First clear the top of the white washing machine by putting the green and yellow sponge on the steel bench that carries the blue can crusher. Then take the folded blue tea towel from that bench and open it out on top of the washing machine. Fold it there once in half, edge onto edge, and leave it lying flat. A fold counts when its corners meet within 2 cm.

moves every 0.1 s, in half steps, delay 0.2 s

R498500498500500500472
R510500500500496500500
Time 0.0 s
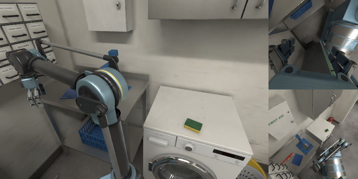C532 R361611406500600501540501408120

R528500499500492500500
R556502499500482500500
R582502496500474500500
R604502497500468500500
R612502497500466500500
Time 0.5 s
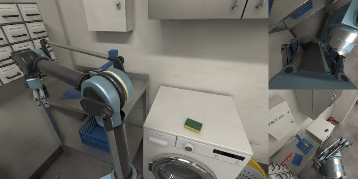C532 R371612406499600501550501414092

R616502497500464500500
R616502495500464498500
R618502495500464498500
R616502495500464498500
R616502495500464498500
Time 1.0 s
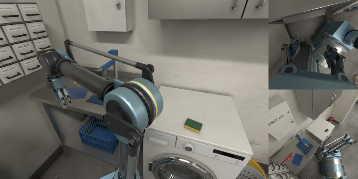C532 R401612405499600501574501433092

R616502497502466498500
R616502497502466498500
R616502497500464498500
R616502497500464498500
R616502497500464498500
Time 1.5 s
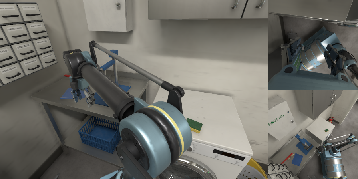C532 R434613405498600500592502462092

R616502495502464498500
R616502497502464496500
R616502497502464496500
R616502497500464496500
R616500497500466498500
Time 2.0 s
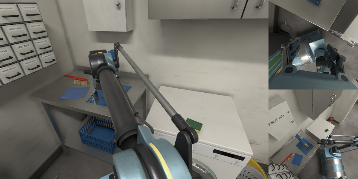C532 R464614404498600500600502493092

R616500497502466496500
R616500499502464496500
R616500499502464496500
R618500499500464496500
R618500497500464496500
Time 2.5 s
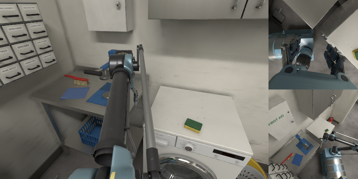C532 R490615403498600500598502520092

R618502499500464496500
R618500499502466496500
R618500499502466496500
R618500499500464496500
R620500501500464496500
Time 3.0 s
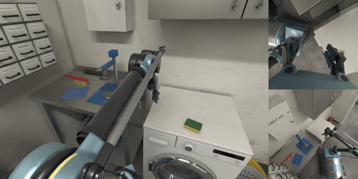C532 R520616402498600500587502549092

R620500499500464496500
R618506499500466496500
R618514499500470496500
R616524499500476496500
R614536499500480496500
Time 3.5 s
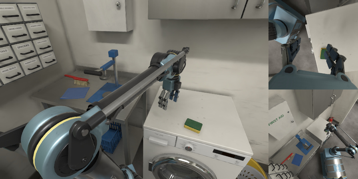C532 R550618401499600500568501573092

R608548499500486496500
R602560501500490496500
R594566500
R586566500
R570556499
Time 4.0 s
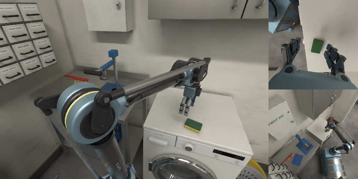C532 R579633401500600500559500581092

R552540500
R528522499
R512508499
hold
R498498502500500500500
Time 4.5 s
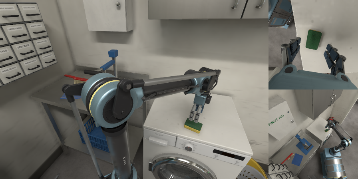C532 R588640400500600500559500580092

hold
R498500500
R496512500
R496530502
R494550504500498500500
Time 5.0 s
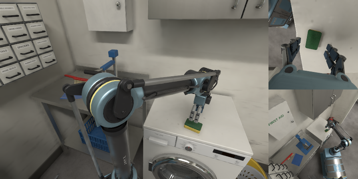C532 R588641401500600500559500580092

R494564504
R494564502
R496556502
R498544500
R498532500
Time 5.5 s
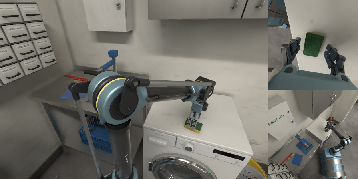C532 R587656401500600500559500581092

R498516498
hold
hold
hold
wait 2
R498494500
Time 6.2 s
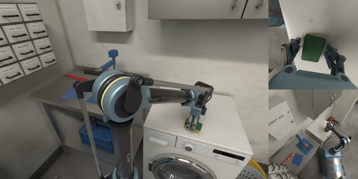C532 R587661401500600500559500581092

hold
hold
hold
R498498498500500500460
R498498498500500500460
R498498500500500500460
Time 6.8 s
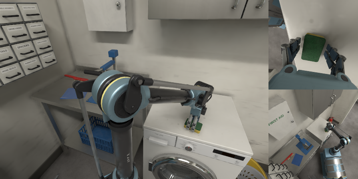C532 R587661401500600500559500581080

R498498500500500500477
hold
hold
hold
R498500500500500500495
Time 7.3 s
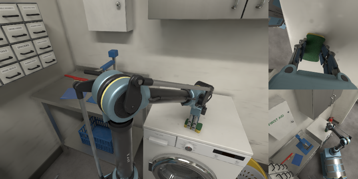C532 R587660401500600500559500581050

hold
hold
R498482500
R498460500
R496432500
R490412502500502498500
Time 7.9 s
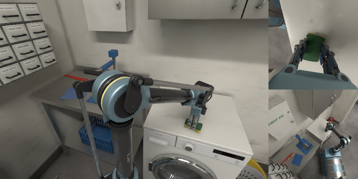C532 R587658401500600500559500581048

R470404509500508498500
R445412518500516500500
R419438530500526500500
R402466538500532500500
R392488541500534500500
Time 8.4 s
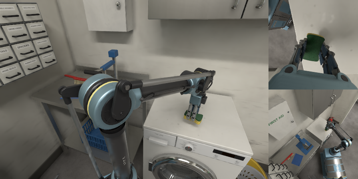C532 R580638404500600500565500576048

R390496541502536502500
R390498541502536502500
R390498543502536502500
R388498543500536502500
R388498543500536502500
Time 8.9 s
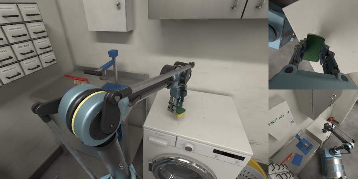C532 R554636414501600500584499554048

R390498543500536502500
R390498541502536502500
R390498541502536502500
R388498541500536502500
R388498543500536502500
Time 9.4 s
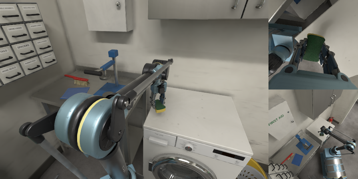C532 R528635425501600500597499525048

R390498543500536502500
R390498543500536502500
R390500543500536502500
R390500543500536502500
R392502541502534502500
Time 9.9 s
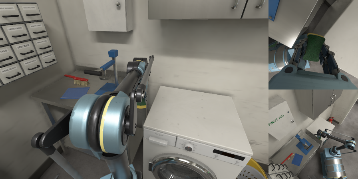C532 R501635436502600500600498494048

R398516537502532502500
R410532534500528502500
R433552525500522502500
R457564516500514502500
R478560507
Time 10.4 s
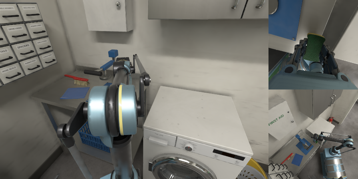C532 R477639446501600500595499468048

R490546504500502502500
R496524500
hold
hold
hold
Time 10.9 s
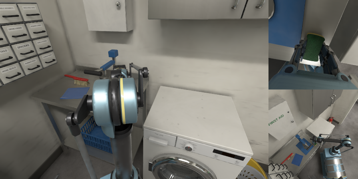C532 R474651448500600500593500463048

R498500500
R502504500
R502506500
R502506500
R498504500
R498506500
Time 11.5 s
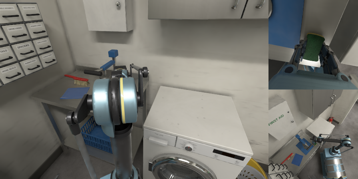C532 R474652448500600500593500464048

R498506498
R498508498
R498498500
R498496500
hold
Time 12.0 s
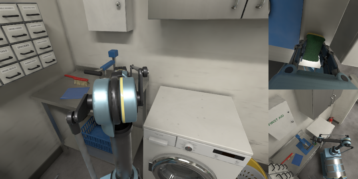C532 R474653448500600500593500464048

hold
hold
hold
R498498500500500500528
hold
hold
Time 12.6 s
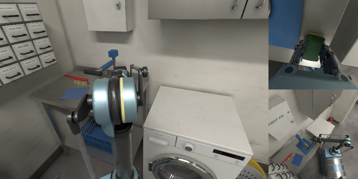C532 R474652448500600500593500464055

hold
R496494498
R496476498
R492456494500498500500
R477438479500492500500
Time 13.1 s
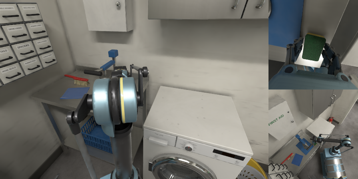C532 R474650448500600500593500464076

R456436460500482500500
R431450439500470500500
R417470426500464500500
R407480422500460500500
R405482428500460500500
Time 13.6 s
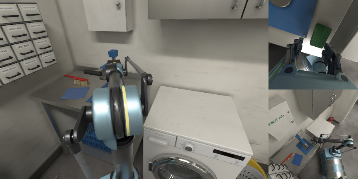C532 R462638437500600500598500481076

R400484443500460500500
R398486457498460502500
R393490475498458502500
R390494491498458502500
R386498507500458502500
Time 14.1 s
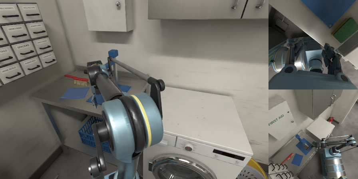C532 R438634424501600500599499515076

R383500519500460502500
R383504529500460502500
R384504537498460502500
R386506545498460502500
R388506551500460502500
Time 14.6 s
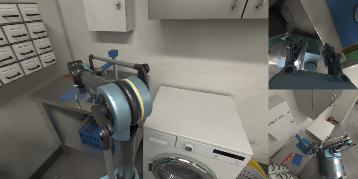C532 R410634429501600500588499548076

R395508557500460502500
R405506564500460502500
R416508576500460502500
R424508585502458502500
R436510593502458502500
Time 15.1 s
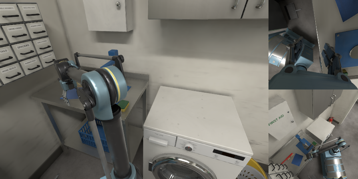C532 R386636444501600499566500575076

R445510600502460502500
R457510610500462502500
R465510615500462500500
R469510617502460500500
R471512615502460502500
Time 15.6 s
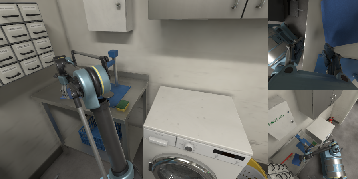C532 R373638470500600499536501593076

R473512617502462502500
R473518611502464500500
R476536595502468500500
R481550571502476500500
R488552540
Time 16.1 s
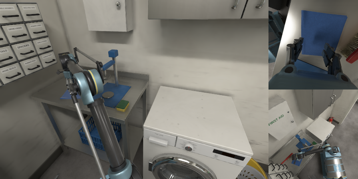C532 R367643498501600499504501600076

R495540516502496500500
R498522502
hold
hold
R500498500
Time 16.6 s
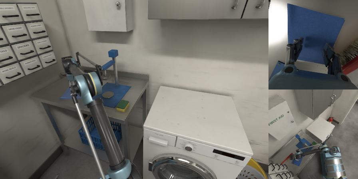C532 R366652503500600500499500600076

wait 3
R498500500
hold
hold
R498500498
hold
R498500498500500500460
R496500498500500500460
R494504496500500500460
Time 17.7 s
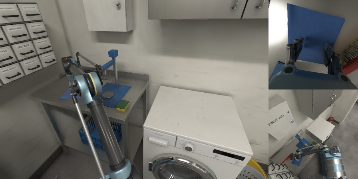C532 R366652503500600500499500600072

R490506496
R490506494
R488504493
R490504494
R490506494
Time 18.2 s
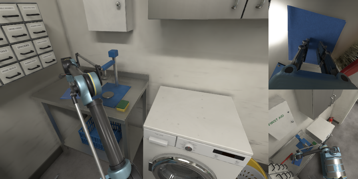C532 R365653502500600500499500600032

R490506494
R492506494
R494506498
hold
R498504500
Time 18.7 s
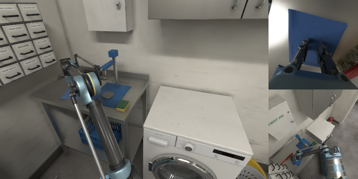C532 R363655501500600500499500600032

R498500498
hold
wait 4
R498500494500496500500
R497502486500492500500
R495502476500486500500
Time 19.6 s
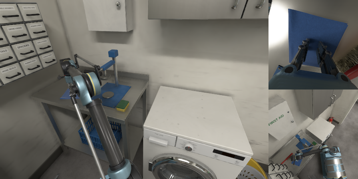C532 R363655500500600500498500600032

R495500470500480500500
R495502468500478500500
R495502470500480500500
R497500476500484500500
R497500484498490500500
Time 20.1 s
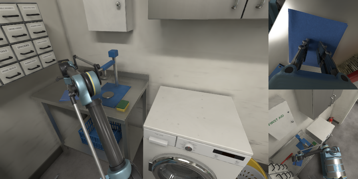C532 R362655494500600501483499599032

R496488492498494500500
R496478504
R491478530500496500500
R483492557500496500500
R479502571500496500500
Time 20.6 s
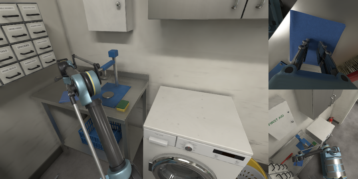C532 R362651494500600500477500597032

R481508571500496500500
R485508557500496500500
R490506538
R493502516502498500500
hold
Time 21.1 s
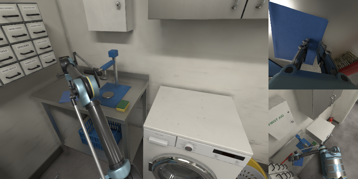C532 R358653509500600499474501596032

hold
R498500500
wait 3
R498500502500502500500
R498502504500504500500
R498504504500506500500
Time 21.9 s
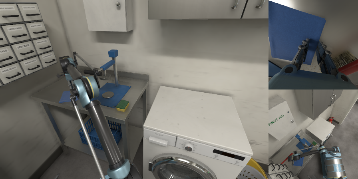C532 R358653510500600500473500596032

R498504504500506500500
R498504502
hold
R498502500
R498502500
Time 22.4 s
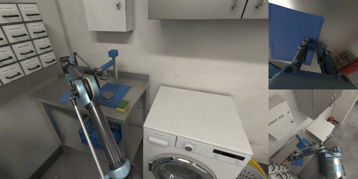C532 R358654511500600500477500597032

hold
R498502498
hold
R498502500
R498500500
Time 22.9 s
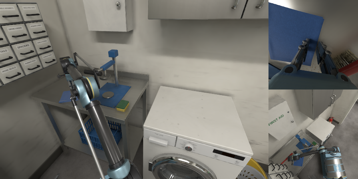C532 R358655511500600500477500597032

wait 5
R500500500500500500488
hold
hold
hold
hold
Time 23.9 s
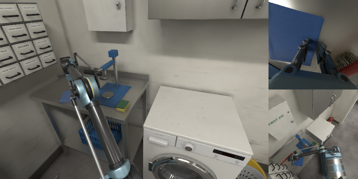C532 R358655511500600500477500597032

hold
hold
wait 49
R498500498508500502500
R498500496514500505500
R496498494512500503500
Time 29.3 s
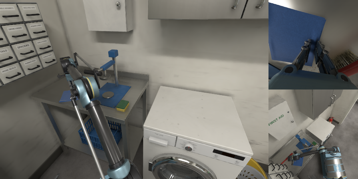C532 R358655511499600501477499597020

hold
hold
hold
R500500500500500500490
R500502500500500500490
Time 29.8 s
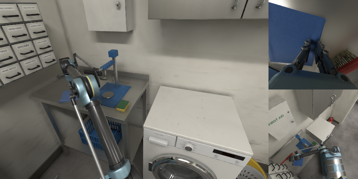C532 R358655510498600507477493597020

R500500500500500500490
R498498500500500500495
R498498500500500500495
hold
hold
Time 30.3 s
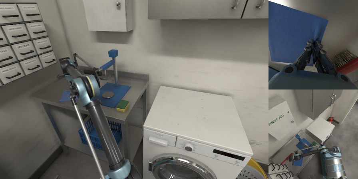C532 R358655510498600506477493597008

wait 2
R498482494
R501462486502500500500
R503436474504500500500
R508420466508502502500
R510406456510500502500
R512404449512500503500
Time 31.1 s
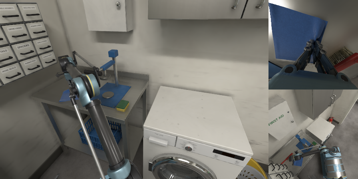C532 R358646507498600508477492597008

R510400446514500503500
R510398448516500505500
R510394454518500505500
R508392462518500503500
R505388470518500503500
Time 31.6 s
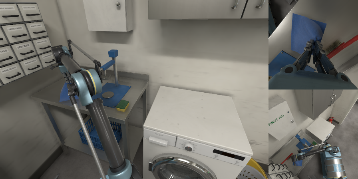C532 R361621495495598519477480595008

R503386478518500505500
R503386486518500505500
R500386492518500505500
R498384496518500505500
R500384496518500505500
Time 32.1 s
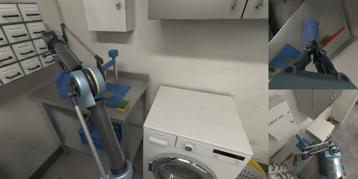C532 R363592489492594534478465591008

R498390496516500503500
R498400496516500503500
R496422496512500503500
R498446498510502502500
R496474502
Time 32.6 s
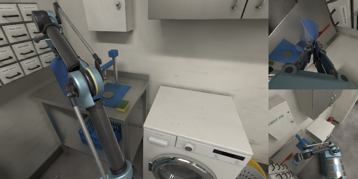C532 R363565488489588546480453586008

hold
hold
hold
hold
hold
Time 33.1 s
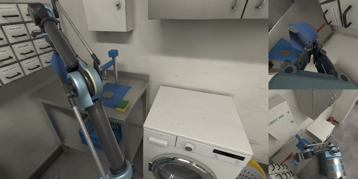C532 R363560488489587549481450584008

hold
R496500500
hold
hold
hold
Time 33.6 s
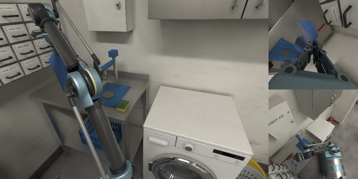C532 R363560488489586549481450584008

hold
hold
hold
hold
hold
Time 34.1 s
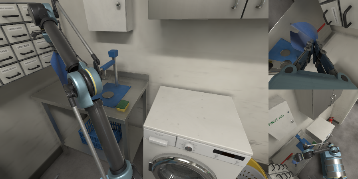C532 R363560488489586549481450584008

hold
hold
hold
hold
hold
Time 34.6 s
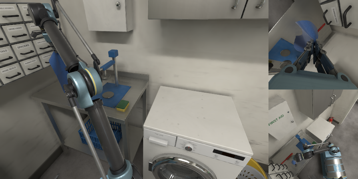C532 R363560488489586549481450584008

R495498478
R494498456498500500500
R494498422494498498500
R492500404492500498500
R497498384490502498500
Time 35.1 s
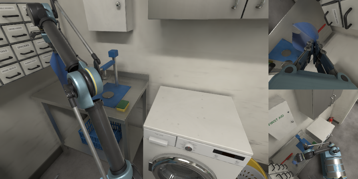C532 R363560483489587548481450585008

R504498378488506497500
R516498377484510497500
R526498379482514497500
R539498386478520497500
R551498392476526495500
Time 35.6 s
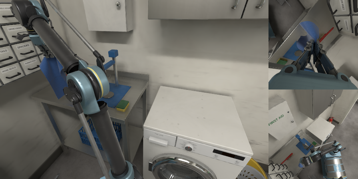C532 R364560454492591540484459590008

R562498407474530497500
R568498417474532499500
R575498429472534501500
R581498434474534501500
R593498438476532501500
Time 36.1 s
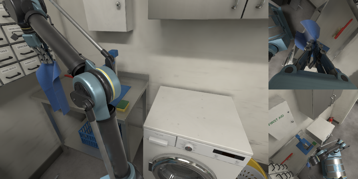C532 R379560430501597523506477597008

R599500436478530503500
R605502441482526503500
R607504443486520503500
R608504449490514502500
R610506455492510502500
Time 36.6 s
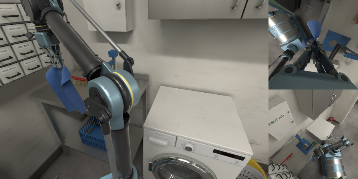C532 R403561414501600505531495595008

R612508457
R612508459
R612508461
R612508463500502498500
R614508463
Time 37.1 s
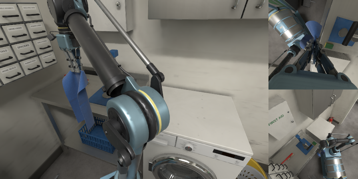C532 R431563403499600500536500593008

R612508463
R612508463
R612508465
R608506465
R604506467
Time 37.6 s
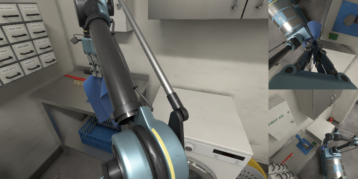C532 R461565394499600500537501593008

R598506468
R595506470
R593506470
R591506472
R589506472
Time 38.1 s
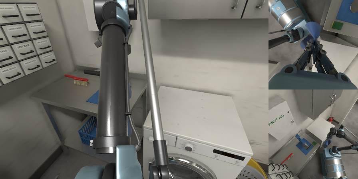C532 R487567386498600500537501593008

R589504472
R589504472
R591504472502500496500
R593504472
R595504472
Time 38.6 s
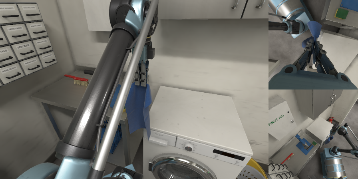C532 R510570378499600500537501593008

R601506471
R608506469
R614506467
R616506465
R618506463
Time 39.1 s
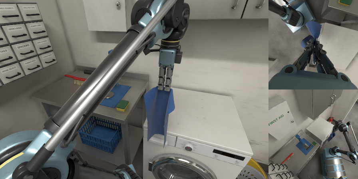C532 R535572370499600501537500593008

R618506463
R620506465
R620508463
R620508463
R618510463
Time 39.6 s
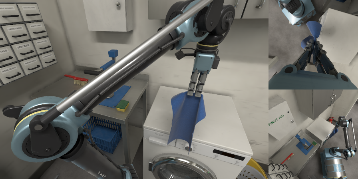C532 R564574361499600501537500593008

R616522465
R612538467
R599560472
R585578478
R561596487
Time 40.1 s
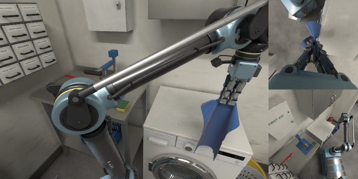C532 R592581353499600500537500593008

R542608494
R520610499
R510606502
R502582504
R500556504
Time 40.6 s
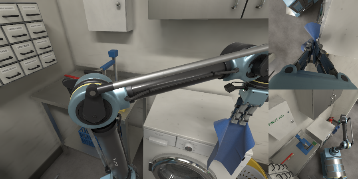C532 R604607350499600500537500593008

R500526500
hold
hold
hold
hold
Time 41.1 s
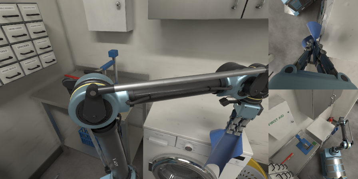C532 R604617351500600500537500593008

hold
R498496498
hold
hold
hold
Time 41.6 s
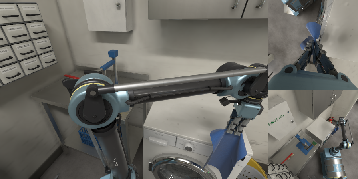C532 R604617351500600500537500593008

hold
hold
hold
R503510512
R509524528
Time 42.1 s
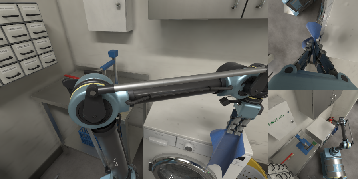C532 R604617351500600500537500593008

R518544551
R523554567
R530558585
R534550596
R537540602
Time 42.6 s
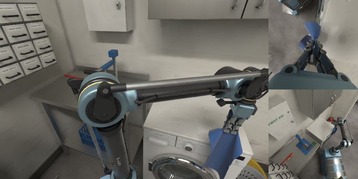C532 R609627362500600499537501593008

R539532606
R539524608
R541518610
R541510610
R541508610
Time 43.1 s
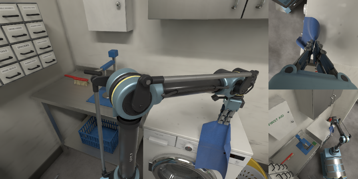C532 R619637388500600499537501593008

R541504610
R543502610
R543500610
R541500610
R541498612
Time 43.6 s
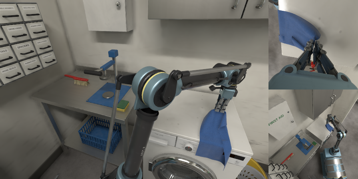C532 R630639416500600499537501593008

R541498610
R541498610
R541498610
R543498610
R541502606
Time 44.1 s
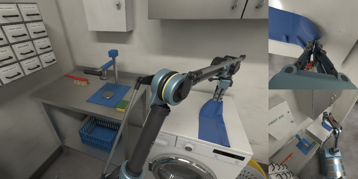C532 R641639444500600499537501593008

R530516579
R516536545
R496558490
R484574457
R489568471
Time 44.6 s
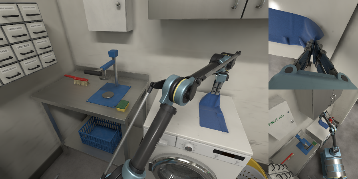C532 R648645464500600500537500593008

R505556520
R523534563
R530516581
R529508573
R518504551
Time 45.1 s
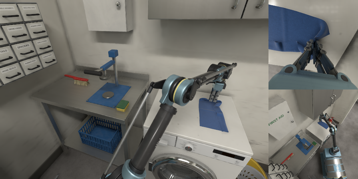C532 R650659466500600500537500593008

R507500524
hold
hold
hold
hold
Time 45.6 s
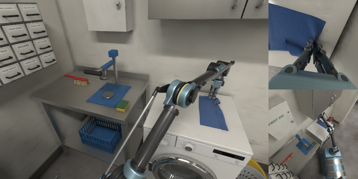C532 R653661476500600500537500593008

R495482488504500498500
R489466475506500498500
R482440453510500496500
R477428443512500495500
R469412427516500493500
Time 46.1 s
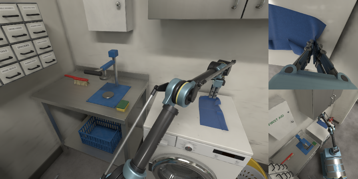C532 R652655471501600504537496593008

R469414425516500493500
R468412420516500493500
R468416420516500495500
R468416416516500495500
R468418416516500495500
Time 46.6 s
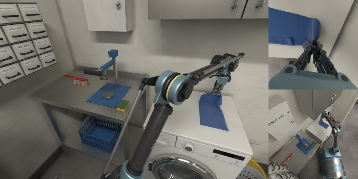C532 R644634452507598518536481591008

R466418416514500495500
R466420416512500495500
R466420416508500496500
R466420416504500498500
R466420416
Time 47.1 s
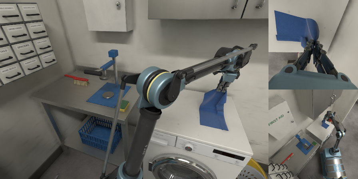C532 R636614432511595529535469588008

R464420416
R466418416496500502500
R464420416492500502500
R466422414490500504500
R464424412488500505500
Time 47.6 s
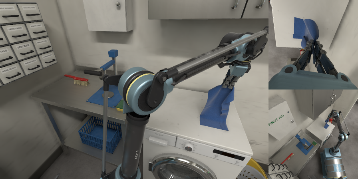C532 R628594411511596527535471589008

R466428410482500507500
R462432408478500507500
R460440402474500509500
R459452396469500511500
R457474392469500513500
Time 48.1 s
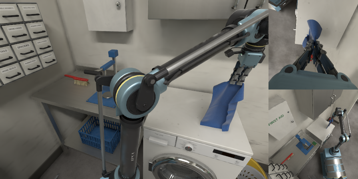C532 R619577388505599513536486592008

R457498390469500511500
R459528392473500511500
R462552402476500509500
R470576419480500507500
R475594439482500507500
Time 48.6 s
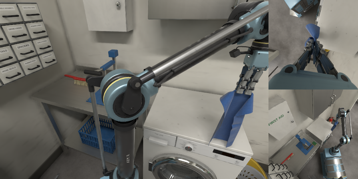C532 R607581360495599489537512592008

R486608459486500505500
R491614476488500505500
R495612488490500504500
R496602492
R498578496496500502500
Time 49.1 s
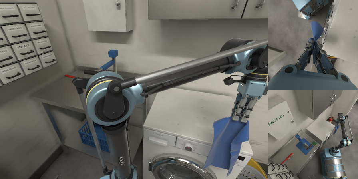C532 R604605352491597479536523591008

R498552496496500502500
R498526500
hold
hold
hold
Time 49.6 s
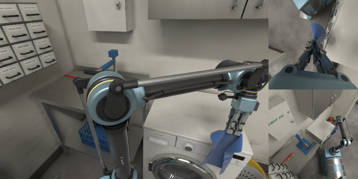C532 R604618351490597476536526590008

hold
hold
hold
hold
hold
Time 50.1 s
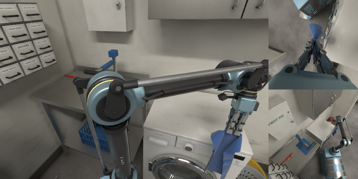C532 R604618351490597476536526590008

hold
hold
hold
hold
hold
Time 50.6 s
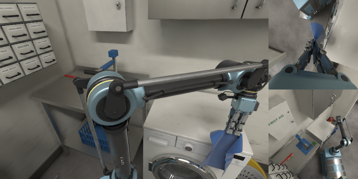C532 R604618351490597476536526590008

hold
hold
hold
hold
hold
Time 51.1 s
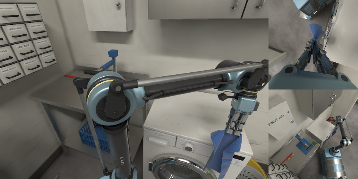C532 R604618351490597476536526590008

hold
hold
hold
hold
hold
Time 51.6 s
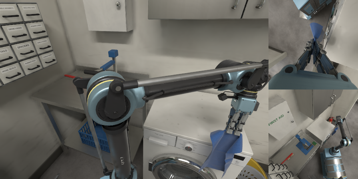C532 R604618351490597476536526590008

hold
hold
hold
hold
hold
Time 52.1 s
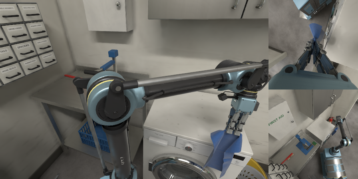C532 R604618351490597476536526590008

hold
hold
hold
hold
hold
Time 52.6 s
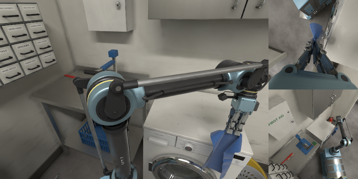C532 R604618351490597476536526590008

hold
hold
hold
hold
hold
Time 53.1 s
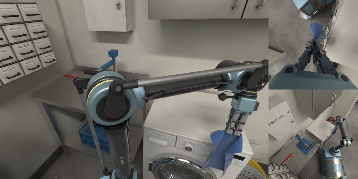C532 R604618351490597476536526590008

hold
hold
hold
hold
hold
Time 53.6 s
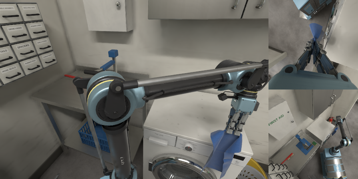C532 R604618351490597476536526590008

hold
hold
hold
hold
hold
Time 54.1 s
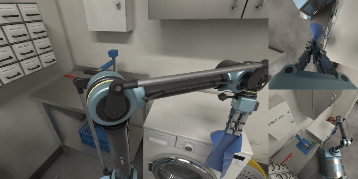C532 R604618351490597476536526590008

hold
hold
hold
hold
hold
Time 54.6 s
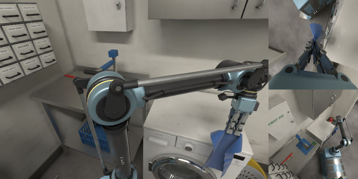C532 R604618351490597476536526590008

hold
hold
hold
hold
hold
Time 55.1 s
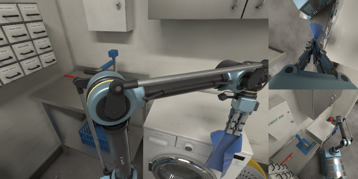C532 R604618351490597476536526590008

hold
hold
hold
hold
R498498498496496502500
R498500500490492504500
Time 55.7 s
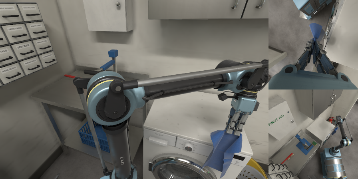C532 R604618351490597476536526590008

R498504502480488505500
R498506500474484507500
R500508502470480509500
R500508502468480509500
R498508502466478506500
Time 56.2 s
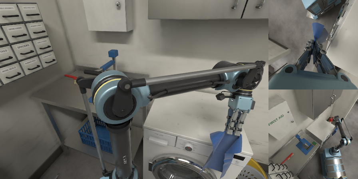C532 R604619352489591459524542587008

R498508502466478506500
R498506502468480505500
R500506502472484503500
R498504500478486501500
R500502500484490501500
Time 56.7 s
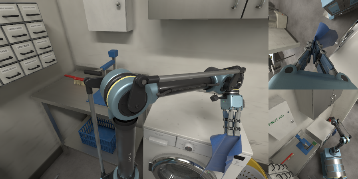C532 R604622352494575434507566575008

hold
hold
R496498500500500500500
hold
hold
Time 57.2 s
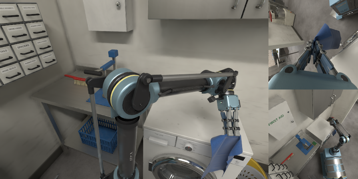C532 R604622353497570428503572570007

hold
hold
hold
hold
hold
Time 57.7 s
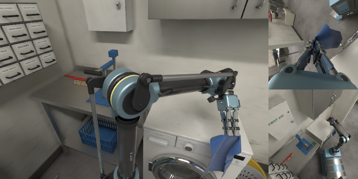C532 R604622353497570428503572570007

hold
hold
hold
hold
hold
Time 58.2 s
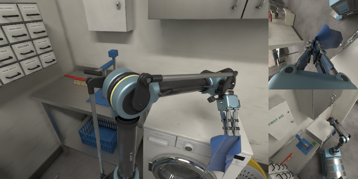C532 R604622353497570428503572570007

hold
hold
hold
hold
hold
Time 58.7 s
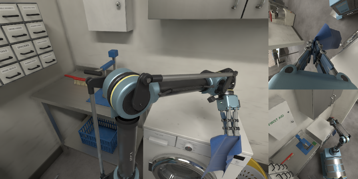C532 R604622353497570428503572570007

R498496498506502500500
R498496498512506499500
R498496500520510499500
R498496502526514497500
R500496500532516497500
R500496500534518496500
R500498504534518494500
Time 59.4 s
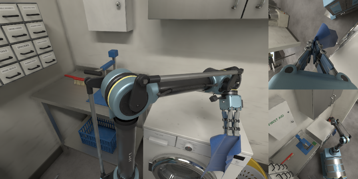C532 R604622353493580440510560579008

R500500508534518492500
R503506516534516492500
R511512527534514492500
R522526555530510491500
R530538579526506493500
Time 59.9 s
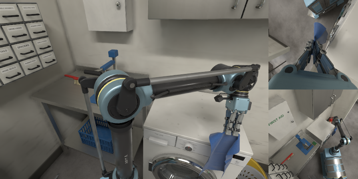C532 R606624356491595470527531591008

R538542600520504493500
R539536604516504495500
R539530606514504495500
R541526606514504495500
R539520608514504495500
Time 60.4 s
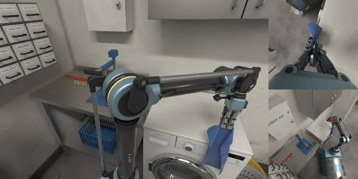C532 R614632377495599486532515594008

R541516608514504495500
R539512610512504497500
R541510608510504496500
R541508610
R541504608506502496500
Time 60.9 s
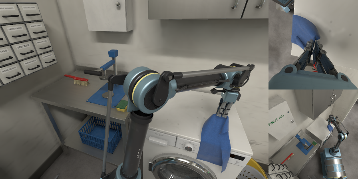C532 R625637404498600497536504593008

R541502610
R539500608
R541502608
R539500608
R539500608
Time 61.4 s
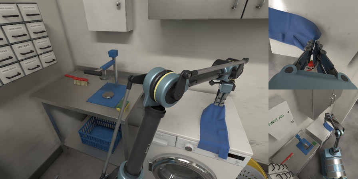C532 R636639431500600500537500593008

R539500608
R539500602
R536500594
R525500571
R516500549
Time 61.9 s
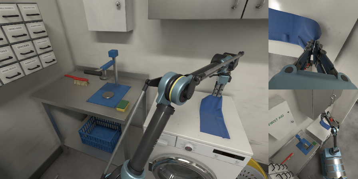C532 R647639457500600500537500593008

R507498524
hold
hold
hold
hold
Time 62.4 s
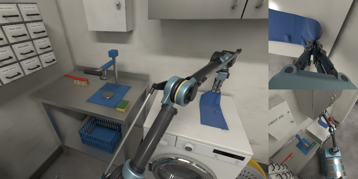C532 R650640466500600500537500593008

hold
hold
hold
hold
hold
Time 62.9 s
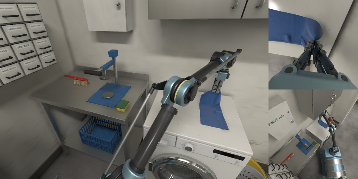C532 R650640466500600500537500593008

hold
R504510494
R506526490
R501540486
R485542487
R472536491
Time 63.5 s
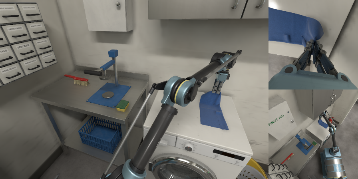C532 R651643465500600500537500593008

R464530494
R464522496
R472518497
R482510497
hold
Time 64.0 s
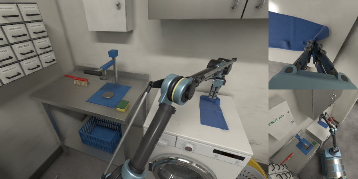C532 R644652463500600500537500593008

hold
hold
hold
R488504497
R476510495
R464514490
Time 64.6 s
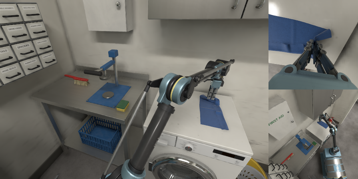C532 R642654463500600500537500593008

R462516490
R466516490498502502500
R472514493
R482506495
hold
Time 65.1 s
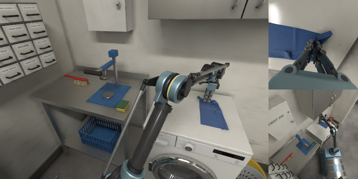C532 R635658461500600499538501593008

hold
hold
hold
R512490503
R526480507502498500500
R545468516
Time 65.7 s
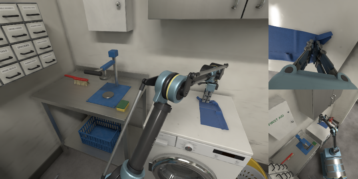C532 R634658461499600499538501593008

R555458523502498498500
R561452531
R555450533
R541460530
R527472521
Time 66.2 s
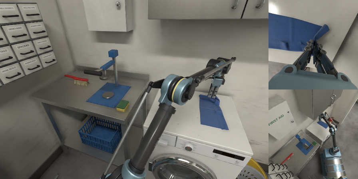C532 R648648467500600500536500593008

R512486511
R504494504
hold
hold
hold
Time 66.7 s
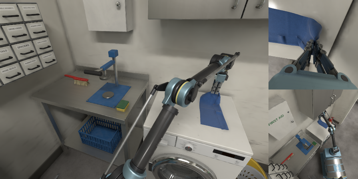C532 R652645470500600500536500593008

hold
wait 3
R495510488
R489524477
R485542469
R487552473498502500500
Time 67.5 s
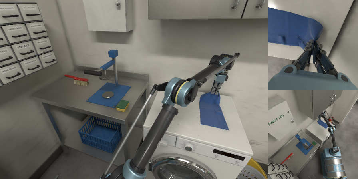C532 R651648468500600501536499593008

R496552492
R507542518
R514528541
R518516551
R516508549
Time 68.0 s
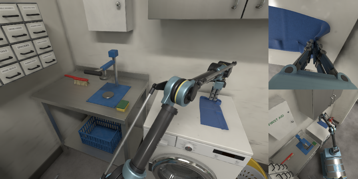C532 R651659469500600500537500593008

R512506539
R505500520
hold
hold
hold
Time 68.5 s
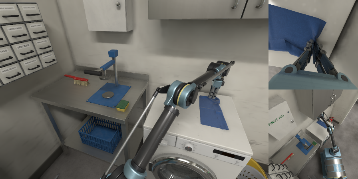C532 R654661477500600499537501593008

R500496500500500500518
hold
R498498500
hold
R498494498
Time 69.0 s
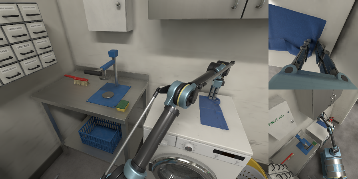C532 R654661477500600499537501593026

R498480498
R500464496502500500500
R511452480
R526452461
R539470440
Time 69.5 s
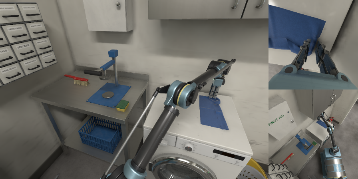C532 R655656475500600500537500593026

R543492432
R539502440
R524500459500498498500
R511498478
hold
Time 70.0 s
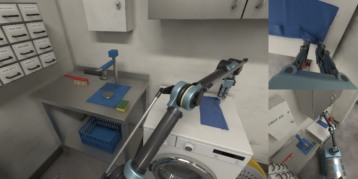C532 R664653461500600501536499593026

hold
hold
R498498502500508500540
R498498504500514500540
R496498504500524500540
R496498506500530500532
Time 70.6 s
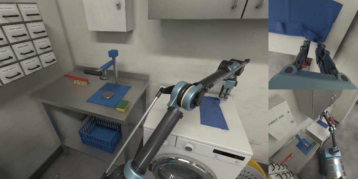C532 R665653461500600500539500592030

R494498506500536500500
R494498508500538500500
R494496508500538500500
R496498508500538500500
R494498508500540500500
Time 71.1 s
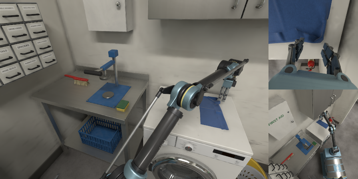C532 R664653462500600500564499577071

R494498508500540500500
R494496508500538500500
R496498508498538500500
R494496508498538500500
R494498508500538500500
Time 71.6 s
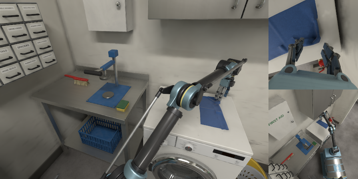C532 R663653465500600500586499551071

R494496506500538500500
R496498508500540500500
R496498508500540500500
R494498506500538500500
R494498506500538500500
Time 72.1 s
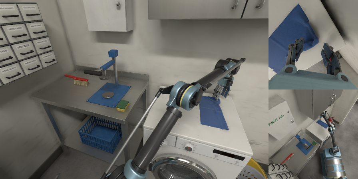C532 R662653467500600500599500516071

R494498508500538500500
R496496508500540500500
R494496508500538500500
R494498508500536500500
R494498508500534500500
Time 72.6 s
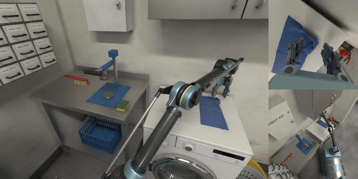C532 R661653469500600500599500485071

R496498506500526500500
R496496502500518500500
R498498502
hold
hold
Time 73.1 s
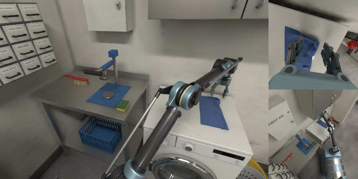C532 R660653470500600500593500463071

hold
R494502490500504500500
R491508478500510500500
R488518465500516500500
R486526461502518502500
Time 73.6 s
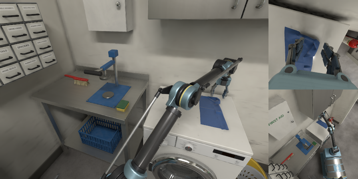C532 R660655468500600500592500460071

R487530469
R493526480500506500500
hold
R498502496
hold
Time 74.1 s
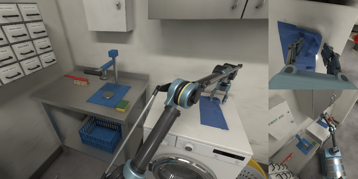C532 R657661462500600500588500452071

hold
R498498500
R498500500
hold
R498500500
R498502500
hold
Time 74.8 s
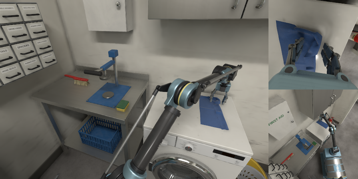C532 R657662462500600500588500452071

R500500500
R500500500
R498502498
R498502498
hold
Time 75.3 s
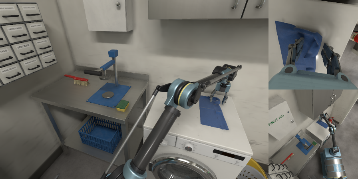C532 R657663462500600500588500452071

R498500500
R498500500
R498502500
R498498498
hold
R498498500
hold
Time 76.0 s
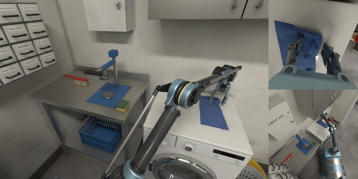C532 R657663462500600500588500452071

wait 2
R502486500
R504476500
R504470498
R502474498
R502482498
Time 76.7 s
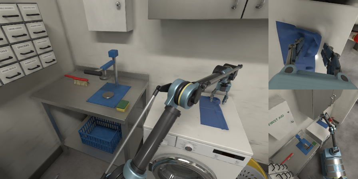C532 R658660462500600500588500452071

hold
hold
hold
R498496500500500500460
R498496500500500500460
R498498500500500500460
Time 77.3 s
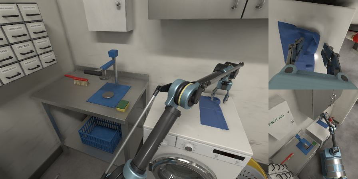C532 R659658462500600500588500452071

R498498500500500500466
hold
hold
R502496498
R508494496
R512496497
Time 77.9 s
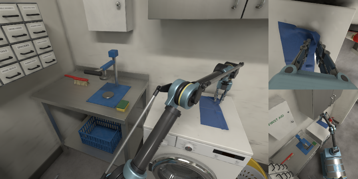C532 R659658462500600500588500452026

R510504498
R506512498
R500516498
R498512498
R498504500
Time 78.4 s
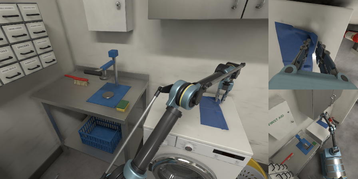C532 R661660462500600500588500452026

hold
hold
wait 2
R498498500498500500474
R498500500
R498502500
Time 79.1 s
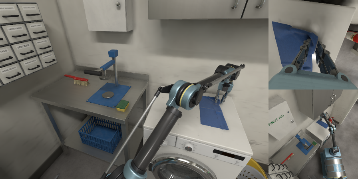C532 R661661462500600500588500452026

hold
hold
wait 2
R500494500500494496500
R504488502498488494500
R506484504496480490500
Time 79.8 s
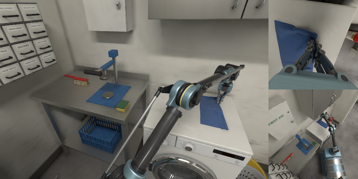C532 R661661462501600499589499454002

R510482506497476486500
R512482507497470482500
R514484505495468480500
R514490505495468480500
R514492505497468478500
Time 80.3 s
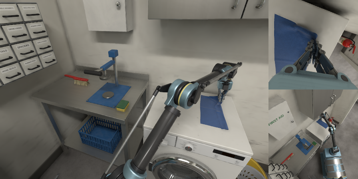C532 R665658463514599497596485476002

R514494505499468478500
R514496503499468478500
R514498505499470478500
R514496503501470478500
R514494505503468478500
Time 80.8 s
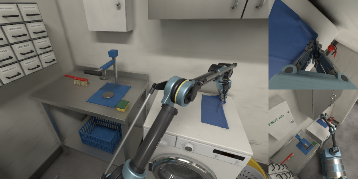C532 R668658464531595501595469501002

R514496503503468480500
R512496505503470480500
R512498505505474482500
R508496502505480486500
R506498502504486490500
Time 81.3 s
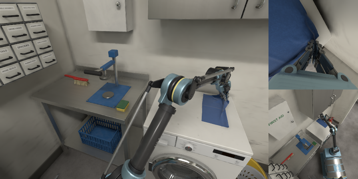C532 R672657466545589512585454524002

R500496500502492494500
R498496500
hold
hold
hold
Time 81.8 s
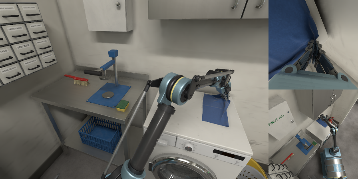C532 R673657466548586517581449528002

hold
R498498500502500490500
R500498500507500478500
R498498498511500468500
R498500498512500464500
R498500498514500463500
R498500498514500463500
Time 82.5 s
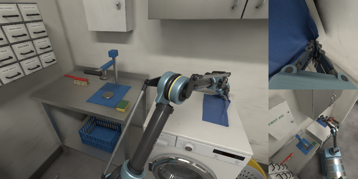C532 R673657466560577521573436526002

R498500498514500463500
R498500500514500463500
R498502500514502463500
R498502498512502466500
R496506498507500476500
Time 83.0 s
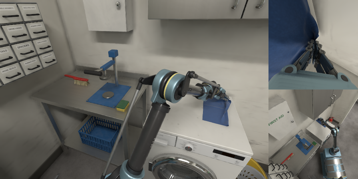C532 R673658466581551529548414517002

R492508496505500486500
R486510495
R482512493500500502500
R480508491496500510500
R478504489493500518500
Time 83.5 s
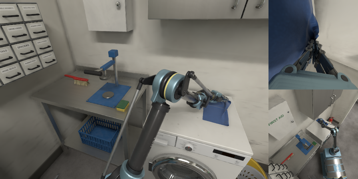C532 R670661465588537531535407512002

R480500491491500526500
R486496493488500534500
R492496498486500537500
R496496500486500539500
R500496500486500537500
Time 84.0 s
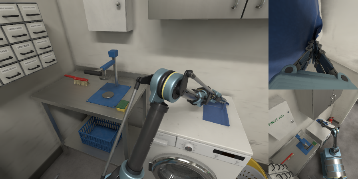C532 R667662463578556527552417519002

R502494502488498536500
R500494502493498524500
hold
hold
hold
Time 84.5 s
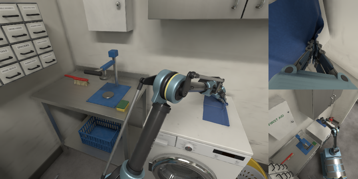C532 R667662464560577522573436526002

R506496502493502512500
R514496505489502524500
R524498509486502533500
R528498511488500536500
R529498513488500536500
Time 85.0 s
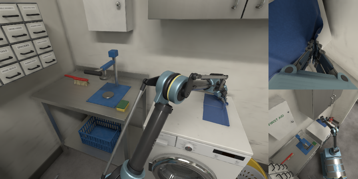C532 R670661465549585516581448528002

R525498513488500534500
R522498511491500528500
R516500507493500520500
R508498502496498510500
hold
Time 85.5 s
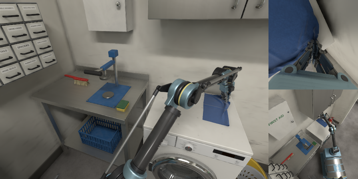C532 R676662467525596508591474531002

R500496500500500500500
hold
hold
hold
hold
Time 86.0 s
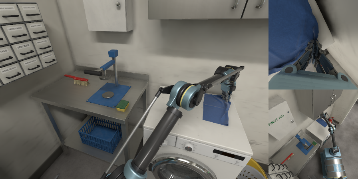C532 R677662468523597507591475532002

R500498500497500514500
R502500502493500528500
R506502502490500534500
R502500500489500532500
R500500498493500522500
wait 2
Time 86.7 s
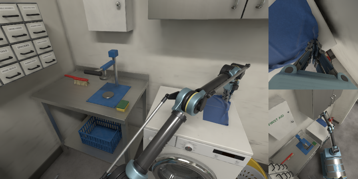C532 R678663468502600501594498533002

hold
hold
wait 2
R498498498
R498500498
hold
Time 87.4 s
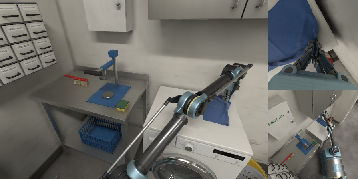C532 R678663468500600501595500533002

R496498498
R498498498
hold
hold
R498498500
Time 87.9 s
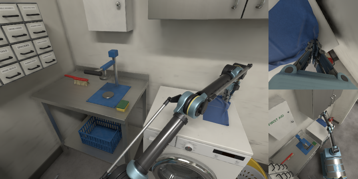C532 R678663468500600501595500533002

hold
R498498500500500500525
R502496502
R508494502498498500500
R510498504
R508498502
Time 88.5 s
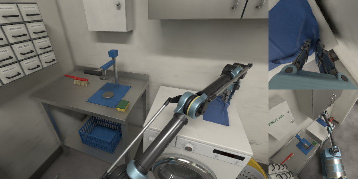C532 R679662468500600500594500533028

R504498502
hold
hold
hold
R500498498500500500515
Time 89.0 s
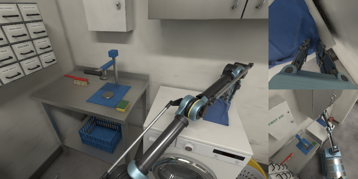C532 R680662469500600500594500533028

R502498500
hold
hold
R494498496
hold
hold
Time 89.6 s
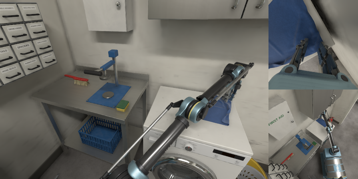C532 R681662469500600500594501533043

hold
hold
hold
hold
R492500494
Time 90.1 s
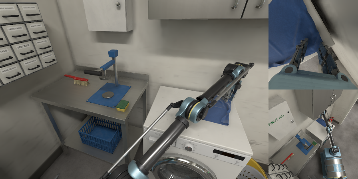C532 R681662469500600500594501533043

hold
hold
hold
hold
hold
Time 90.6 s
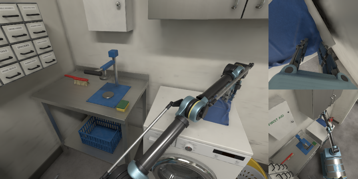C532 R681662469500600500594500533043

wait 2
R492484498500506498500
R490470496502512498500
R486462493502520500500
R488470491500526500500
R486478491500532500500
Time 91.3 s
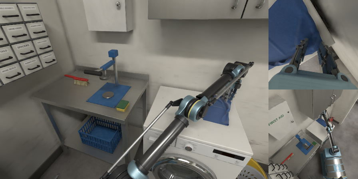C532 R680659469500600500596500528043

R484484491500536500500
R484490489500536500500
R484494491500536500500
R484494489500536500500
R486494491500536500500
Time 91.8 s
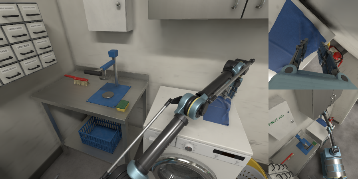C532 R677655467500600500600500500043

R484494489500536500500
R484494491500536500500
R486496491500534500500
R488494491500530500500
R490494494500522500500
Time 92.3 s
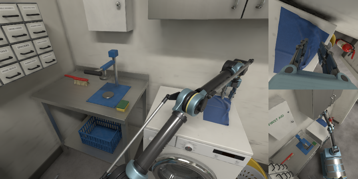C532 R674654465500600500595500469043

R492496496500516500500
R494496498
hold
hold
hold
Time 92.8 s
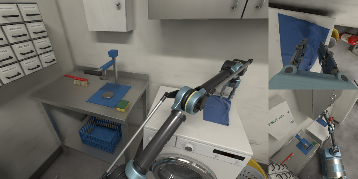C532 R672654464501600501589500455043

hold
hold
R500496500
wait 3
R489494485500500500472
R475490469500498500500
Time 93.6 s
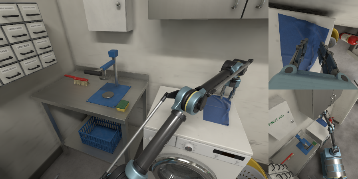C532 R673654464500600500589500455043

R456486444
R445486427500496500500
R436484413
R434488409498496502500
R432490405
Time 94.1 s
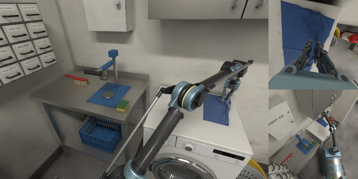C532 R664652452501600501590500457015

R434494403
R436494407
R444498415
R457498434
R470496455
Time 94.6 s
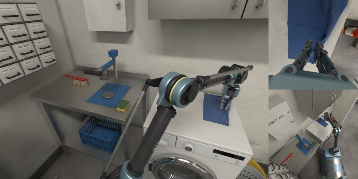C532 R648651429500600500591500458015

R483496477
R492496490
hold
hold
hold
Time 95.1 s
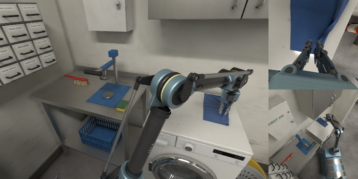C532 R642651421500600500591500458015

R495504518
R492514536500498498500
R487528555
R487538557
R498542540
R511536513
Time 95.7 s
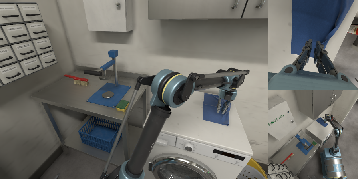C532 R641656430501600499591499459015

R529520489502500500500
R541508480
R547498474
R545496474
R541496478
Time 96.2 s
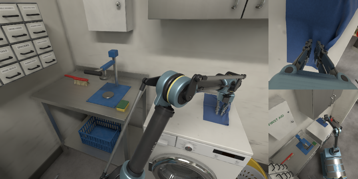C532 R647662430500600500591500459015

R535496482
R521496489
hold
R498498500
hold
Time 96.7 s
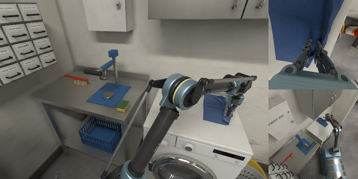C532 R656662425500600500591500459015

hold
hold
R512496495
R524496491
R534492494
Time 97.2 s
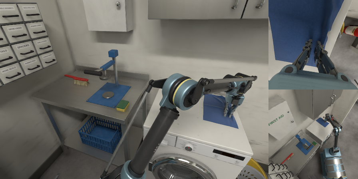C532 R656662425500600500591500459015

R530484503
R517476531
R499470562
R488478590500500500500
R486490597
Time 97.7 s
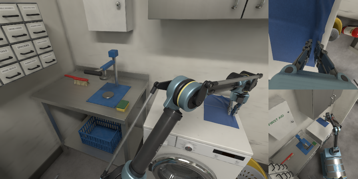C532 R662657433500600500591500459015

R486502595
R486508585
R491516562
R494518538
R497512516
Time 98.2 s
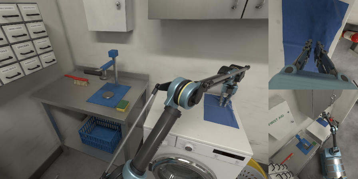C532 R659659452500600500591500459015

hold
hold
hold
hold
R498494498500494500540
R496490496500486500540
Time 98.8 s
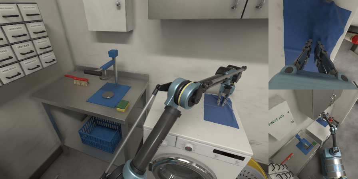C532 R659661454500600500591500459015

R492486492500478500540
R490482490500470500540
R490482490500464500529
R492486492500462500500
R492490492500460500500
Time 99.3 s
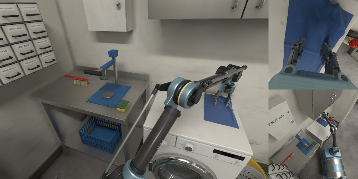C532 R658658453500600500597500475079

R492492492500460500500
R492494492500460498500
R492498492500462498500
R492498494500462500500
R492500494500462500500
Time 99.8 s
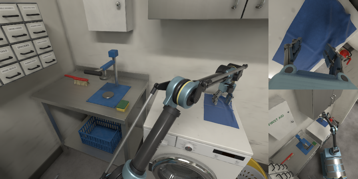C532 R657657451500600500600500509084

R492500494502462500500
R492500494502460500500
R494500494500460500500
R492500494500462500500
R492502492500462500500
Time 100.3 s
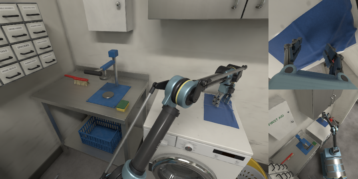C532 R655658449500600500589500546084

R492502492500462500500
R492502494500460500500
R492500494500460500500
R494500494500462500500
R494500494500462500500
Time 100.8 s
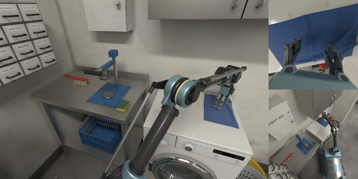C532 R654659448500600500571500570084

R492500494500464500500
R492500494500466500500
R494500496502474500500
R496500496502482500500
hold
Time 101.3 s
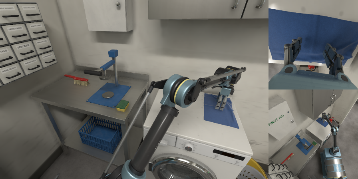C532 R652659446500600499545501589084

hold
hold
R498498500
R498504500500498498500
R498508500
R498508500
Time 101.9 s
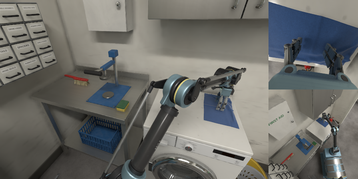C532 R652660446500600500540500592084

R498506500
R498506500
R498506500
R498506500
hold
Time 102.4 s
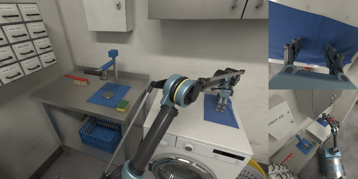C532 R652663446500600500540500592084

R498502500
hold
R498502500
R498498498
hold
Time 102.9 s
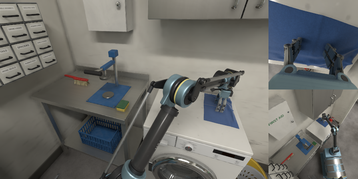C532 R652664446500600500540500592084

hold
R498498500
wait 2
R500498500500500500460
R500498500500500500490
R500496498500500500490
R500498498500500500490
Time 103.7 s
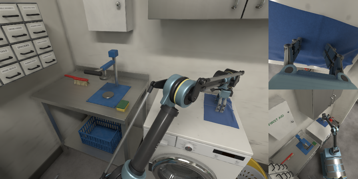C532 R652664446500600500540500592079

R500498498500500500490
R498500500500500500490
R496500500500500500490
R496502502500500500490
R498502500500500500490
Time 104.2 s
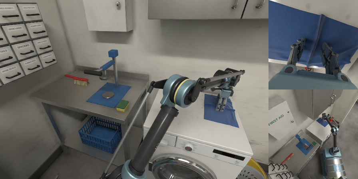C532 R652663446500600500540500592056

R500502500500500500490
R500504498500500500490
R500506500500500500490
R498506500500500500490
R498506500500500500490
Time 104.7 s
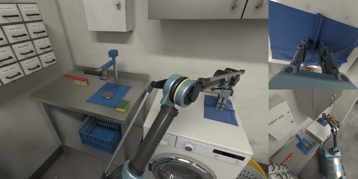C532 R652662446501600500540500592030

R496506500500500500490
R498508500500500500490
R498506500500500500492
R498506500500500500495
hold
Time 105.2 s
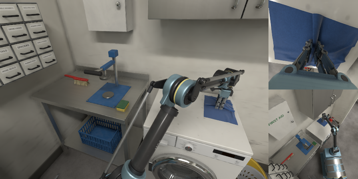C532 R652663446501600500540500592009

hold
hold
R498490500504500500500
R498472500506500498490
R498444498512500497500
R498424498514500495500
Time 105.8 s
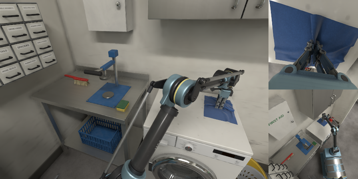C532 R652662446501600501540499592003

R498410498518500493500
R500406502520498491500
R500402502522498491500
R500400504525498489500
R500404504525498489500
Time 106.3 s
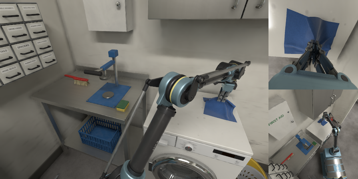C532 R652642446506599515538484591002

R500412506522498491500
R502434504518498493500
R500454502512498495500
R500476500
hold
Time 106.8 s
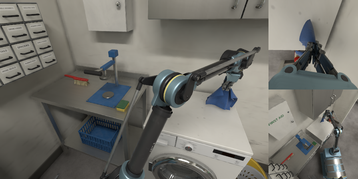C532 R653622448512594532535466587002

hold
hold
hold
hold
hold
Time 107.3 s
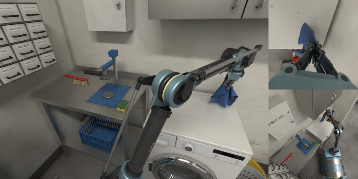C532 R653620448513594533534465587002

hold
hold
hold
hold
hold
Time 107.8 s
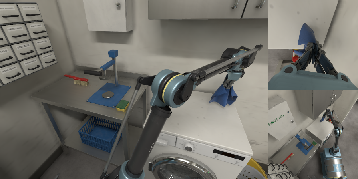C532 R653620448513594533534465587002

hold
hold
hold
hold
hold
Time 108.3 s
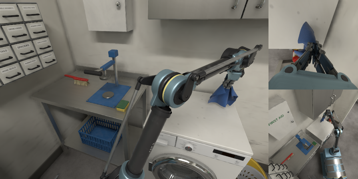C532 R653620448513594533534465587002

hold
hold
hold
R496498498502500500500
R493506486506500498500
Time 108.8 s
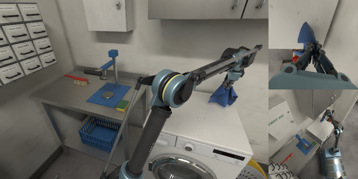C532 R653620448513594533534465587002

R485514469508500496500
R476526445512502495500
R469534425514502495500
R466538406516500493500
R462540402512500495500
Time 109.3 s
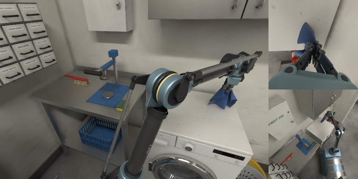C532 R648627436517589542534455583002

R462544402510500496500
R464548406510500496500
R464552406510500496500
R466556412510500496500
R473564433512500495500
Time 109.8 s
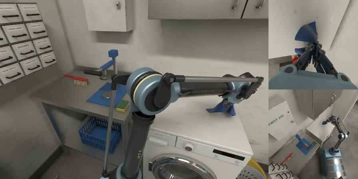C532 R640638414520584550532446578002

R484572459514500493500
R498580496514500495500
R505580514510500496500
R497556488
R476524445
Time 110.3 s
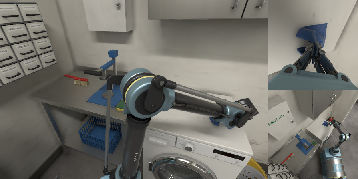C532 R637657407524577560529436571002

R471502431
R480500449
R491498474
hold
hold
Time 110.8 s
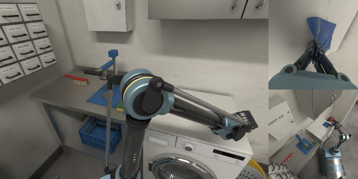C532 R633661395524576560529435571002

hold
hold
R496484498496500502500
R496470498490498504500
R492448498482498507500
R492434498473500511500
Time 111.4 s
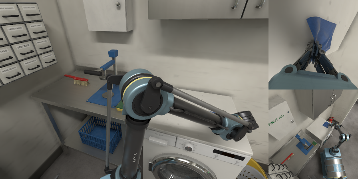C532 R632659395523578558529437572002

R488422493469500511500
R488420491467500513500
R485420487465500512500
R483422485465500512500
R481422483465498512500
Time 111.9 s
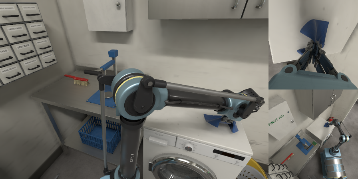C532 R631642394515591538534459585002

R481424483465498514500
R481430481467500513500
R483438481471500511500
R485454483478500509500
R490468490484500507500
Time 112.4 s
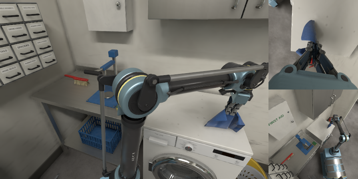C532 R626624390504599510536489593002

R494484494
R496492498
hold
hold
hold
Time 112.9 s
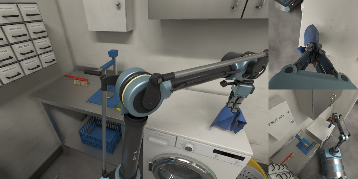C532 R625618388500600500537499593002

hold
hold
R500500498
hold
hold
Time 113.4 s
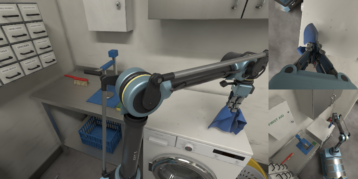C532 R625619388500600501537499593002

hold
hold
hold
hold
hold
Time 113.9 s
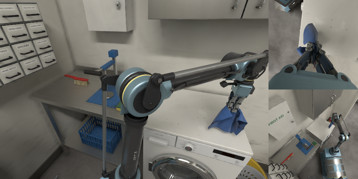C532 R625619388500600501537499593002

hold
hold
hold
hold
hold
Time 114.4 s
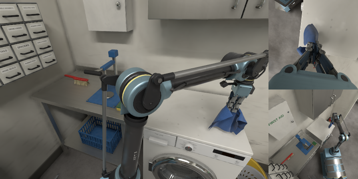C532 R625619388500600501537499593002

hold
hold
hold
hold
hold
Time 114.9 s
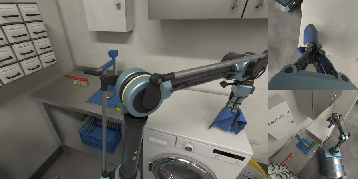C532 R625619388500600501537499593002

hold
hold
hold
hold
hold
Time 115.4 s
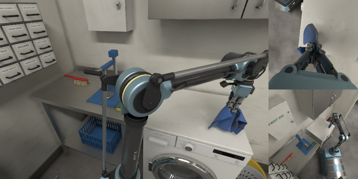C532 R625619388500600501537499593002

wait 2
R500502508494500502500
R503510518488500505500
R510524539478500509500
R518534553471500511500
R527542575471500511500
R530546587476500509500
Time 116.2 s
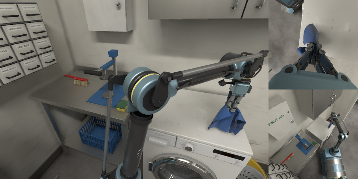C532 R627623395495599487536513592002

R532552594480500509500
R532556592482500507500
R532562588484500507500
R530564585484500507500
R530568583484500505500
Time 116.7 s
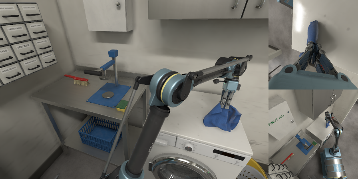C532 R635637417488594469535533588002

R528570581486500505500
R527570573488500505500
R523568565490500504500
R516552549494500502500
R511534533496500502500
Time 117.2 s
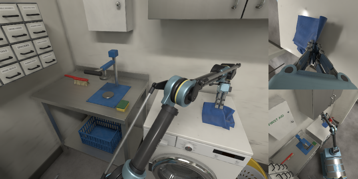C532 R643655436483589458533545583002

R505514514
R502506506
hold
hold
hold
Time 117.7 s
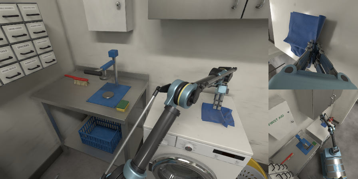C532 R644661441482588456532547582002

hold
hold
R498494498
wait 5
R498498500500500500518
hold
hold
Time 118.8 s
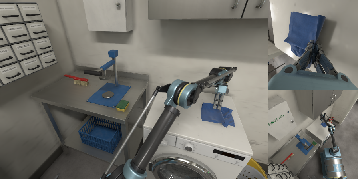C532 R644660441482588456532547582002

hold
R500496500
R500494500
R500492504500500498500
R501492512506500496500
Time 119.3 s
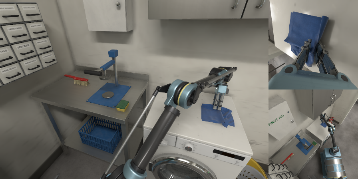C532 R645660441482588456532547582021

R505496522514500493500
R509498528522500491500
R511498533527500489500
R513498533529500489500
R511496531529500489500
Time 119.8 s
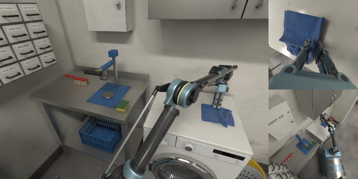C532 R647660447488594468535534587021

R507488524526500491500
R503478516522500491500
R502472506518504493500
R500468496514508493500
R499464482514518493500
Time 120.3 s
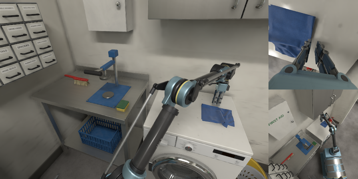C532 R649657452495599487537514592021

R497462470514526493500
R496472460510534494500
R492484456506538496500
R490492454502540498500
R490492452500540500500
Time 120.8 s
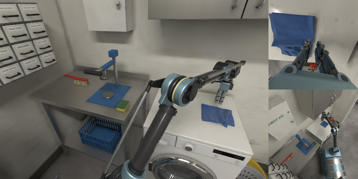C532 R648650445499600497558503581021

R492494456500538500500
R492494452500538500500
R492496454500540498500
R490494454500540498500
R490494454500538498500
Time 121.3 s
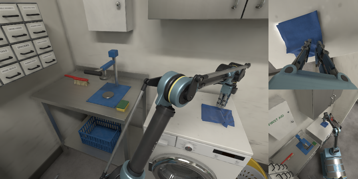C532 R646649432499600499584501554021

R492494452500538500500
R492496456500540500500
R492494460500540500500
R492496464500540498500
R494498466498538498500
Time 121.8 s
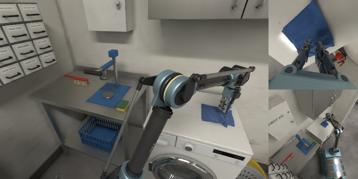C532 R645649422499600500597501526021

R491498470498538500500
R493500472500540500500
R491500472500540500500
R493500472500538500500
R495500476500536500500
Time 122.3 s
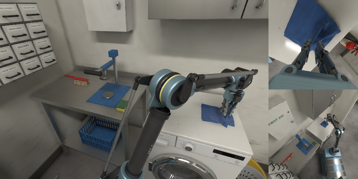C532 R643649414500600500600500492021

R495498480500534500500
R495498486498528500500
R497498488498518500500
R496498494500510500500
hold
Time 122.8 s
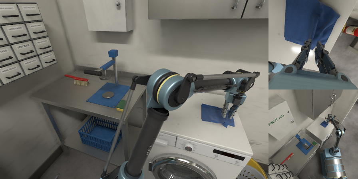C532 R642649410500600500594500466021

R498498500
hold
hold
R499500486
R499502468498498498500
R501506444498498496500
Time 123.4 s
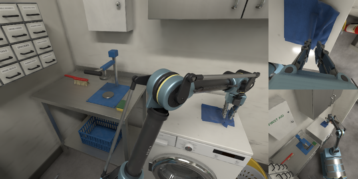C532 R642650409500600500593500464021

R501512430
R503528434500500496500
R502544452
R499546476498500498500
R498534490
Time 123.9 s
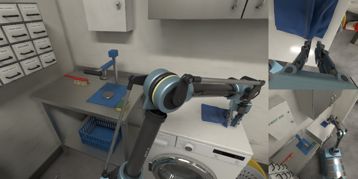C532 R643656395503600500594497465021

R498516498
R500504500
hold
hold
R498498500
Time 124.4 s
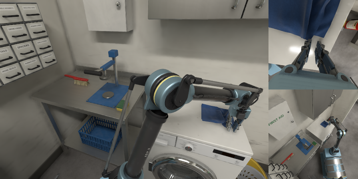C532 R643661393503600499594497465021

R498500500
R498502500
R498502498
R498502498
hold
R498500500
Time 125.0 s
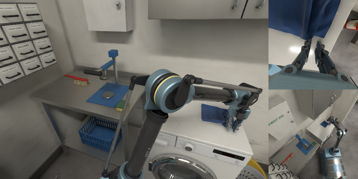C532 R643662393503600498594497465021

R498500500
R498502500
R498498500
hold
hold
hold
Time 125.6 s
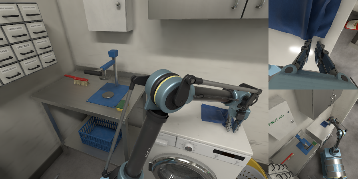C532 R643662394503600499594497465020

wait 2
R500498498
R504500498500496498500
R512500497500492498500
R520498497500486500500
R528500497500480500500
R534500500500476500500
R536498500500476498500
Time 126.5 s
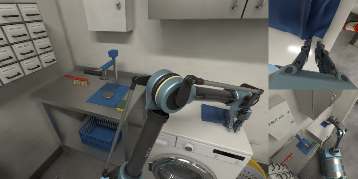C532 R647662393503600499596497474021

R536498500500476498500
R530498501500478498500
R524498503500482500500
R512498501
hold
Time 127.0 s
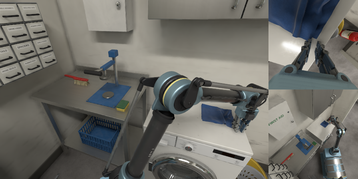C532 R654662393504600500600496491021

hold
hold
R502500498
R506500498
R512500497
R512500495
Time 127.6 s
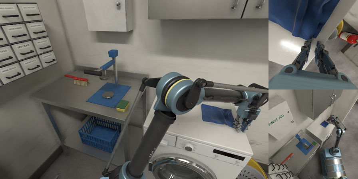C532 R656662393504600500600496494021

R510500494
R504496496
R502480498
R500462504500506500500
R495448528500516500500
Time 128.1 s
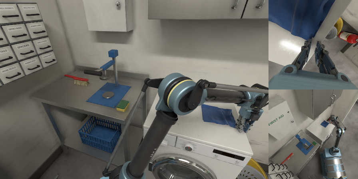C532 R658662392503600500600497494021

R489448558500526502500
R486458581500530504500
R486472585500532504500
R489482574502526502500
R490488552502520502500
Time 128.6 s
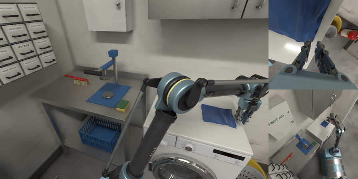C532 R657651404501600499597498476021

R495492524
hold
hold
hold
hold
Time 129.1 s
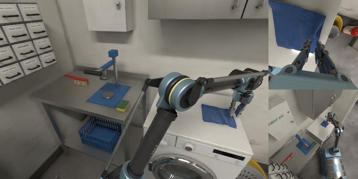C532 R656650413500600500594500465021

R484504493500498500480
R475508487500496500500
R476506489
hold
hold
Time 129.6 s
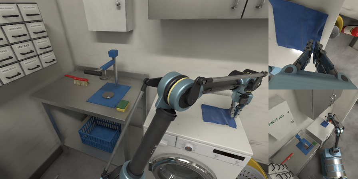C532 R653651412500600500594500467000

R494498496500498500500
R473510485500494500500
R451524474500492500500
R455536476500494500500
R475540483
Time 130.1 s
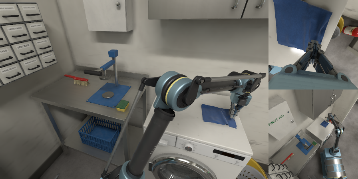C532 R649653410500600500595500469000

R490536490
R494528492
hold
hold
R498480502
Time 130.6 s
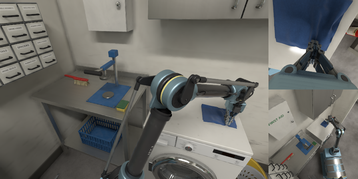C532 R644662407500600500596500471000

R500468510
R506466536
R513478561
R515498567
R511512557
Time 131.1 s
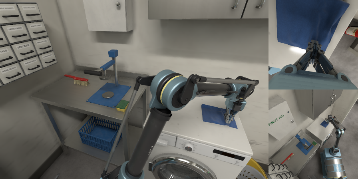C532 R645657411500600500596500471000

R508524534
R503526516
R500518502
R498502500
R498482496
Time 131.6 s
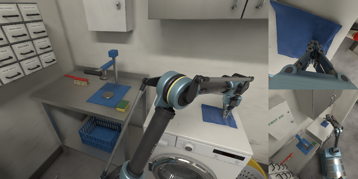C532 R648662421500600500596500471000

R500464494
R511448482
R521442473
R525452469
R523470473
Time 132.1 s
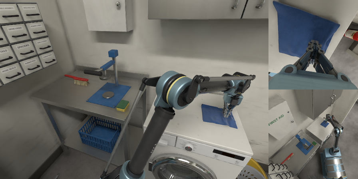C532 R649655419500600500596500471000

R513486485
hold
R498496498
hold
hold
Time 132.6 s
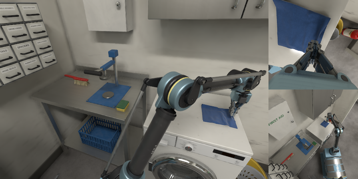C532 R653650415500600500596500471000

R497500484
R496504462500502500500
R493510432500506500500
R492516414500508500500
R492528410500508500500
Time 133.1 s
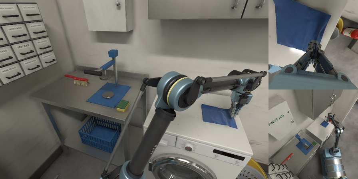C532 R653651410500600500595500470000

R494536422500506500500
R496542452
R497536480
R498522498
R498506500
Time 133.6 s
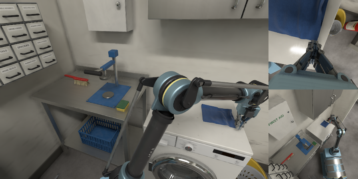C532 R652660392500600501594500465000

hold
hold
R498498500
R498500500
R498502500
hold
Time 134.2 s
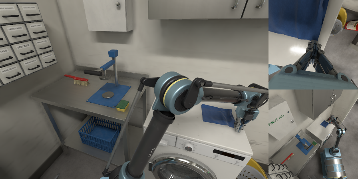C532 R651662392500600500594500465000

R498500500
R498500500
hold
R500500498
R500500498
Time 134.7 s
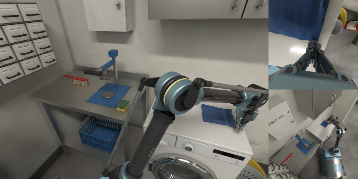C532 R651663393500600500594500465000

R498502498
R498498500
hold
hold
hold
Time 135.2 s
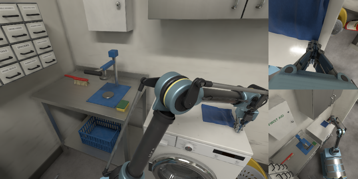C532 R652663392500600500594500465000

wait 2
R498498500500502500500
R500500502
R500500504
R502500506
R502500508
R504500510
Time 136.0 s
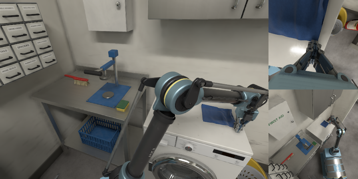C532 R652663393500600500593500465000

R502500508
hold
R500500502
hold
hold
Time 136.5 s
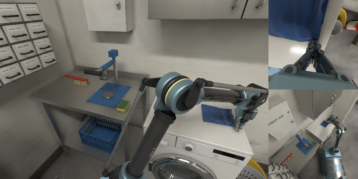C532 R652663395500600500593500465000

hold
R498484500
R498468502
R497454512500498498500
R499452524
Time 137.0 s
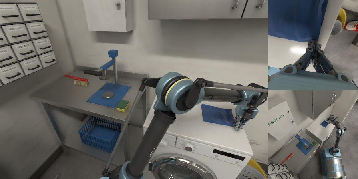C532 R652660395500600500594500465000

R500460542500496500500
R501472556500494500500
R501482566500492500500
R499484564500492500500
R500486552
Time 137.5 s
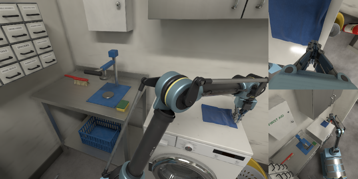C532 R653652406500600500595500469000

R500488536502496500500
R499492520
hold
hold
hold
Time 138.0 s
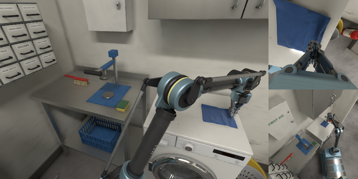C532 R653650415500600500596500472000

R497502512500502498540
R495508526500504498540
R490514544500504500540
R488518553500506500540
R487522563500506500540
R487520559500506500540
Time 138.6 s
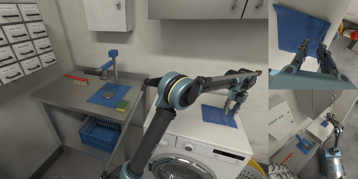C532 R652653422500600500595500469049

R488516549500506500540
R490510534
R493504518
hold
hold
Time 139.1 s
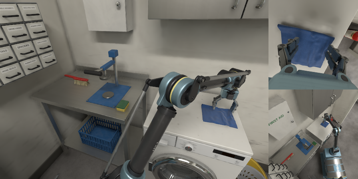C532 R650658433501600500594499465100

R498500508502500500490
R495506516
R495512522500502502500
R495514520
R497516518
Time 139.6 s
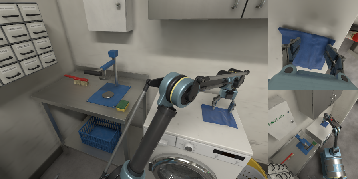C532 R650660437500600500593500464090

R495516512
R498510506
hold
hold
R500500502500498500500
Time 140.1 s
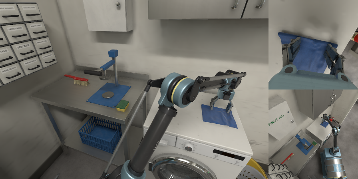C532 R649663439500600500593500464090

R500502504
R502502506500498498500
R502500508
R502498510
R502498510
R502496508
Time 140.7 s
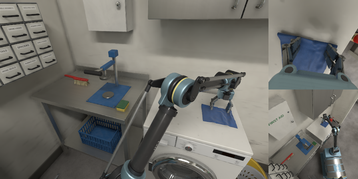C532 R650663440500600500594500465090

R502498506
hold
hold
hold
R500496502502500504500
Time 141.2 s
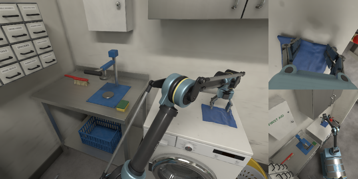C532 R651663442500600500594500465090

R500496502502502506500
R502498504
R502498506
R504498510
R502496510
R502496510
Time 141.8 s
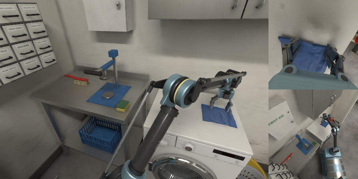C532 R651664443498600501593503464090

R502496508
R502498508
R500498506
R500498504
hold
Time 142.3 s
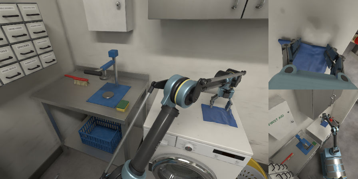C532 R652663446498600501593503464090

hold
hold
R500480498500500498500
R502466494500498496500
R511460474
R522468453498500498500
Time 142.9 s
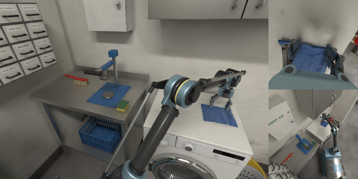C532 R653660446499600501594501465090

R529476435
R531484433500500498500
R531486431
R529486433
R523488445
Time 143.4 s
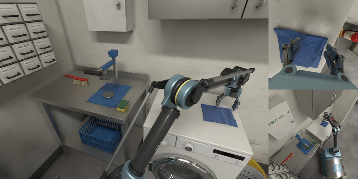C532 R659656433500600501594500465090

R518490461
R509494478
hold
hold
hold
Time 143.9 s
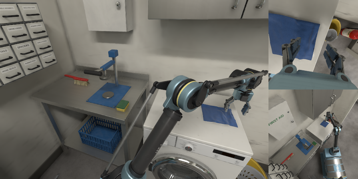C532 R663654423500600501594500465090

hold
R494482492
R491462484
R482438465
R476424453
R465418434500502500500
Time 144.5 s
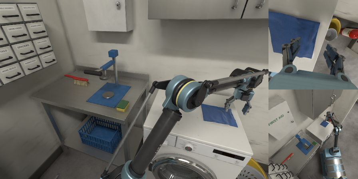C532 R662649421500600500594500465090

R459424426
R454430418
R452434414
R454440416
R455446424
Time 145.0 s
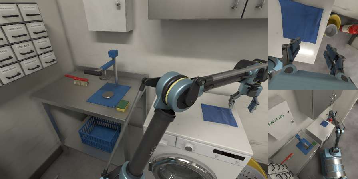C532 R653631404500600501593500464090

R467458442
R476470459
R489484479
hold
hold
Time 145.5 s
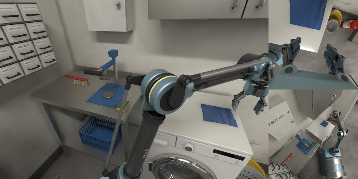C532 R645620388500600501593500464090

hold
hold
hold
hold
hold
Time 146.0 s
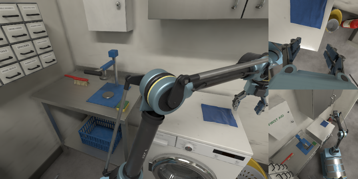C532 R645620388500600500593500464090

hold
hold
hold
hold
hold
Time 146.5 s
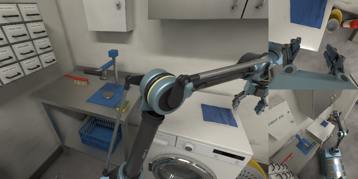C532 R645620388500600500593500464090

done
